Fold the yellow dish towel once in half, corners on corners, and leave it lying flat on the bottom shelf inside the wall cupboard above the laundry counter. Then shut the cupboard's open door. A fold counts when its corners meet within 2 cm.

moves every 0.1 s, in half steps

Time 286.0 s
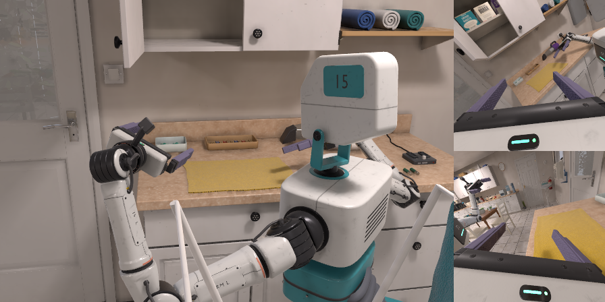C520 R560629617408520466476540588128e662663599 L464583506527512596587540470128e468646427

hold
R500496500 L500496500
R500488500e500488500 L500488500e500488500
R500476500e500474498 L500476500e500476500
R500464500e500462498 L500464500e502464500
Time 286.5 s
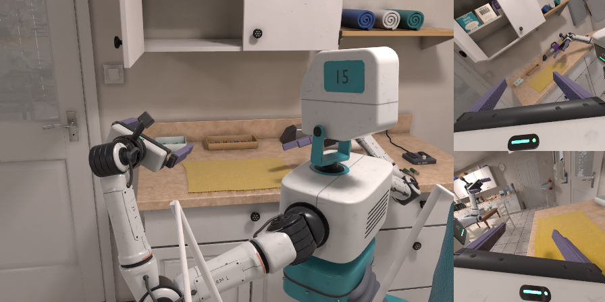C520 R560626617408520466476540588128e662661599 L464580506527512596587540470128e468643428

R500454500e500456500 L500454500e500454500
R500446500e500450504 L500446500e498446500
R500448500e500452504 L500448500e498448500
R500452500e500456502 L500452500e498454500
R500460500e500460500 L500460500e500460500
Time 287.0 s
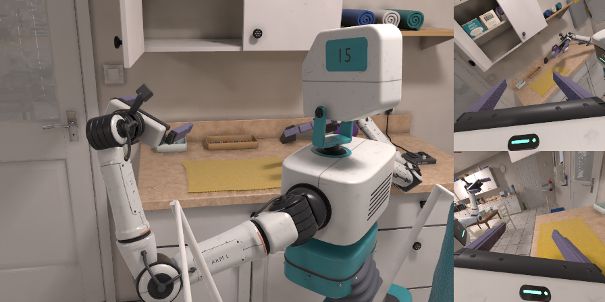C520 R560611617408520466476540588128e662648600 L464566507527512595587540470128e467629428

R500460500e500462500 L500460500e500462500
R500464500e500462498 L500462500e500464500
R500458500e500460500 L500458500e500460500
R500458500e500460500 L500458500e500458500
R500460500e500460500 L500460500e500460500
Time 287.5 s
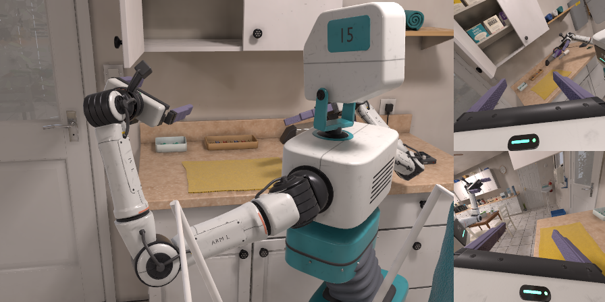C520 R560601617408520466476540588128e661637600 L464556507527512596587540470128e467618428

R500464500e500462498 L500464500e502464500
R500462500e500460498 L500462500e502462500
R500456500e500456500 L500456500e500456500
R500458500e500458500 L500458500e500458500
R500468500e502464496 L500468500e502466498
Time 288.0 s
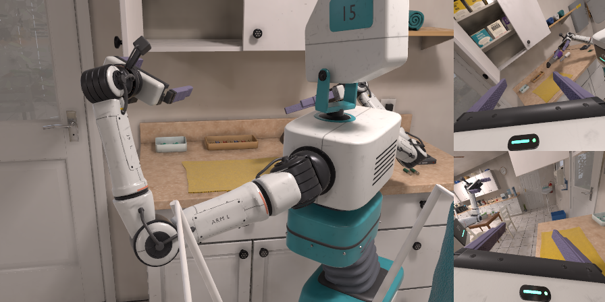C520 R560589617408520466476540588128e661626600 L464544506527512596587540470128e467607428

R500480500e501474494 L500480500e504480498
hold
hold
hold
hold
hold
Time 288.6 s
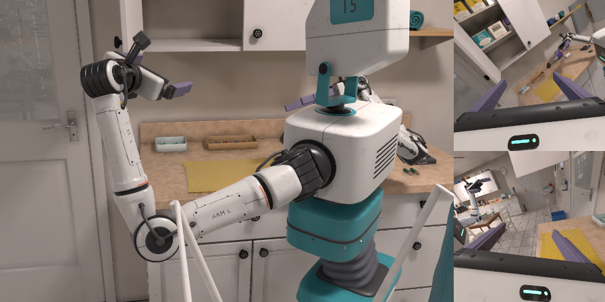C520 R560588617408520466476540588128e662622599 L464542507527512596587540470128e468605428

R496492504502506500500 L509500525502500498493
R491486509504512500494 L518500554501500494482
R486480516506518499500 L524498576501500492500
R480472522508524501488 L528496588503502490473
R479464524510530503500 L528498592505502489500
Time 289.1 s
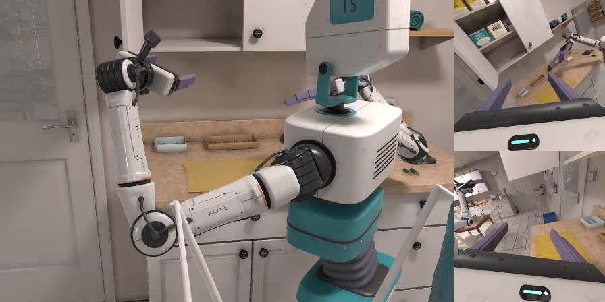C520 R557583620405522479488536592116e662621599 L469542522528509595589536470100e466605434

R477460527512534503495 L528498594505500489490
R477458529512536501500 L528498594503500490500
R477458533512536501494 L530498593503500490489
R478456539512534501500 L528498594505500489500
R478450543512534501494 L528498592505500489490
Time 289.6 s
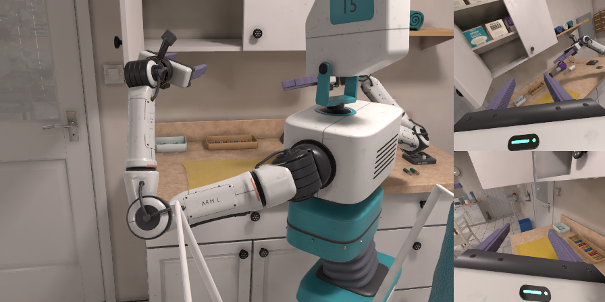C520 R551573627403521510516526595105e663613603 L476542545530504595591529470079e462606448

R479446549512536503500 L528498592505500489500e497506567
R479442551512536503495 L528498594503500490489
R477440549512534501500 L528500595503500488500
R475440545512534501494 L528498594505500487489
R474444537512536503500 L526498592505500489500
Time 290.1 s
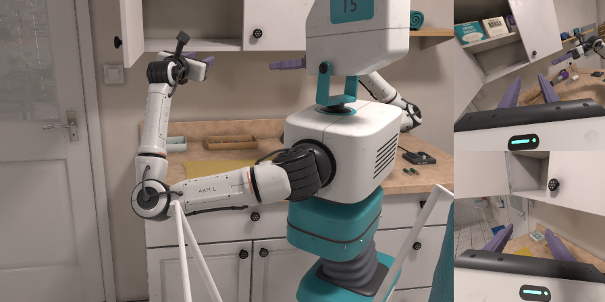C520 R544556641413518546548515586088e658596615 L484542573531498595594519470047e462605466

R475448529512536503495 L528498592503500490490
R476454523512536501500 L528500594503500490500
R478458518512536501494 L526500594503500490489
R481464512514536502500 L526500594503500488500
R487472505514536502495e434430521 L526498594503500488489
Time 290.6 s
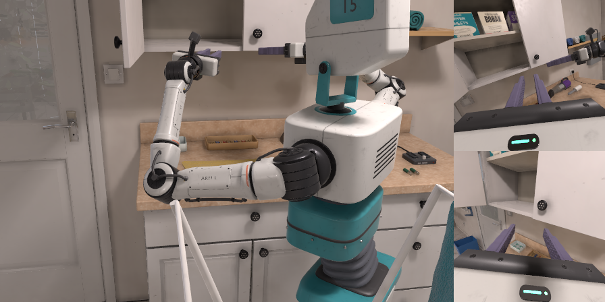C520 R538544647433509574574507567077e644574624 L492541598532492595595511469026e466603485

R492478505512534501500e429436516 L528498594503498490500
R495478507512534501494 L526500594503498490493
R495472509512536501500 L526500594505500489500
R493470511512536501496 L524500590505500489495
R492466515512532501500e438436487 L518500571503498492500
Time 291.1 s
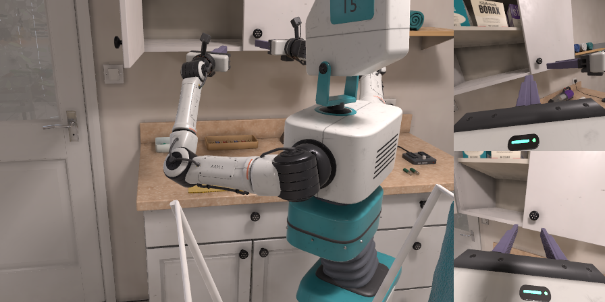C520 R536538649458500591591502542062e624556626 L499541621531487594595503469000e476601504

R492466517510528501500e451440479 L511500549501498494500
R493470511508522501500e464450480 L505500524
R495482507506514499500e474470487 L501500508
R498490504e489486493
R500498502500502500497
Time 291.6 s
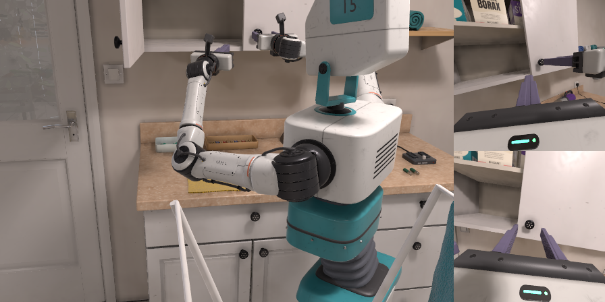C520 R534531652477493597597500523062e615545621 L501541630530484594595500469000e479599509

R500500500500500500497
hold
hold
hold
hold
R496500519e506498497
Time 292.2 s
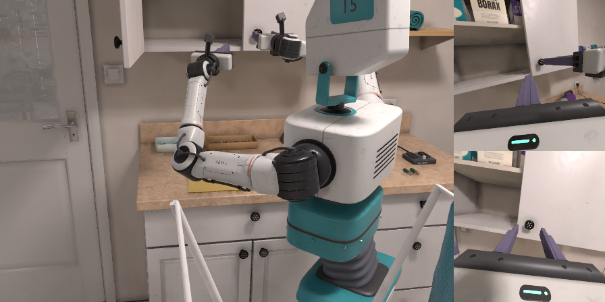C520 R534531652477493597597500523059e615545621 L501541630530484594595500469000e479599509

R492500537e512496495
R491500545e512494495
R489500547500500500497e510494495
R487500550e506500499
R487500548
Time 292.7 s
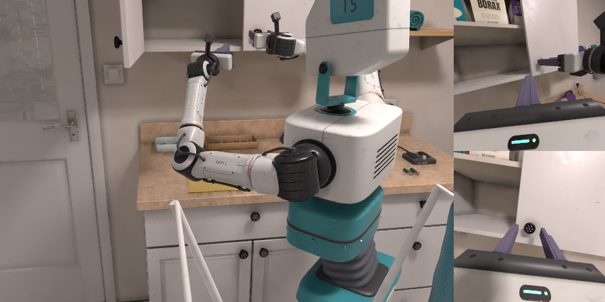C520 R531531664478493597597500522059e617544620 L501541630530484594595500469000e479599509

R490500541
R493500533
R496500517
R498500504
hold
R500500500500500500472
hold
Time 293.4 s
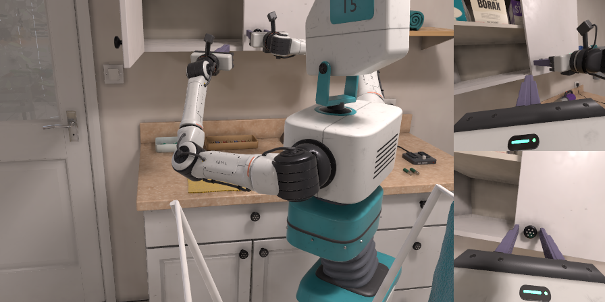C520 R529531671477493597597500523056e617545621 L501541630530484594595500469000e479599509

hold
hold
hold
hold
R495500494500498500500
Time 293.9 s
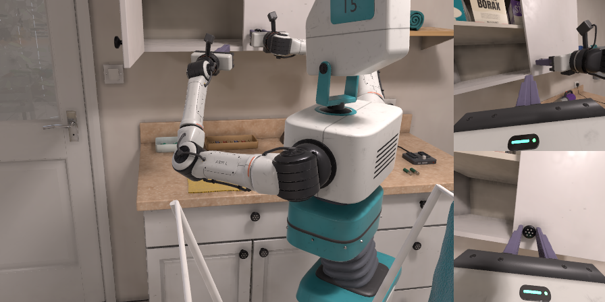C520 R530531671478493597598500522035e617545621 L501541630530484594595500469000e479599509

R501500476500492500500
R505500457500488500490
R510500445500486500500
R514500440500486500500
R516500440500488500500
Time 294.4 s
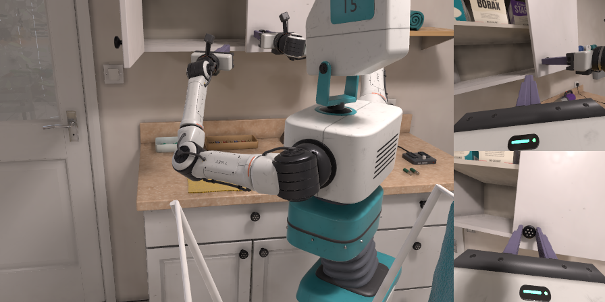C520 R533531659466493594594500534036e625547621 L501541630530485594595500469000e479599509

R518500440500488500500
R520500442500488500500
R520500444500488500500e524514499
R519500450500490500500e518512498
R514500458500494500524e514506498
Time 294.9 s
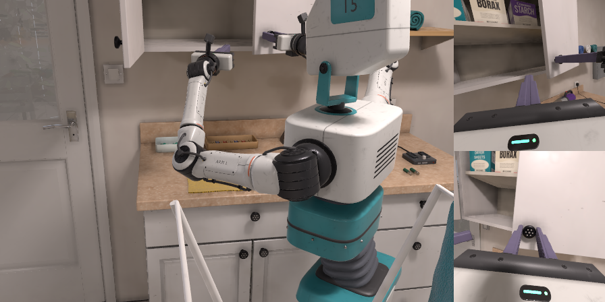C520 R539531647455493589589500545036e634552621 L502541630530485594595500469000e479599509

R507500473
hold
L496500498
hold
R500500498500502500500
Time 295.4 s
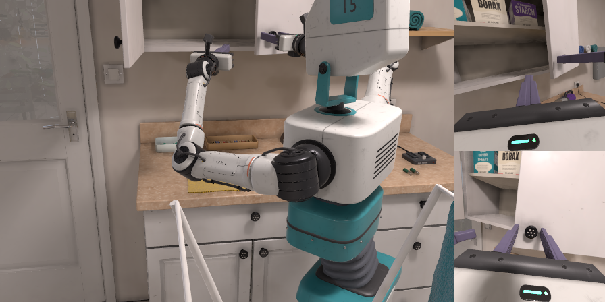C520 R540531643454493589589500546060e634552620 L501541630530484594595500469000e479599509

R502500502
hold
hold
hold
hold
R501526488489504495500
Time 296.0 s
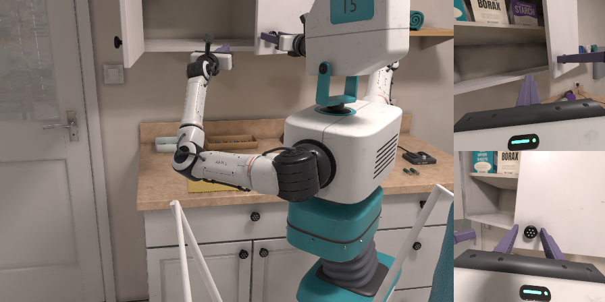C520 R540531643455493589589500546060e634552620 L501541630530484594595500469000e479599509

R499554476477510488500
R495578476472514487500
R492598485473516489500e460456484
R489608495475516491500e461454478
R488608505477518492500e455466489
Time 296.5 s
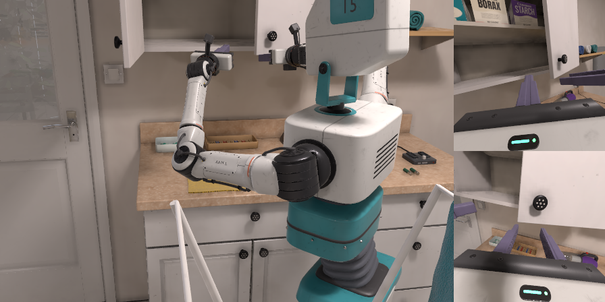C520 R538553639466518592594500534060e625541616 L501541630530484594595500470000e479599509

R490610515479516494500
R493612525481514494497
R500608538485510496500
R507602548488508497494
R512596555490508497500e503550532
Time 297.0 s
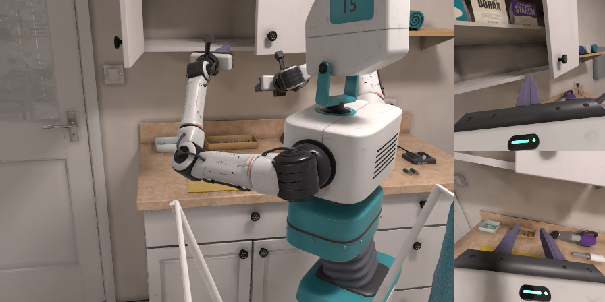C520 R537582647479533592597500522054e616544620 L501541630530484594595500470000e479599509

R515592561492506497500
R513590563492506499500
R510582559492506499496
R507564548494504499500
R505544532
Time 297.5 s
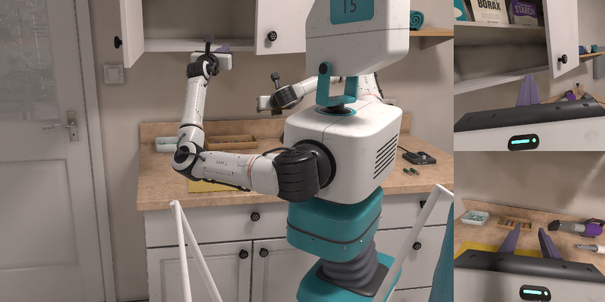C520 R540605663485540590599500516050e618556626 L501541630530485594595500470000e479599509

R502522516498500500500
R500506504
hold
hold
hold
R502500502500502500500
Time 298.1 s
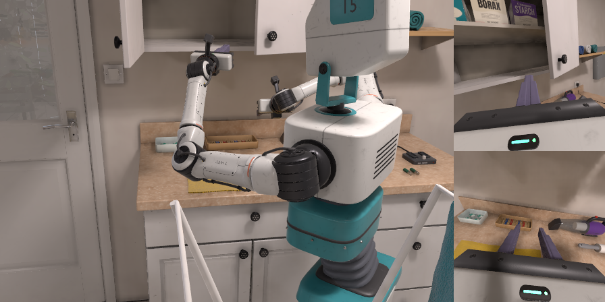C520 R541608665485541590599500516050e618557627 L501541630530484594595500469000e479599509

R507498505498504500500
R513496509496506500500
R522494514496508500500
R530494519494510501500
R539494522490514501500
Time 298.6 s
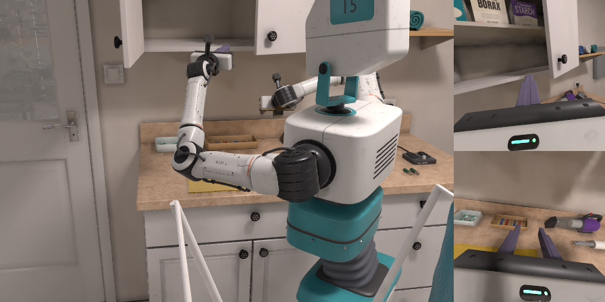C520 R545606668491544589599501510050e622558627 L501541630530484594595500469000e479599509

R545496523486516502500
R549496523484516504500
R555498522482518504500
R558502520479520506500
R560506516473518509500
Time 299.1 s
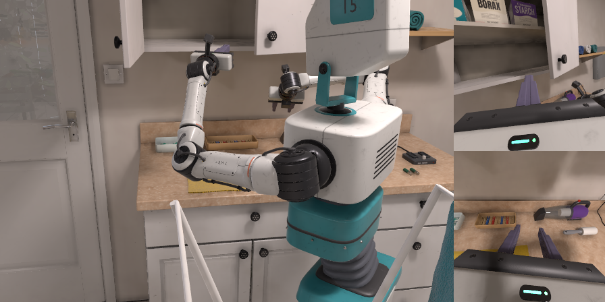C520 R559606674503558581600505493050e632562626 L501541630530484594595500469000e479599509

R559510510469516511500
R555514504465514514500e545530489
R548518495462512518500
R539520486458508523500
R528522479455502527500
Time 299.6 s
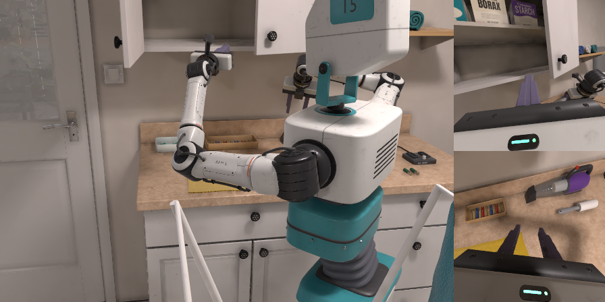C520 R573610674499583556597515479050e645574623 L501541630530484594595500469000e479599509

R513520470453494533500
R498514462454488539500
R483506456453482545500e515574490 Le500500500
R468492449453476553500e503580494
R456476446456468561500e491586495
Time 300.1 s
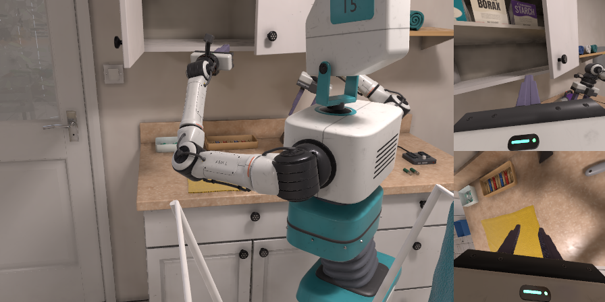C520 R571612663459590513588543480050e650594621 L501541630530484594595500469000e479599509

R452458445461462569500e479588496
R450438445466460576500e466588498
R455424453471460582500e450588499
R464416464475460587500e436584499
R473414477477464589500e421578498
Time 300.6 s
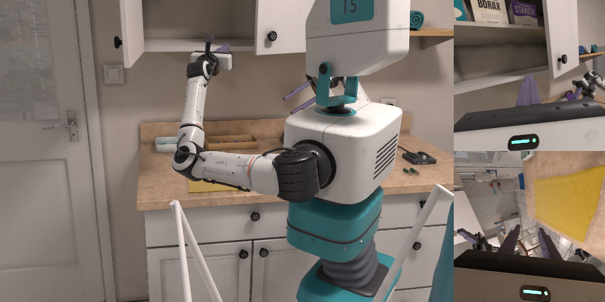C520 R559595650414537465544589486050e639618620 L501541630530484594595500470000e479599509

R483414488478468591500e409572496
R491414495480472595500e397564495
R498418504480474597500
R503422510478474599500
R505430512477476599500
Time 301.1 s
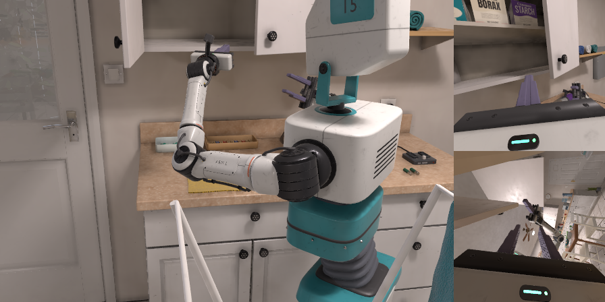C520 R558572650433453443465588469050e610632619 L501541630530485594595500470000e479599509

R501438506476476597500e369512480
R495442490478474597500e370502472
R495444472480474595500e375496463
R511450469478474591500e393494457
R536464484475472581500e417492459
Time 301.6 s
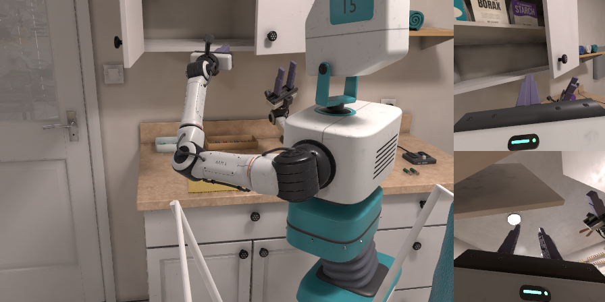C520 R558556646512413452423522441050e576633610 L501541630530484594595500470000e479599509

R564484511472472571500e442494464
R583506539469472566500e461498472
R589526557468470562500e471500477
R584544565468468558500e476500479
R570560571470466556500e478500478
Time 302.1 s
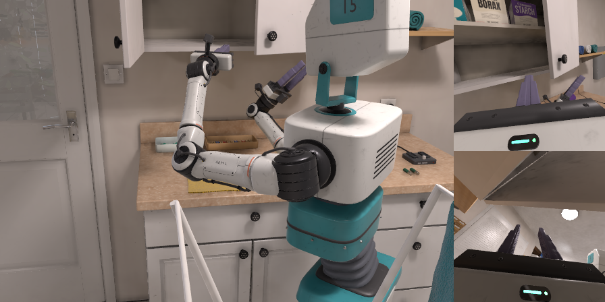C520 R579559656571431488448460425050e565632603 L501541630530484594595500470000e479599509

R554574575470464554500e478500480
R536582577472464553500e478498480
R518588574473462551500e480498480
R500592570475460549500e482500480
R481594566475460547500e482500480
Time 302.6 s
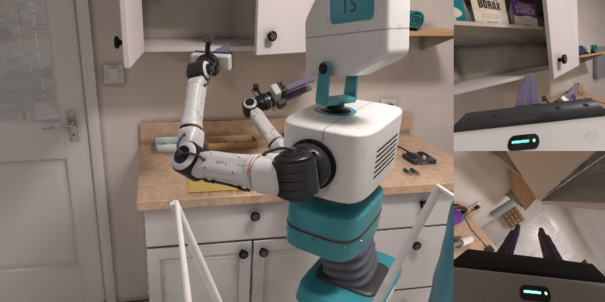C520 R586582676591474531502427431050e560631597 L501541630530484594595500469000e479599509

R462592562477460545500e482498480
R446588556479460545500e482496480
R435582547480460542500e484498482
R424576540482460542500e484498482
R415568533484460540500e484498482
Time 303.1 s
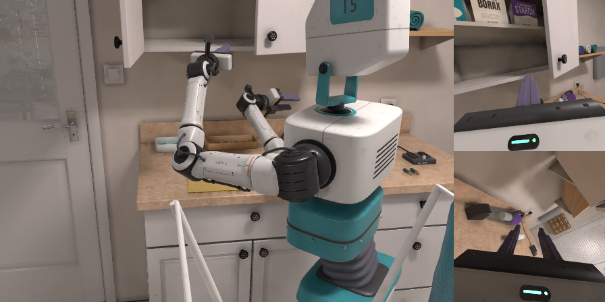C520 R571605691575517564554427457050e555631592 L501541630530484594595500469000e479599509

R408560524486462538500e486498481
R407552516488464536500e488498483
R411546510488468536500e488496485
R416540503488472536500e491496489
R423534498488476536500e491494491
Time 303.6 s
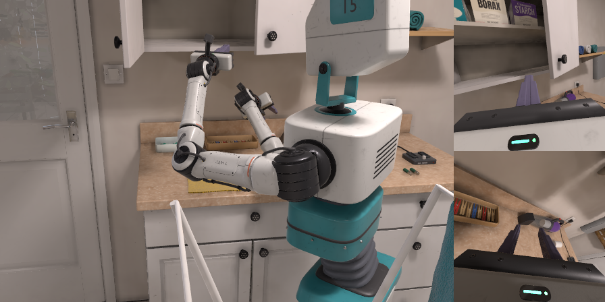C520 R546618694541546579584448487050e552630588 L501541630530484594595500469000e479599509

R433528493488482534500e491494493
R445524492488486534500e494494497
R453522489487490532500e496494498
R461518488487492530500e496492500
R468516487485494528500e496492502
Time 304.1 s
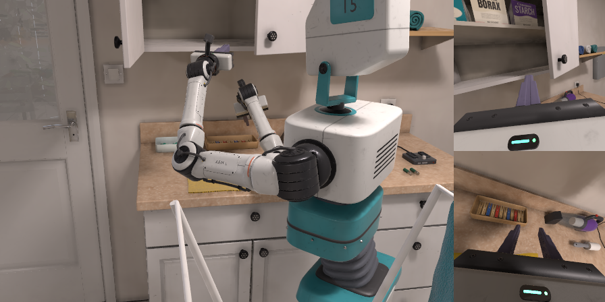C520 R531625692514564576597475503050e550628588 L501541630530484594595500469000e479599509

R474514487487496526500e496492504
R479510488488498523500e496494504
R481506490490498519500e496492504
R485504492492498515500e498494504
R489504493493500511500e498494502
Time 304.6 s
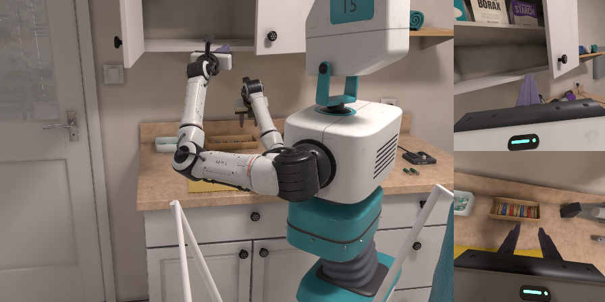C520 R525627689498573569600496507050e549626589 L501541630530484594595500469000e479599509

R493504495495500509500e498496502
R494502497
R498500498498500502500
R500500500
hold
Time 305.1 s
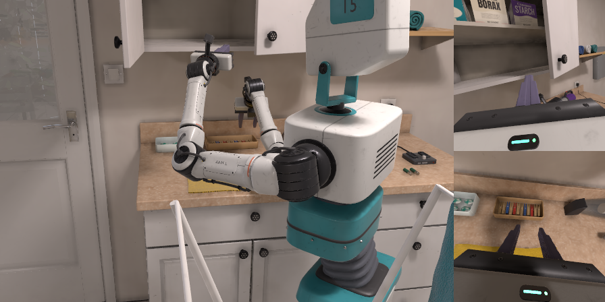C520 R524628688495574567600500507050e549625589 L501541630530484594595500469000e479599509

hold
hold
Le487484489
Le473466477
Le469454469
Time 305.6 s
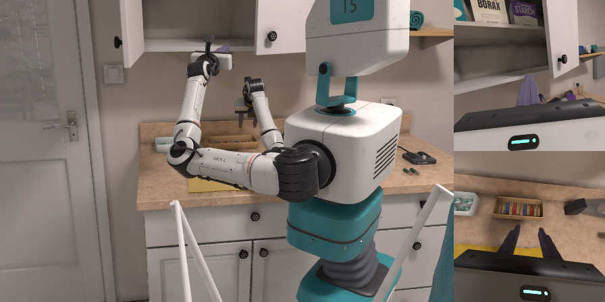C520 R524628688495574567600500507050e549625589 L501541630530484594595500470000e477596506

Le473450471
Le475446473
Le481446472
Le488454479
Le492458483
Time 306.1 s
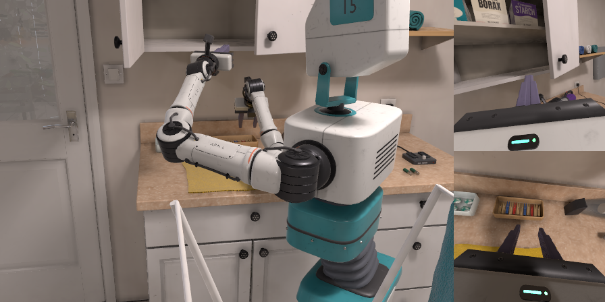C520 R524628688495574567600500507050e549625589 L501541630530484594595500470000e471582499

Le494460485
Le497466486
L509500505e504468498
L528498519e513470513
L550496535e525468529
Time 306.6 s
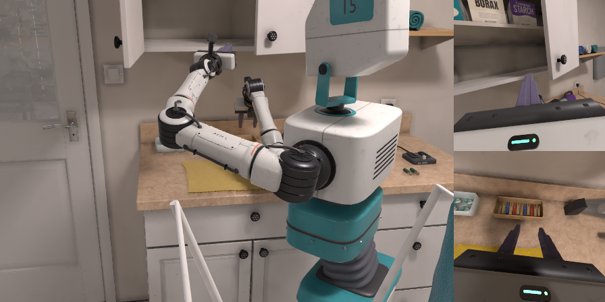C520 R524628688495574567600500507050e549625589 L505541633530484594595500469000e471573498

L568496549
L565494559
L551492563
L535490565
L527490563
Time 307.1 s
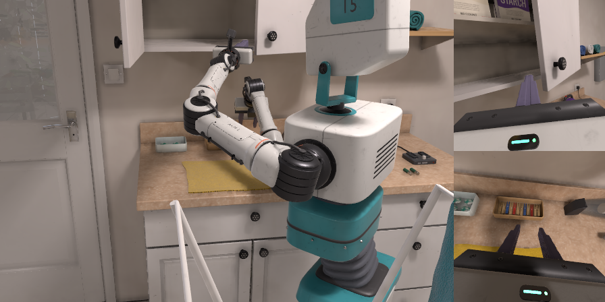C520 R524628688495574567600500507050e549625589 L519538649531485594595500469000e485570513

L525492550500500500500
L532494513500504500500
L536496478500506500500
L538496458500506500500
L543498449500508500500
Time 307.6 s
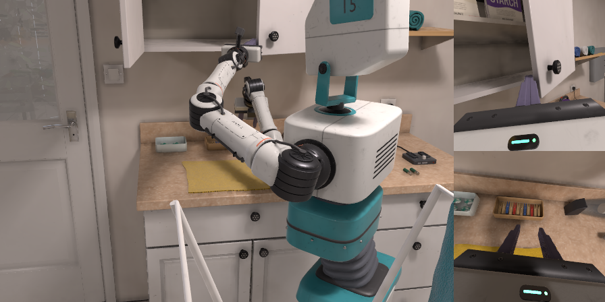C520 R524628688495574567600500507050e549625589 L527537648534484593594500465000e488568516

L558498437500512500500
L569500430500514500500
L577502427500516500500
L575502430498516500500
L573500432498514500500
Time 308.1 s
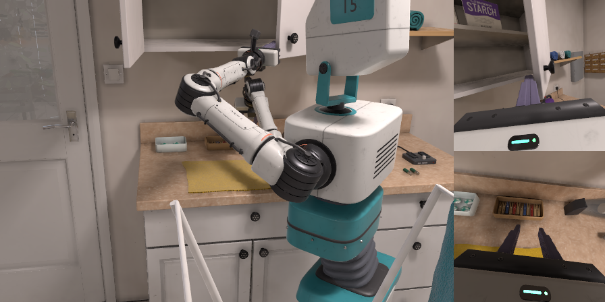C520 R524628688495574567600500507050e549625589 L545537629545484588589499454000e482555503

L573498432500514500500
L577500433500514500500
L578500437500514500500
L580498443500516500500
L583500449500518502500
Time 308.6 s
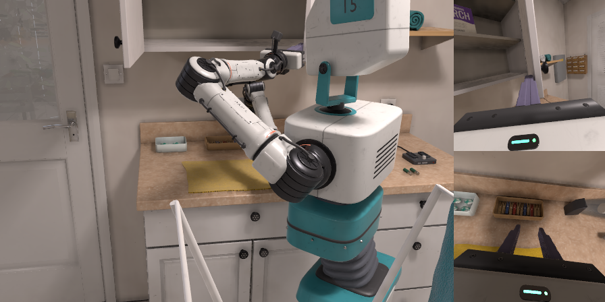C520 R524628688495574567600500507050e549625589 L566537613556484581582499443000e484544497

L585500453500516502500
L582500459500516500500
L575500466500514500500
L565500473500512500500
L560498479500510500500
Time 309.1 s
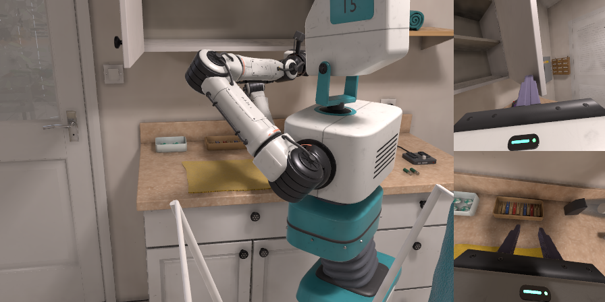C520 R524628688495574567600500507050e549625589 L587537603566485573574500433000e490540499

L555500484500510500500
L547500487500510500500
L533500490
L515500494
hold
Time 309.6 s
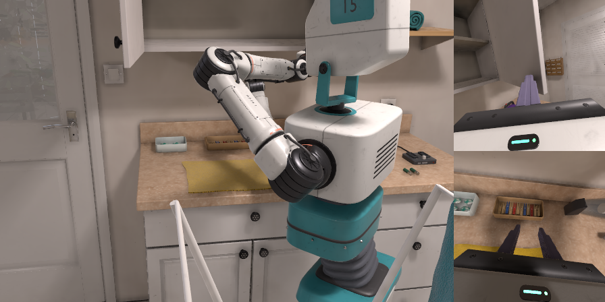C520 R524628688495574567600500507050e549625589 L596537601570485570571500429000e494539503

hold
hold
L500500500500502500500
L498500500500500500510
L478506502498496502509
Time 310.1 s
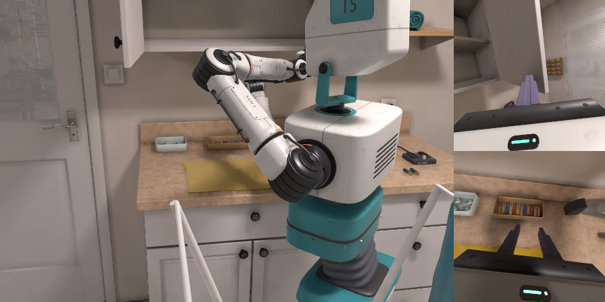C520 R524628688495574567600500507050e549625589 L595537601570485570571500429000e494540503

L452512503494490505519
L424518504492486505500
L404522504489482507520
L394526505487480509500
L392526504487480509525
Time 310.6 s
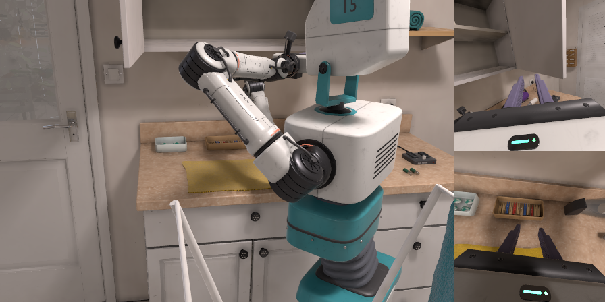C520 R524628688495574567600500507050e549625589 L574542602560494580580499440030e487536490

R493510493494498499500 L394528505487480509500
R486524483484498498500 L392530506487478509507
R482532478480496498500 L396540503487480509500
R482534478478496498500 L404548502485482510500
R488524485484498498500 L438536501488488505500
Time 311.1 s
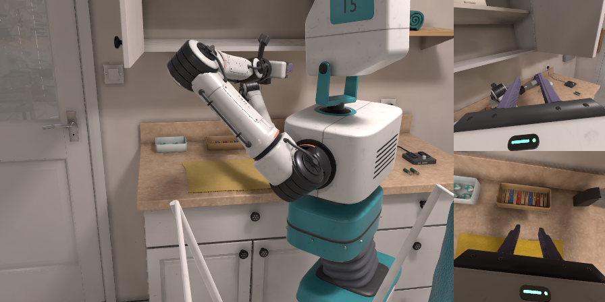C520 R520635683495584554599500510050e547622590 L544553602544510589590499456049e483533476

R497508494 L476514501e493504493
Le492510503
Le492510503
R498500500
Le490512503
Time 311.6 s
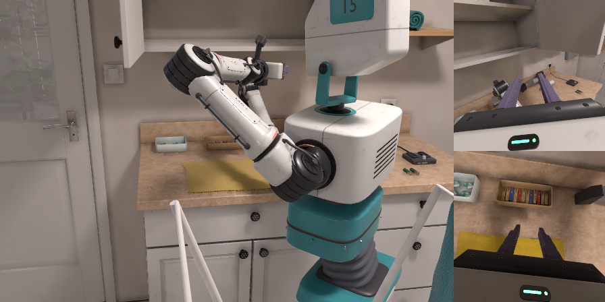C520 R520635683495585553600499510050e547621590 L543554602543511590590499457049e481535475

hold
Le490512505
hold
Le490514505
Le488518505
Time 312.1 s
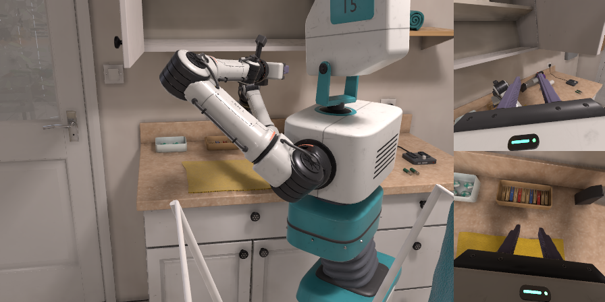C520 R520635683495584553600499510050e547621590 L543554602543511590590499457049e479538476

Le488518505
Le488518505
Le487520507
Le485524508
Le481532510
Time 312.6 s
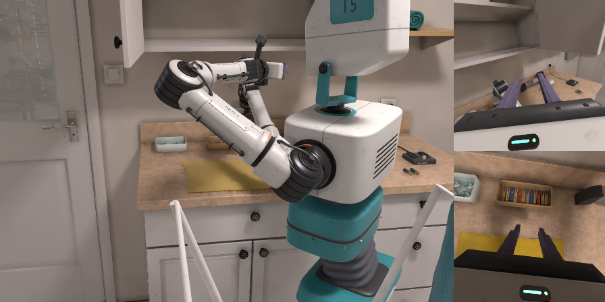C520 R520635683495584553600499510050e547621590 L543554602543511590590499457049e475544477

Le477542515
Le476552519
R495508494496500500500 L482518500496498502500e479544506
R488522485486498500500 L450550499490492505500
R484532478480496498500 L429572496485490506500
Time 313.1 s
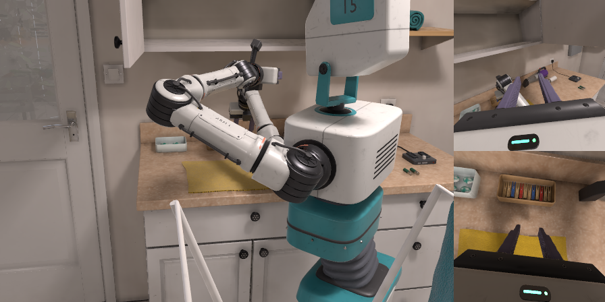C520 R518638681495588547599500511050e546620590 L536561602539517590592499461049e470554478

R482534478477496496500 L425582496483490506500
R481534476477496496500 L427584496483490506500
R481532476478496498500 L427586496481490508500
R481532476478496498500e493472511 L427584496481488508500
R481532476478496498500e493470511 L429584496483488506500
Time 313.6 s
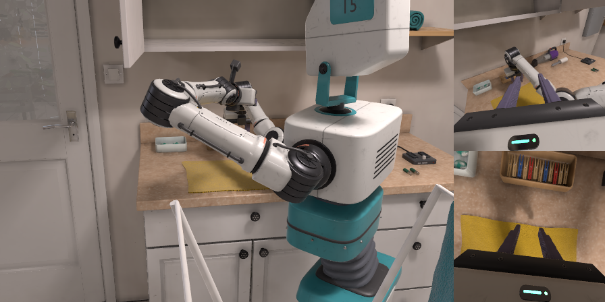C520 R513647674496596528599499515050e545614593 L516584600529534590595498470049e469552471

R482530478478496498500 L427586494483490506500
R486528479482498498500 L427586494481490506500
R490520485488498499500 L429586496481490506500e486532500
L429586494481488506500e486536502
R498500498498500500500 L439588497483486506500e493522511
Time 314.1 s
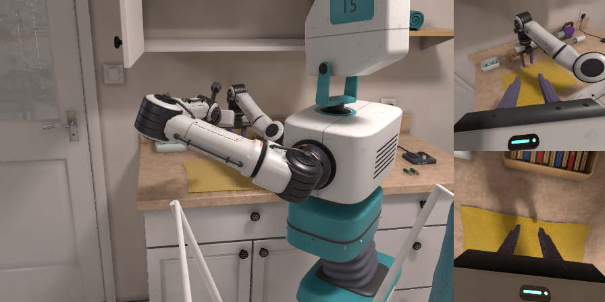C520 R511653670497599516599500517050e545610596 L497607599518550585598499480049e465560470

L460592502483484506500
R500500502 L489590509482484504500
L518584516486482502500
L538574520490480501500
L553564520492482501500
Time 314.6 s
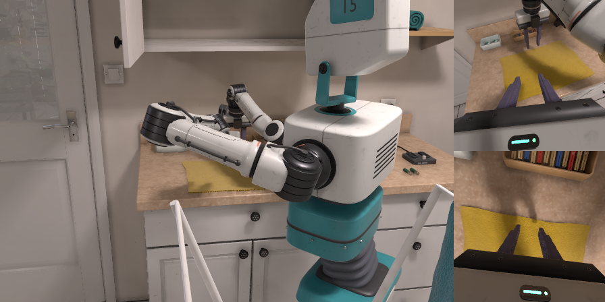C520 R510652671497599516599500517050e545609597 L498629602505561579600499494049e466567482

L557558522494482501500
L557558522494482501500
L557558522494484501500
L557560522494484501500
L550552519496484500500
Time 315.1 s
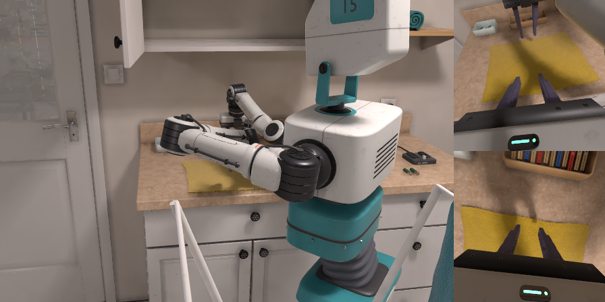C520 R510652671497599516599500517050e545609597 L515646608491566575599500512049e473580501

L539540512496488500500
L525524507
L510512503500498500500
hold
hold
hold
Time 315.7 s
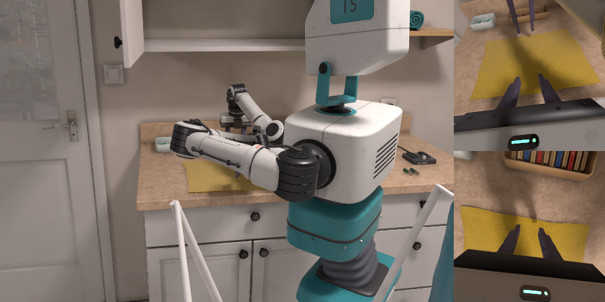C520 R510652671497599516599500517050e545609597 L519651610488566574599500516049e477584508

R497522508 L499520506498498498500
R496542515500498500500 L497538512
R498548516 L500544514
R497540512500498500500 L499538510500498500500
R496530504 L500532504
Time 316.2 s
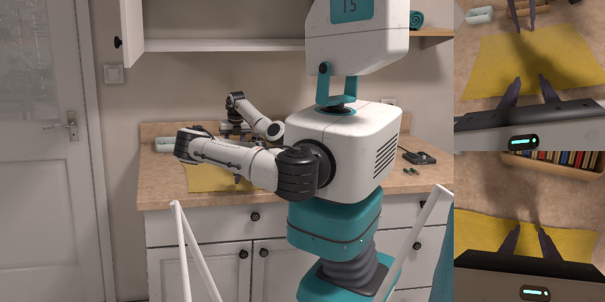C520 R510661673497599515598500518050e547610599 L519659612487567573598500517049e479590510

R500522502 L500524500
R500512500
hold
L500508500
hold
R500510500498500498490 L500506500498500498490
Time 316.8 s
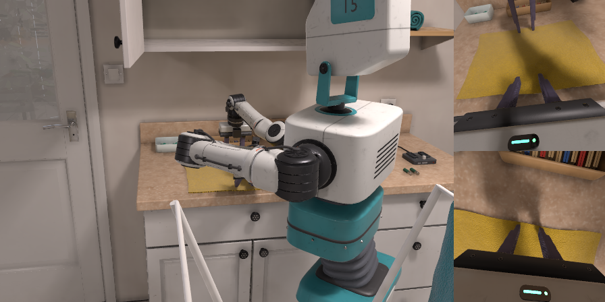C520 R509663674497599516598500518050e548611599 L519662613487567573598500518049e480592510

R500508500498500498490 L500504500498500498490
R500506500500500500490 L500504500498500500490
R500504500500500500490
hold
L500504500500500498496
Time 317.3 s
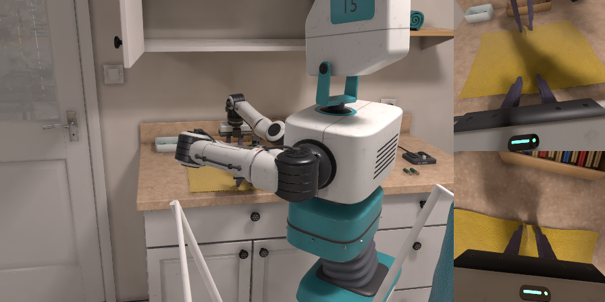C520 R509663674497599515598500518034e548610599 L519662613487567573598500518039e480592511

R500506500500500500490 L500502500500500498490
R500506500500500500490 L500504500498500500490
R500504500500500500490 L500504500498500500490
R500506500500500498490 L500504500498500500490
R500506500500500498493 L500504498500500498490
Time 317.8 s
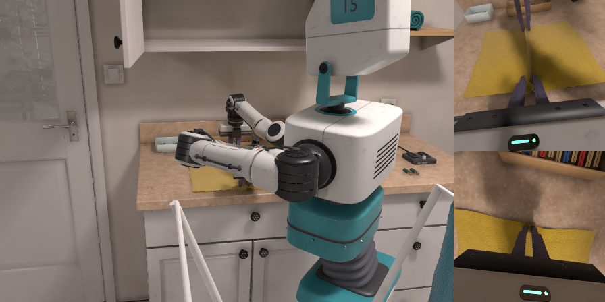C520 R509663674497599515598500518014e548610599 L518662613487567573598500518019e480592511

R500506500500500500493 L500504500500500498490
L500504500498500500491
L500502500498500500495
hold
L500504500500500500495
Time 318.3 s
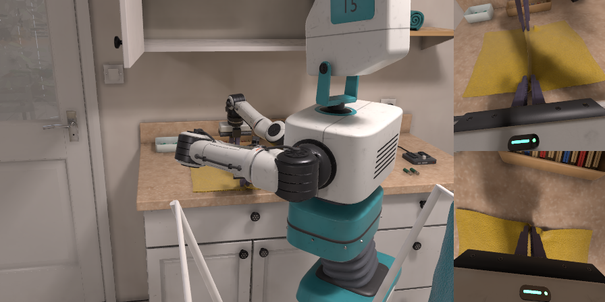C520 R509663674497599516598500518007e548610599 L519662613487567573598500518010e480592510

hold
hold
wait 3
L500502500498500500490
hold
hold
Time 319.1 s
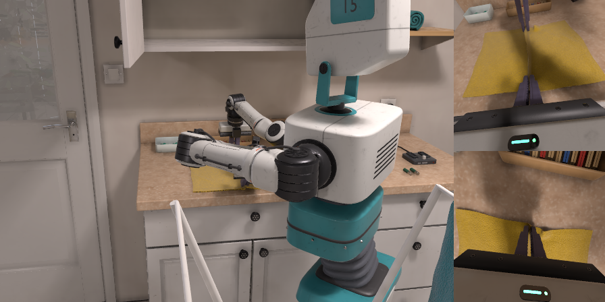C520 R509663674497599516598500518007e548610599 L519662613487567573598500518004e480592511

hold
hold
hold
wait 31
R500480498500506502500 L488482497500504498500
R498452498502512504500 L474458497502506500500
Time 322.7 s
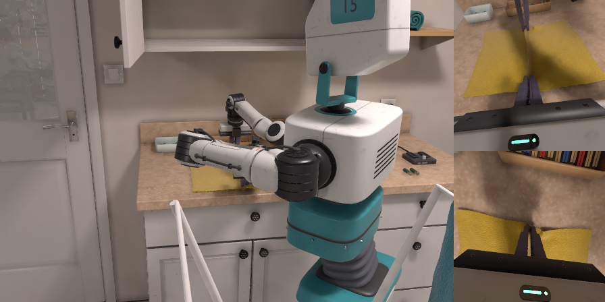C520 R509662674497599515599501516006e547610599 L518660612488567573599500517004e479591510

R494430497507516505500 L465438496502510500500
R495420494507518505500 L465432496502510500500
R500416500507520507500 L462426500504512500500
R503414506509522511500e489480493 L463422508506512499500
R509414513511524513500e493484495 L466418518508512499500
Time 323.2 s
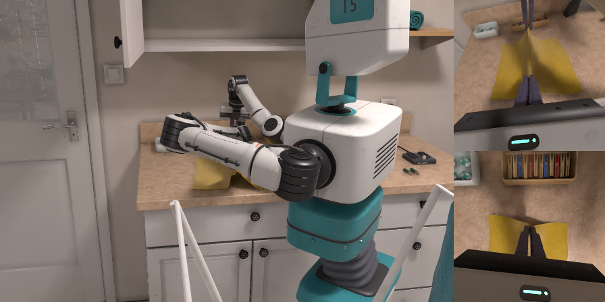C520 R509640673493597523600508499006e543605596 L508642612495564576600499507004e472577500

R516414520514526517500 L469416530508512501500
R521418526516528518500 L474416537508512501500
R525424529518526518500 L478420541510510499500
R528428531518526518500 L481422544512510499500
R530428531518526520500 L481422544512510501500
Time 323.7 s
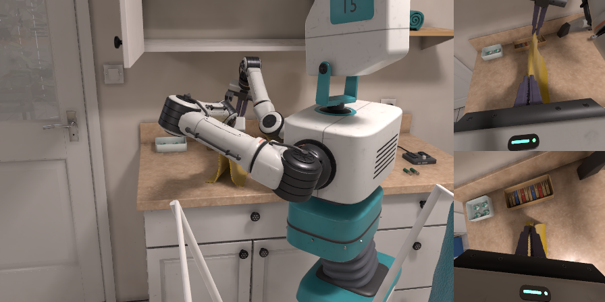C520 R515618680484590540594527477006e541601594 L501619622503558582600499497004e474565498

R529428527518526520500 L482424542510510501500
R528430521518526520500e498496498 L482424538512510499500
R528432513518526520500 L484430534514506498500
R529436505518526520500 L485434530516504500500
R528438497516526520500 L487436526516502500500
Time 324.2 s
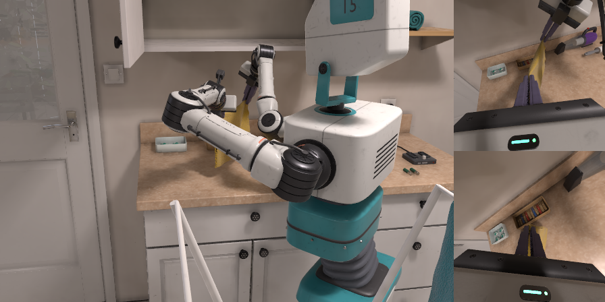C520 R523599685479578559578549462006e540599592 L496600632508548587600499491004e475564499

R529440491516526520500 L488438521518502498500
R530442483518526520500 L490442519518500498500
R532446478518526520500 L488444515520498498500
R531446474518524522500e494518481 L492444515520498498500e502488496
R531444472518524522500e503526494 L491446513520498498500e504484498
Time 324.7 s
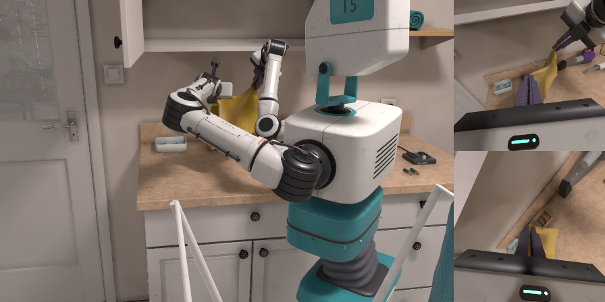C520 R531583680481563576556570456006e537601585 L493584637508532594600499491004e475564499

R531446474518524520500e501520494 L492444515520496500500e502492498
R531444474516524520500e504514498 L489442513520496500500e502498502
R529436475518524522500e505506506 L490436517522496498500
R530426481518522522500e503496510 L490426521524496497500
R527416487518518522500 L491420525524494499500
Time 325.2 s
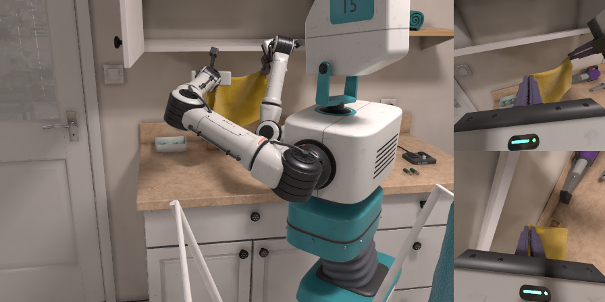C520 R540566674488545588530587460006e538605585 L491567641505514599600500495004e476564500

R522406496518514520500 L489410529524492499500
R512404503516508514500 L491410531522490500500
R507406511513504511500 L492412533520490500500
R504410518513502511500e507444525 L492414533518490500500
R502412518513500509500 L493418531518490500500
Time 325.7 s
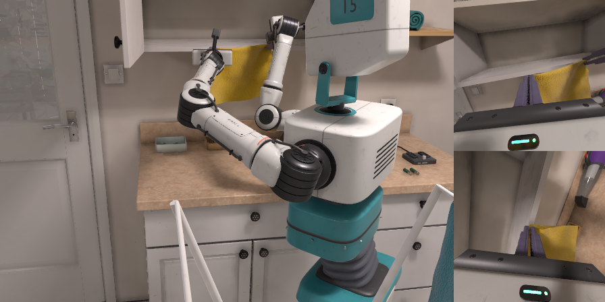C520 R543541675489531594514595471006e537591589 L488543650497495600600500503004e483564510

R499428512511498507500 L495434525514492500500
R499450508507498505500 L496452519510494499500
R498474504504500504500 L497472510506496499500
R500490502
hold
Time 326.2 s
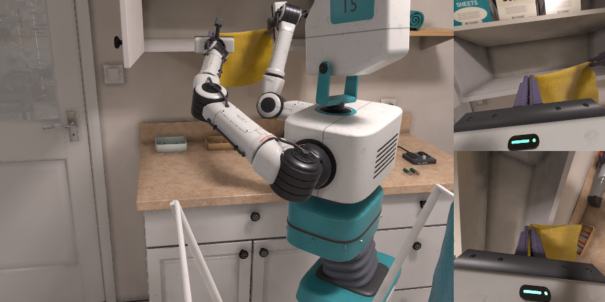C520 R543529677487526596510596476006e538583591 L488532654493487599600500507004e490562515

hold
hold
hold
hold
hold
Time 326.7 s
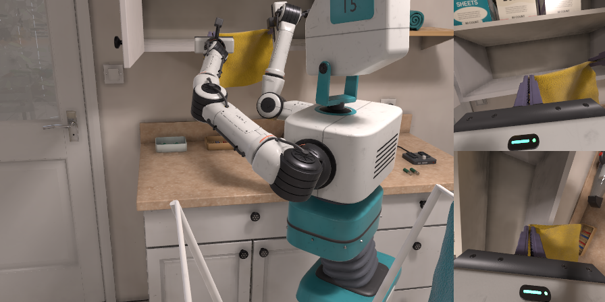C520 R543529677487525596510596476006e538583591 L488532654493487599600500507004e490562515

hold
hold
hold
hold
hold
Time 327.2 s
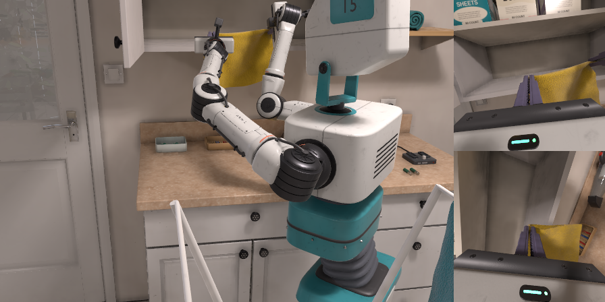C520 R543529677487525596510596476006e538583591 L488532654493487599600500507004e490562515

hold
hold
hold
hold
hold
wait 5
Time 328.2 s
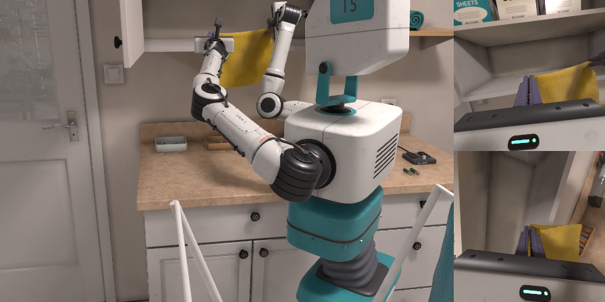C520 R543529677487525596510596476006e538583591 L488532654493487599600500507004e490562515

R490502519500494498500 L498502504502500500500
R478504541500490496500 L499504506
R472504553500488496500 L499506510
R468504556500484496500 L497506510
R468502558500484496500e519484530 L499504510502498500500
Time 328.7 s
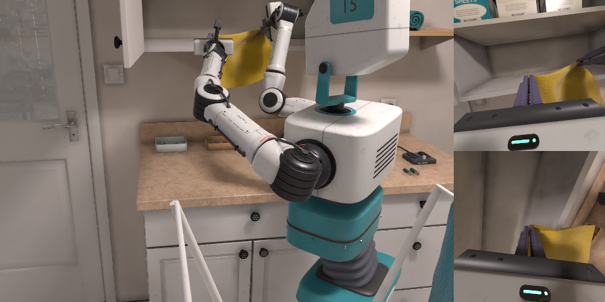C520 R536530689478527594517596476006e541581595 L487533656493486599600500507004e491563516

R468502558499484494500e521486530 L499504510
R464504554499484494500e521484528 L497506508502500500500
R459504551499484492500 L497506506
R455502547499484490500 L498506504
R450504544499484488500 L500504502
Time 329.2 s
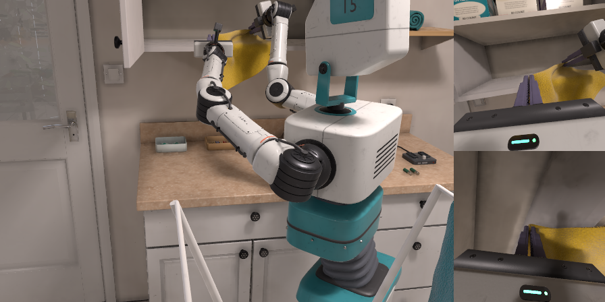C520 R525531703467531589528593478006e546574602 L487535657493485599600500507004e493565518

R448504542499484488500 L500504500
R448504538500484486500 L498504500
R452510535500486480500 L500504500
R459514533497490476500 L504506502
R471516525497496476500 L504506502
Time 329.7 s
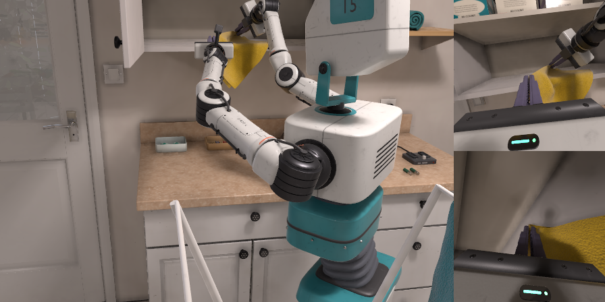C520 R513533712463539584544587480006e554563607 L487536657493485599600500507004e492567518

R482516516500500478534 L504506502
R491512507500500486500
R498504504 L502500500
hold
hold
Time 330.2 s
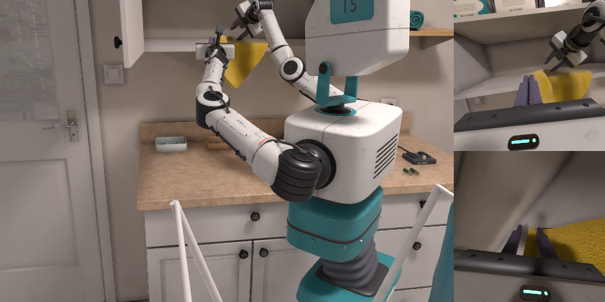C520 R511535714467542584553582480040e558558608 L488537657493485599600500507004e492568519

hold
R496500500500500502500
R484486500503500512500
R472468499509500525515
R474452487513500531500
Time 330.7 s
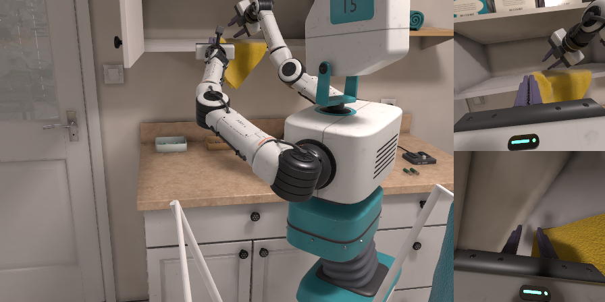C520 R507531714462534586543589483040e557559608 L488537658493485599600500507004e492568519

R485446473515496527524
R493454469517490512500
R493472473522484496518
R492492481522480484500e478530484
R493502487524480477505e480520484
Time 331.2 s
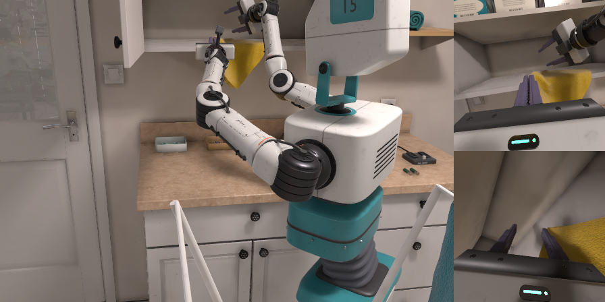C520 R505523708451519585540591502069e549567603 L488537658493485599600500507004e492568519

R493504489522480478500e482506478
R493506489522480478504e484500480
R495504487521480476500e488496481
R493508487521480476505e493498489
R493506487522480478500e495494490
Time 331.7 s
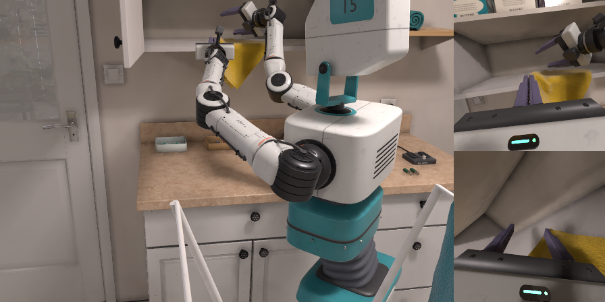C520 R503524704439514578556577530083e545568598 L488537658493485599600500507004e492568519

R493508489521480476504e497488488
R495506487521480476500e499480490
R495506487521480476505e501478490
R493508487522480478500e501476490
R493508487522480478504e503472490
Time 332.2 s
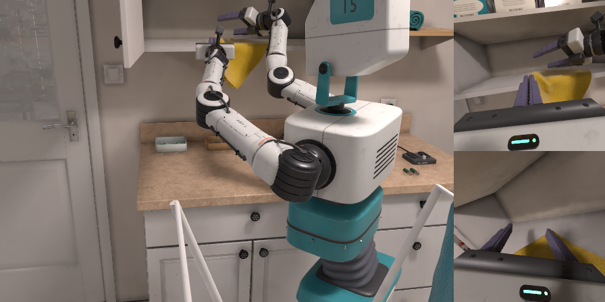C520 R501527700427513567562553558096e545564595 L488537658493485599600500507004e492568519

R495510487521480476500e508472495
R494508485521480476505e510474499
R495508487521480476500e512476503
R495510487521480476504e515476504
R497510486520480476500e517478506
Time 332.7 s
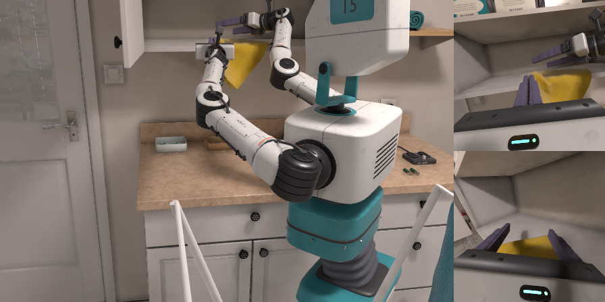C520 R499529696419517555558524578105e547557595 L488537658493485599600500507004e492568519

R497510486520480478504e517478508
R495512487522480478500e515484512
R495518487520480476500e515488512
R497532492510484479500e513494513
R499540494502488484500
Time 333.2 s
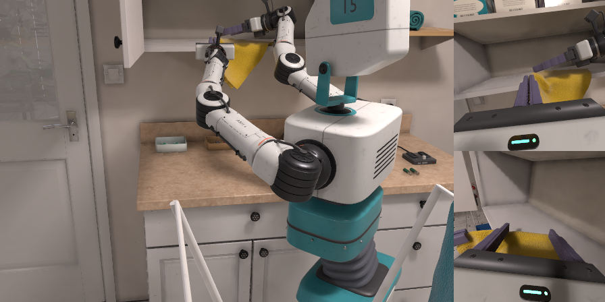C520 R498535693414527544546501589109e551553598 L488537658493485599600500507004e492568519

R500542498498492486500
R500536500497496490500
R500522500
R500510500498500498500
hold
L498500502
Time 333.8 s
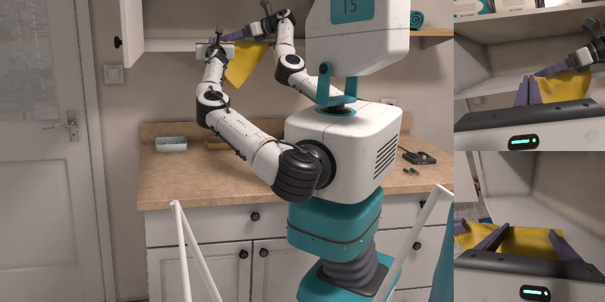C520 R498540693415532541544500590109e552554599 L488537658493485599600500507004e492568519

hold
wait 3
L498500500500500500540
L498500500500500500540
L498500502500500500540
L500500502500498500540
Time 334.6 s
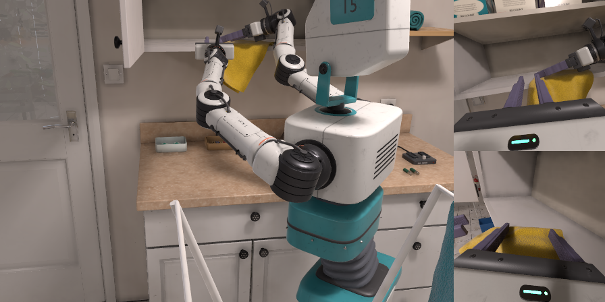C520 R498540693415532541544500590109e552554599 L488537657493485599600500507030e492567519

L500500502500498500521
hold
L495498488500500500503
L486492465
L476486444500500500504
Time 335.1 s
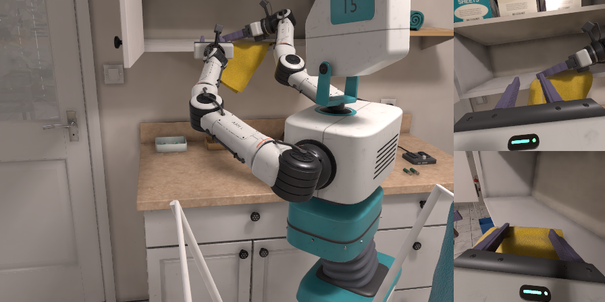C520 R498540693415531541544500590109e552554599 L486535652492485599600500508058e488569516

L473484435
R502508514500506496500 L475484436e446506444
R508508537498516496500 L480488448
R514508559498524496500 L487494469
R519508568500528496500 L495500490
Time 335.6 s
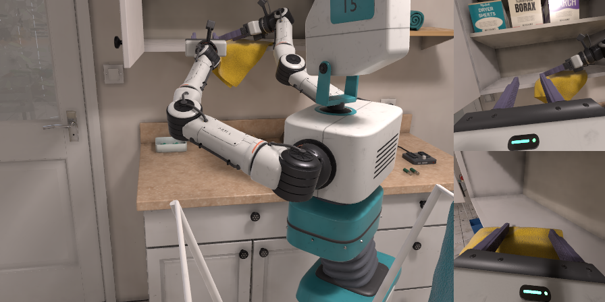C520 R500540701421533551554500584108e553555601 L481532638492485599600500508058e476570503

R524508570500532496500 L500500502500502500503
R528508569500532498500
R531508567500532500500 L498502502
R537508564500532500500
R541508560500532498500
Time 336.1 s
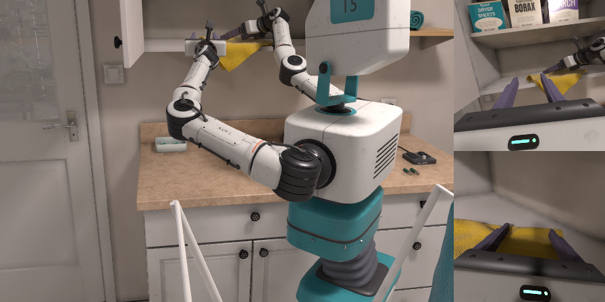C520 R508540717438534571575501566108e556556605 L481532638493485599600500507061e476570503

R544508558500532498500
R548510555500532498500
R552508553500532498500
R556508548500532498500
R559510544500532500500
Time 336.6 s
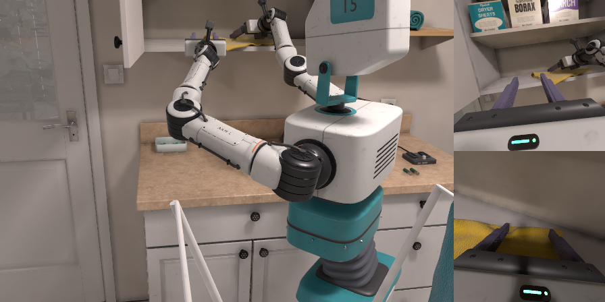C520 R519540728458534584589500545108e559557609 L481532638493485599600500507061e476570503

R561508540500532500500
R564508535498532498500
R566510531498532498500
R569508527500532498500
R560502518502528500500
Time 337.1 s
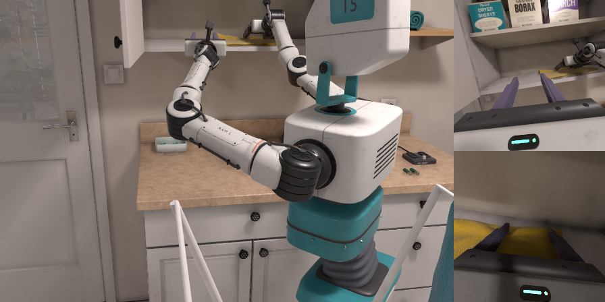C520 R537540737485533593599500516109e563558613 L481532638493485599600500507061e476570503

R549488511508520501500
R527472493514512500500
R506456465518504500500
R489460433514498500500
R480478410504498500500
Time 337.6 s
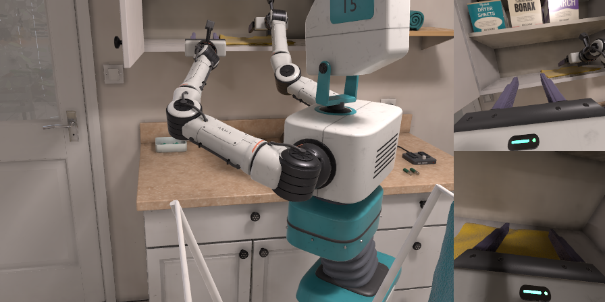C520 R541532728489522597599500511109e552563605 L481532639493485599600500507061e476570503

R475492398496498498500e441520434
R474494394492498499500
R476494394492498499500
R476494394492498499500e463514440
R474494394492498499500e473524459
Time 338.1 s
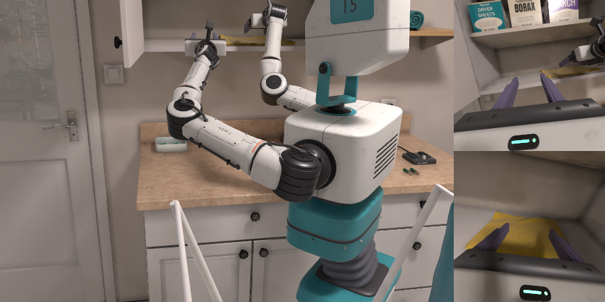C520 R534530699487528595599500514109e539568587 L481532639493485599600500507061e476569503

R475494396492498499500e481534472
R475496396492498499500e486534483
R473496396492498499500e491528493
R476496410494498499500e496522498
R485498435494498501500e498512500
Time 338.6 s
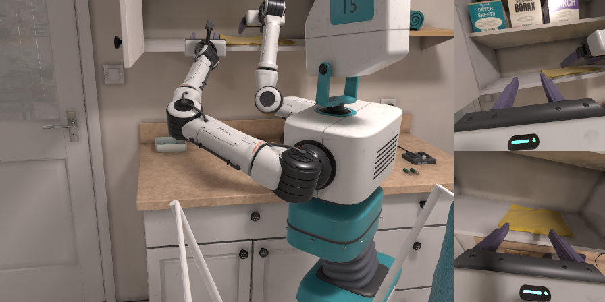C520 R528529673485533593599500516109e535577582 L481532639493485599600500507061e476570503

R492498463e500502502
R497500486e500500502
Re503500506
hold
hold
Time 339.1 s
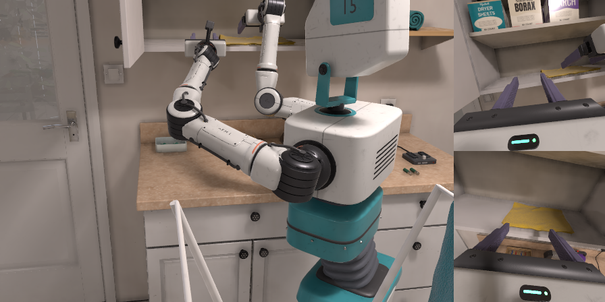C520 R527529670485534593599500516109e535577583 L481532639493485599600500507061e476570503

R481504508498494498478e503498510 L491498489500500500485
R462510518496490498460e508500521 L480500478500502500468
R450514523496488498460e508498519 L471504473498504498500
R446514526496486498460e508496515 L471504471498504498460
R446510526496484498460 L472500469500504500460
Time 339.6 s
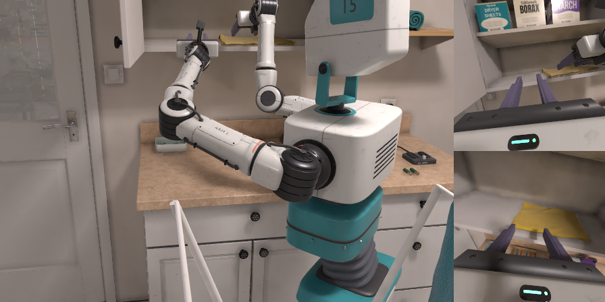C520 R516532675476538589597499526069e537576587 L475532632495485599600499505029e472567496

R448512526496484500460 L473502471498504500461
R448514524496484500460 L477502476
R450514523496484498460 L482502482498502500500
R462518522496488498461 L491502491
R474520521498492500500
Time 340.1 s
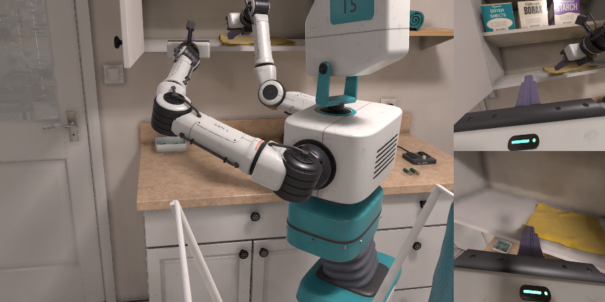C520 R504536681466542584593500538000e539573589 L470533627497486599600499503000e470563488

R484522516498496500500
R489522509
R494520505
R498518500 L500500498
hold
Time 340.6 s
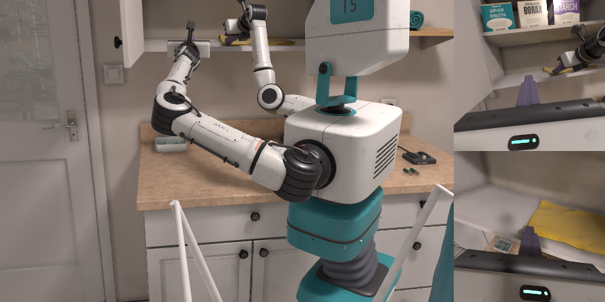C520 R502541683465542583592500539000e538576590 L471533627497487599600499503000e470562488

L500500500
hold
R500502502
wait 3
R500502502
hold
hold
R498504504
R495504507
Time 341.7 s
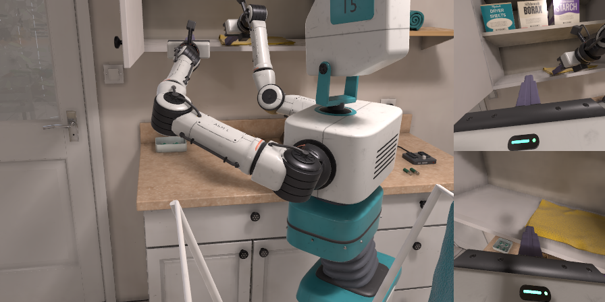C520 R502541684465542584592500539000e538577590 L471533627497487599600499503000e470562488

R491504507
R489504507
R489502507500498500500
R489502507
hold
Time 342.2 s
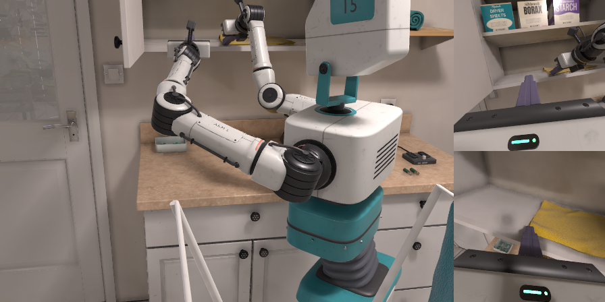C520 R499542685465542583592500539000e539576590 L471533627497487599600499503000e470562488

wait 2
R498502502
hold
R502498496500502500500
R508490483502504502500
R525482471506508501500
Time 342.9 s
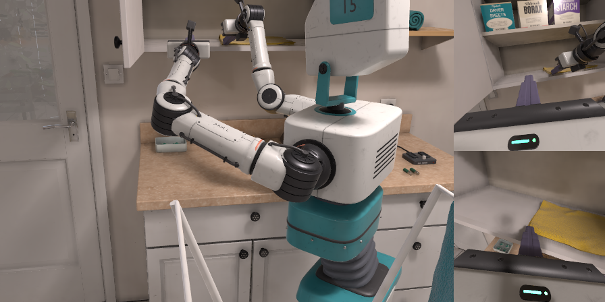C520 R501540683466541584593500538000e538576589 L470533628497487599600499503000e470562488

R545480465508510501500e491524487
R557482466510512503500e496536500
R559484467510514503500e498536504
R553488470508514503500e498526500
R546488475506512501500
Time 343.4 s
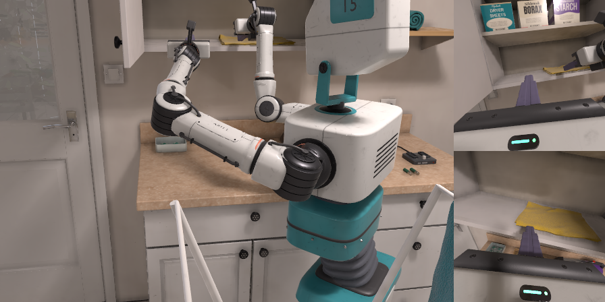C520 R515536674475532591596500527000e537584588 L471533627497487599600499503000e469562488

R530492483504508500500
hold
hold
hold
hold
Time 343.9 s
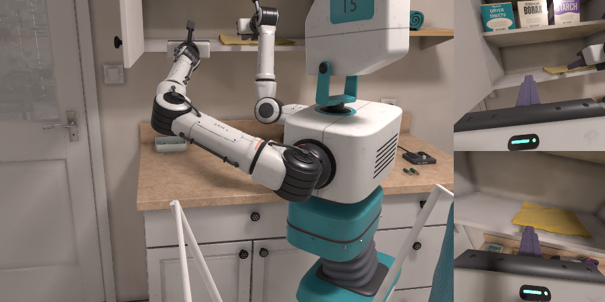C520 R518535672477531592597499524000e536586587 L471533627497487599600499503000e470562488

R524508499508510501500e505532513 L496510496504500502500e498500500
R548516499516520500500e515564523 L489520493506500501500e486548498
R558522500520526498500e516578518 L485526490506502499500e480572500
R562522497522528498500e517578510 L479526488508500499500e484566498
R564522495524528497500 L485524488510500501500e488560497
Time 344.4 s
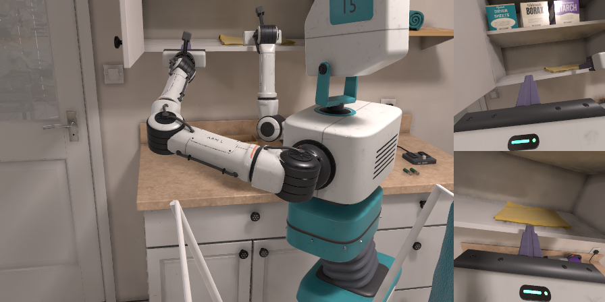C520 R531540672497516599600496504000e540601591 L467538625497481598600500503000e466573488

R568520495524530497500 L487524487510500501500
R568522495522530498500 L485526490508500501500
R564522493522530500500 L483528490508500499500
R566522493522528498500e532568499 L483526488508502499500
R565522491524528497500 L482526486508502501500
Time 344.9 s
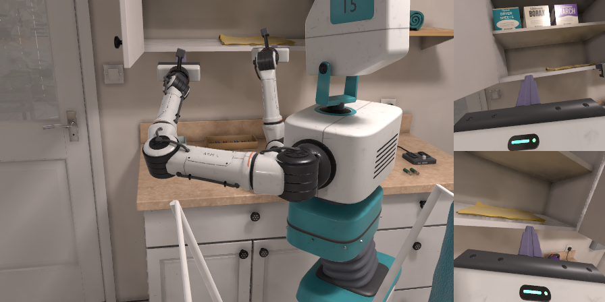C520 R548545670521496598598497479000e548621592 L463545622498474597600500502000e465588486

R565522489526526495500 L480524480510500501500
R565520487525524493500 L479524476512500501500
R565518485527522489500 L475524473512500501500
R563516483529520487500 L472520469512500501500
R559516484529518487500 L470520465512500501500
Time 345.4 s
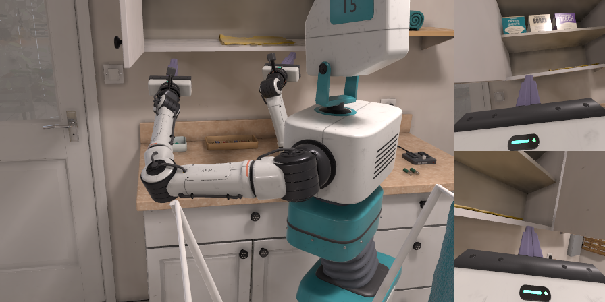C520 R567551666540467585590498457000e565640594 L456551614498463593600501502000e464601482

R558516482529516485500e602556511 L468518461512500499500
R556514480528514483500 L467518459512500499500
R556514480528514483500 L467518459512500501500
R554514480528514483500 L467516459514502500500
R554514478528514481500 L465518459514500500500e501522474
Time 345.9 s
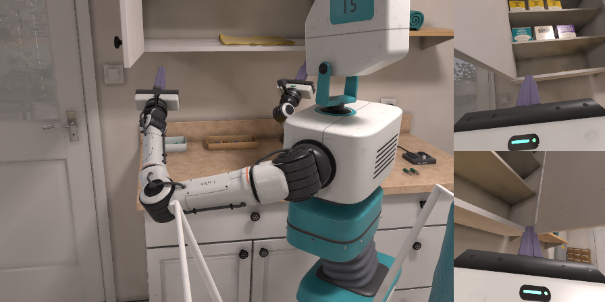C520 R582555661542439567583497445000e595653595 L447557603499453588600500501000e464610474

R554514478528514481500 L465518459514500500500e501518476
R558516478528512483500 L461516458512500501500
R570514476529512485500 L451514459512500499500
R582512477525512485500 L435512461512500499500
R593506482517508490500 L423504472
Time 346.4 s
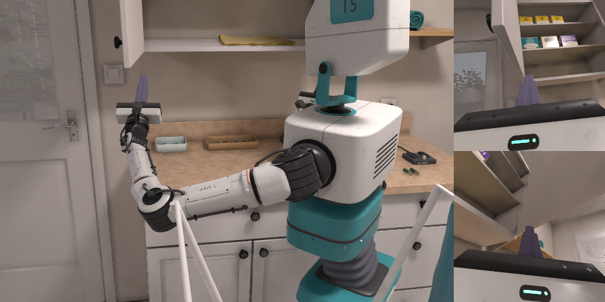C520 R601558655536418545577499436000e627653591 L433561592499443582600500502000e464612468

R599500487508504497500 L412494485504500502500
R600488491e572484462 L409480492
R590474494500502502500 L417466495
R558448496 L445438498
R522430500 L476418501
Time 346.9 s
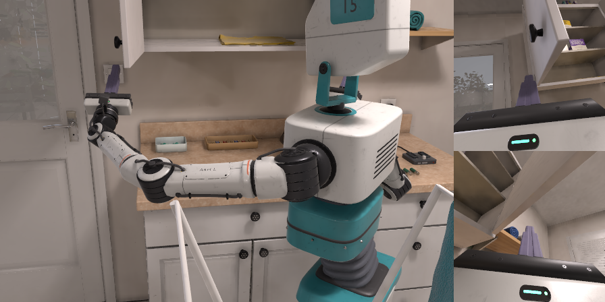C520 R622550653536417542576500435000e645649584 L415550590500442581600501501000e463599477

R504434500 L494428501
R500454500 L498452498
R498478500 L498476498
hold
hold
L500500500
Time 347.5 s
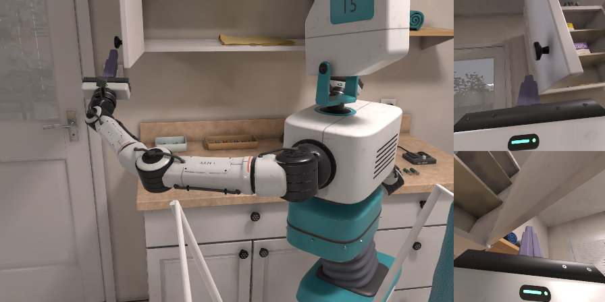C520 R621541653537417542576500435000e642647591 L414541590499442582600501502000e462593478

R498500500 L504498500
R484500500500498500500e499496508 L525500503
R468500497498496500500e492496517 L549500505
R457500495498494502500e480498522 L569502509e496526466
R451498495498492502500e473498525 L579500510
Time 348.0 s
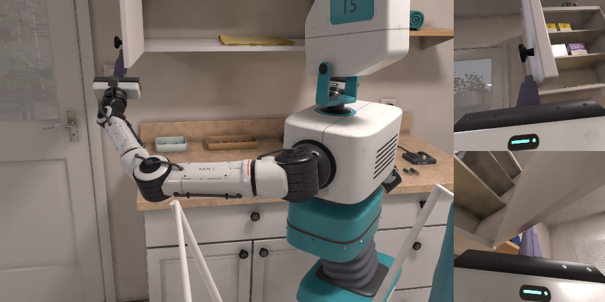C520 R616542653537418544577501436000e640647594 L423541591498442582600500503000e461597472

R441498496496490500500e470498523 L590502518498502500500
R441498494496488502500e466500524 L583502519496500498500
R447498498496488502500e468500522 L581500525496502500500
R452500503496488502500e468500522 L582498533494502501500
R450500505494486503500e466498520 L581498540492502501500
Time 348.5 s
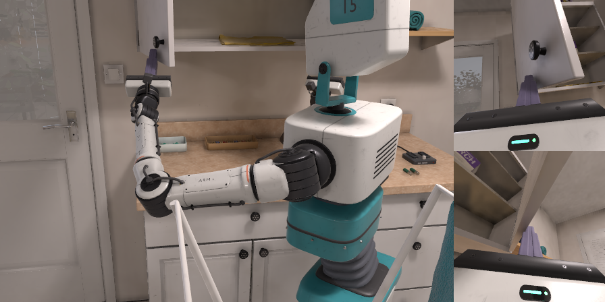C520 R602542652534421551583501445000e630647600 L446541597498446584600500502000e463606473

R449498508494486503500 L575500542492500501500
R447498510494486503500 L569500547492500501500
R447496512492486503500 L566502551492502501500
R439496513490484503500 L562500556492502501500
R429494514488480503500 L554500556492500499500
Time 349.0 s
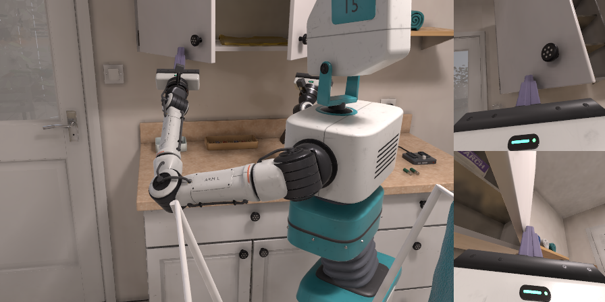C520 R591542656533425557588502452000e619646605 L466541612499453588600501502000e468609486

R422496519484478504500 L545502560490500499500
R442502526485482506500e445492514 L542504570490502499500
R457504531487484505500e457490513 L544498574490502501500
R461502530488486503500 L535500567492502501500
R461500528490488503500 L523500560492502499500
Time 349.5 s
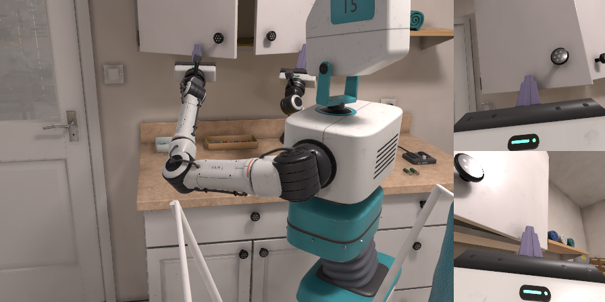C520 R575541662526434571594500466000e604644608 L477541630500460592600501500000e475603502

R467500528490490503500 L516502555492500499500
R473500527490492503500 L514498551494500501500
R475500527492492501500 L512500551494502501500
R475500529492490501500 L505502550494502499500
R475502531492490503500 L506502552492500499500
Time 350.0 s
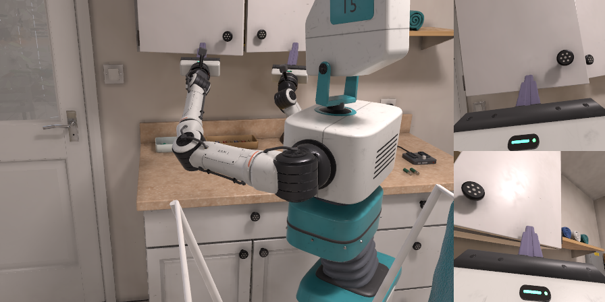C520 R567541669522440577596500473000e596642609 L480541643501465594600501499000e480591511

R477500533492492503500 L506502552492500501500
R477500533492492501500e489486511 L502500552494500501500
R479500530492492501500 L499500546494500499500
R483500526494494501500 L498500536
R491500513 L498498518
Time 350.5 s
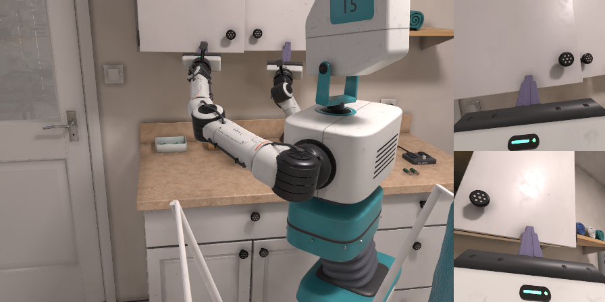C520 R561541677517447583598501480000e592639611 L480541657502471596600500498000e491576520

R496500504 L499498506498500500500
R497500506500498500500
hold
hold
hold
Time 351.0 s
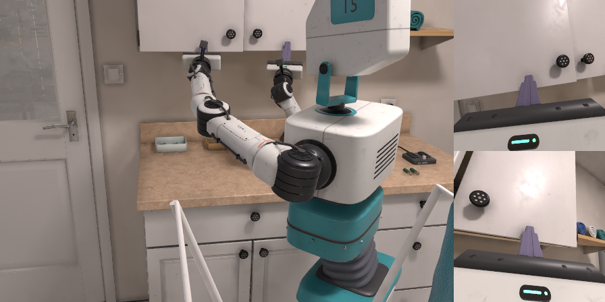C520 R561541677517447583598501481000e592639611 L480540658502471596600500498000e493574521

hold
hold
L496504504
hold
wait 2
R480504482498490498500 L494514483496500500512
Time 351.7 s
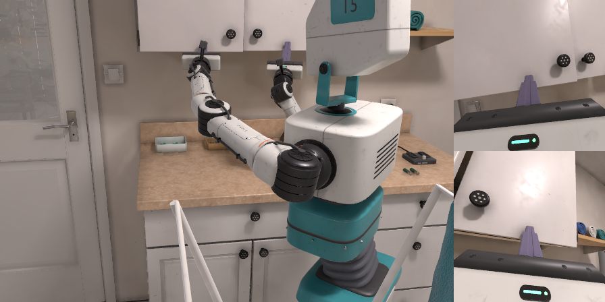C520 R561541677517447583598501481000e592639611 L480541658502471596600500498000e493574521

R461508458498480498500 L490526463492500501527
R441508436498474498500 L484530445490500499500
R424508432496468498500e482512482 L490530441488500501540
R408508450496464500500e473502489 L490532443486500502538
R394504469496464500500e465496492 L488534445486500500531e451504439
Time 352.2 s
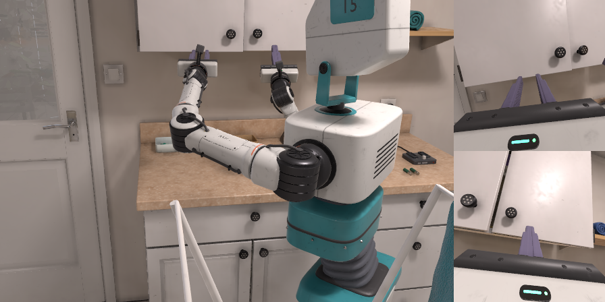C520 R544544663494450586600499507000e587642607 L477548645501481598600500499042e476579505

R385504478494464499500e461490494 L486536445486502500500
R387502482496466498500e465486496 L488534443488502501515
R401502497496472498500e474486501 L490534443488500501500
R417502515496478500500 L490536445486500500508
R443502532498486500500 L489528455488502499500
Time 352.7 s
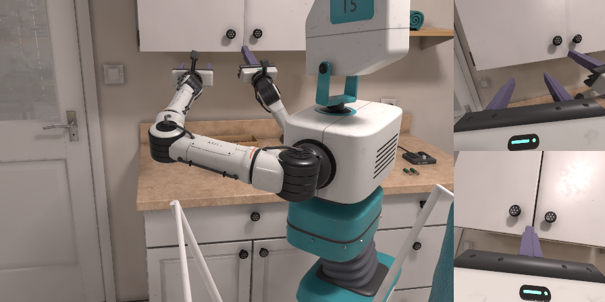C520 R516544661470453583594500534000e578638606 L474558629501493600600500499080e466579489

R466502542 L492520465492502501500
R481500544 L498510482
R484502540 L500504496498500500500
R492502523
R499500508
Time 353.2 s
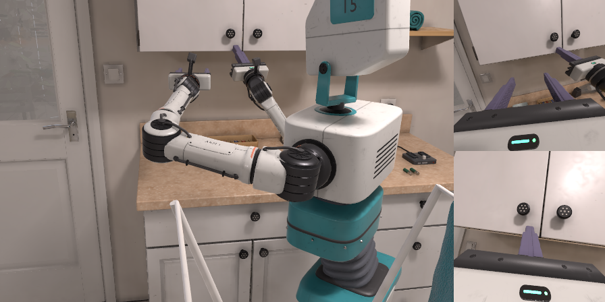C520 R509544670468453582593500536000e577636608 L473560624501496600600500499080e464577483

hold
hold
L498502502
R499502506500500498516
R503508492496498498500
R507516473494498497540
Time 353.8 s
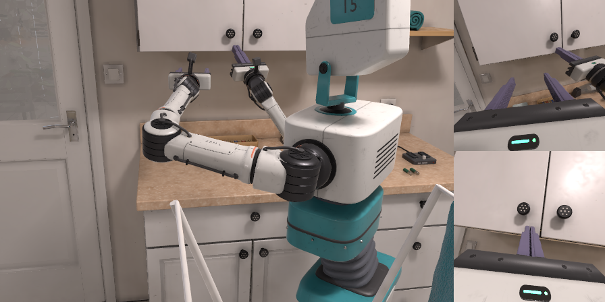C520 R509545669467454583593500537001e577636608 L473561624501496600600500499080e464577483

R513522450489498495531
R517528436485498494535
R517530432485498494500e494518479
R515528438487498495515e492514481
R513522454490498497500
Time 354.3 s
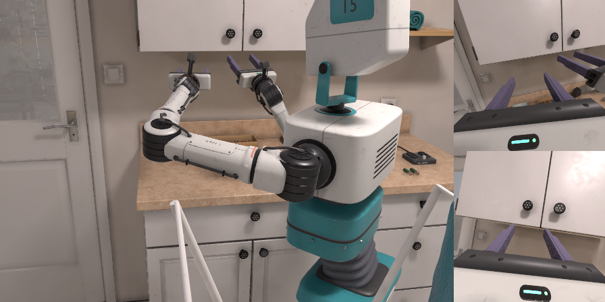C520 R514552653463466586592499539080e576640602 L473561624501497600600500499080e464577483

R509514469494498497500
R502508486496500498500
hold
R500500500
hold
hold
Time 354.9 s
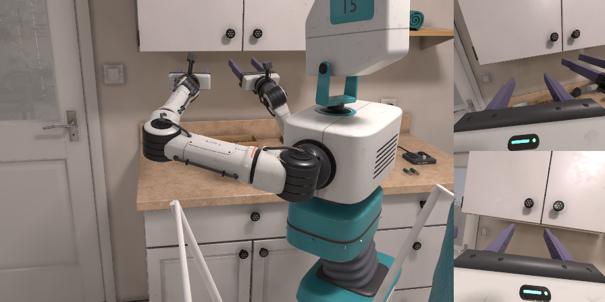C520 R515554649462470587592500540080e575641600 L473561624501497600600500499080e464577483

hold
hold
R500498500
hold
hold
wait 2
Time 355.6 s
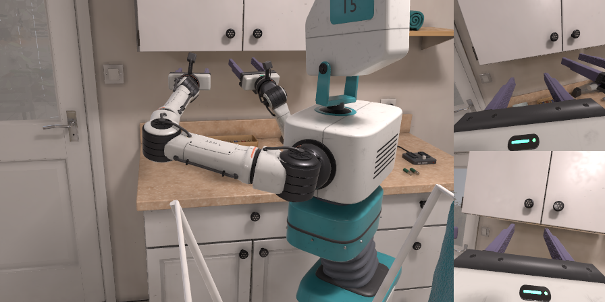C520 R515554649462470587592500540080e575641600 L473561624501497600600500499080e464577483

hold
hold
hold
hold
hold
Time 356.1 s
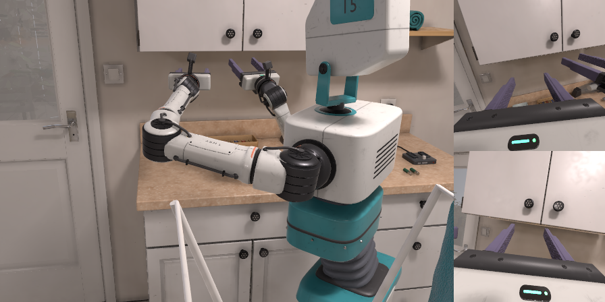C520 R515554649462470587592500540080e575641600 L473561624501497600600500499080e464577483

done
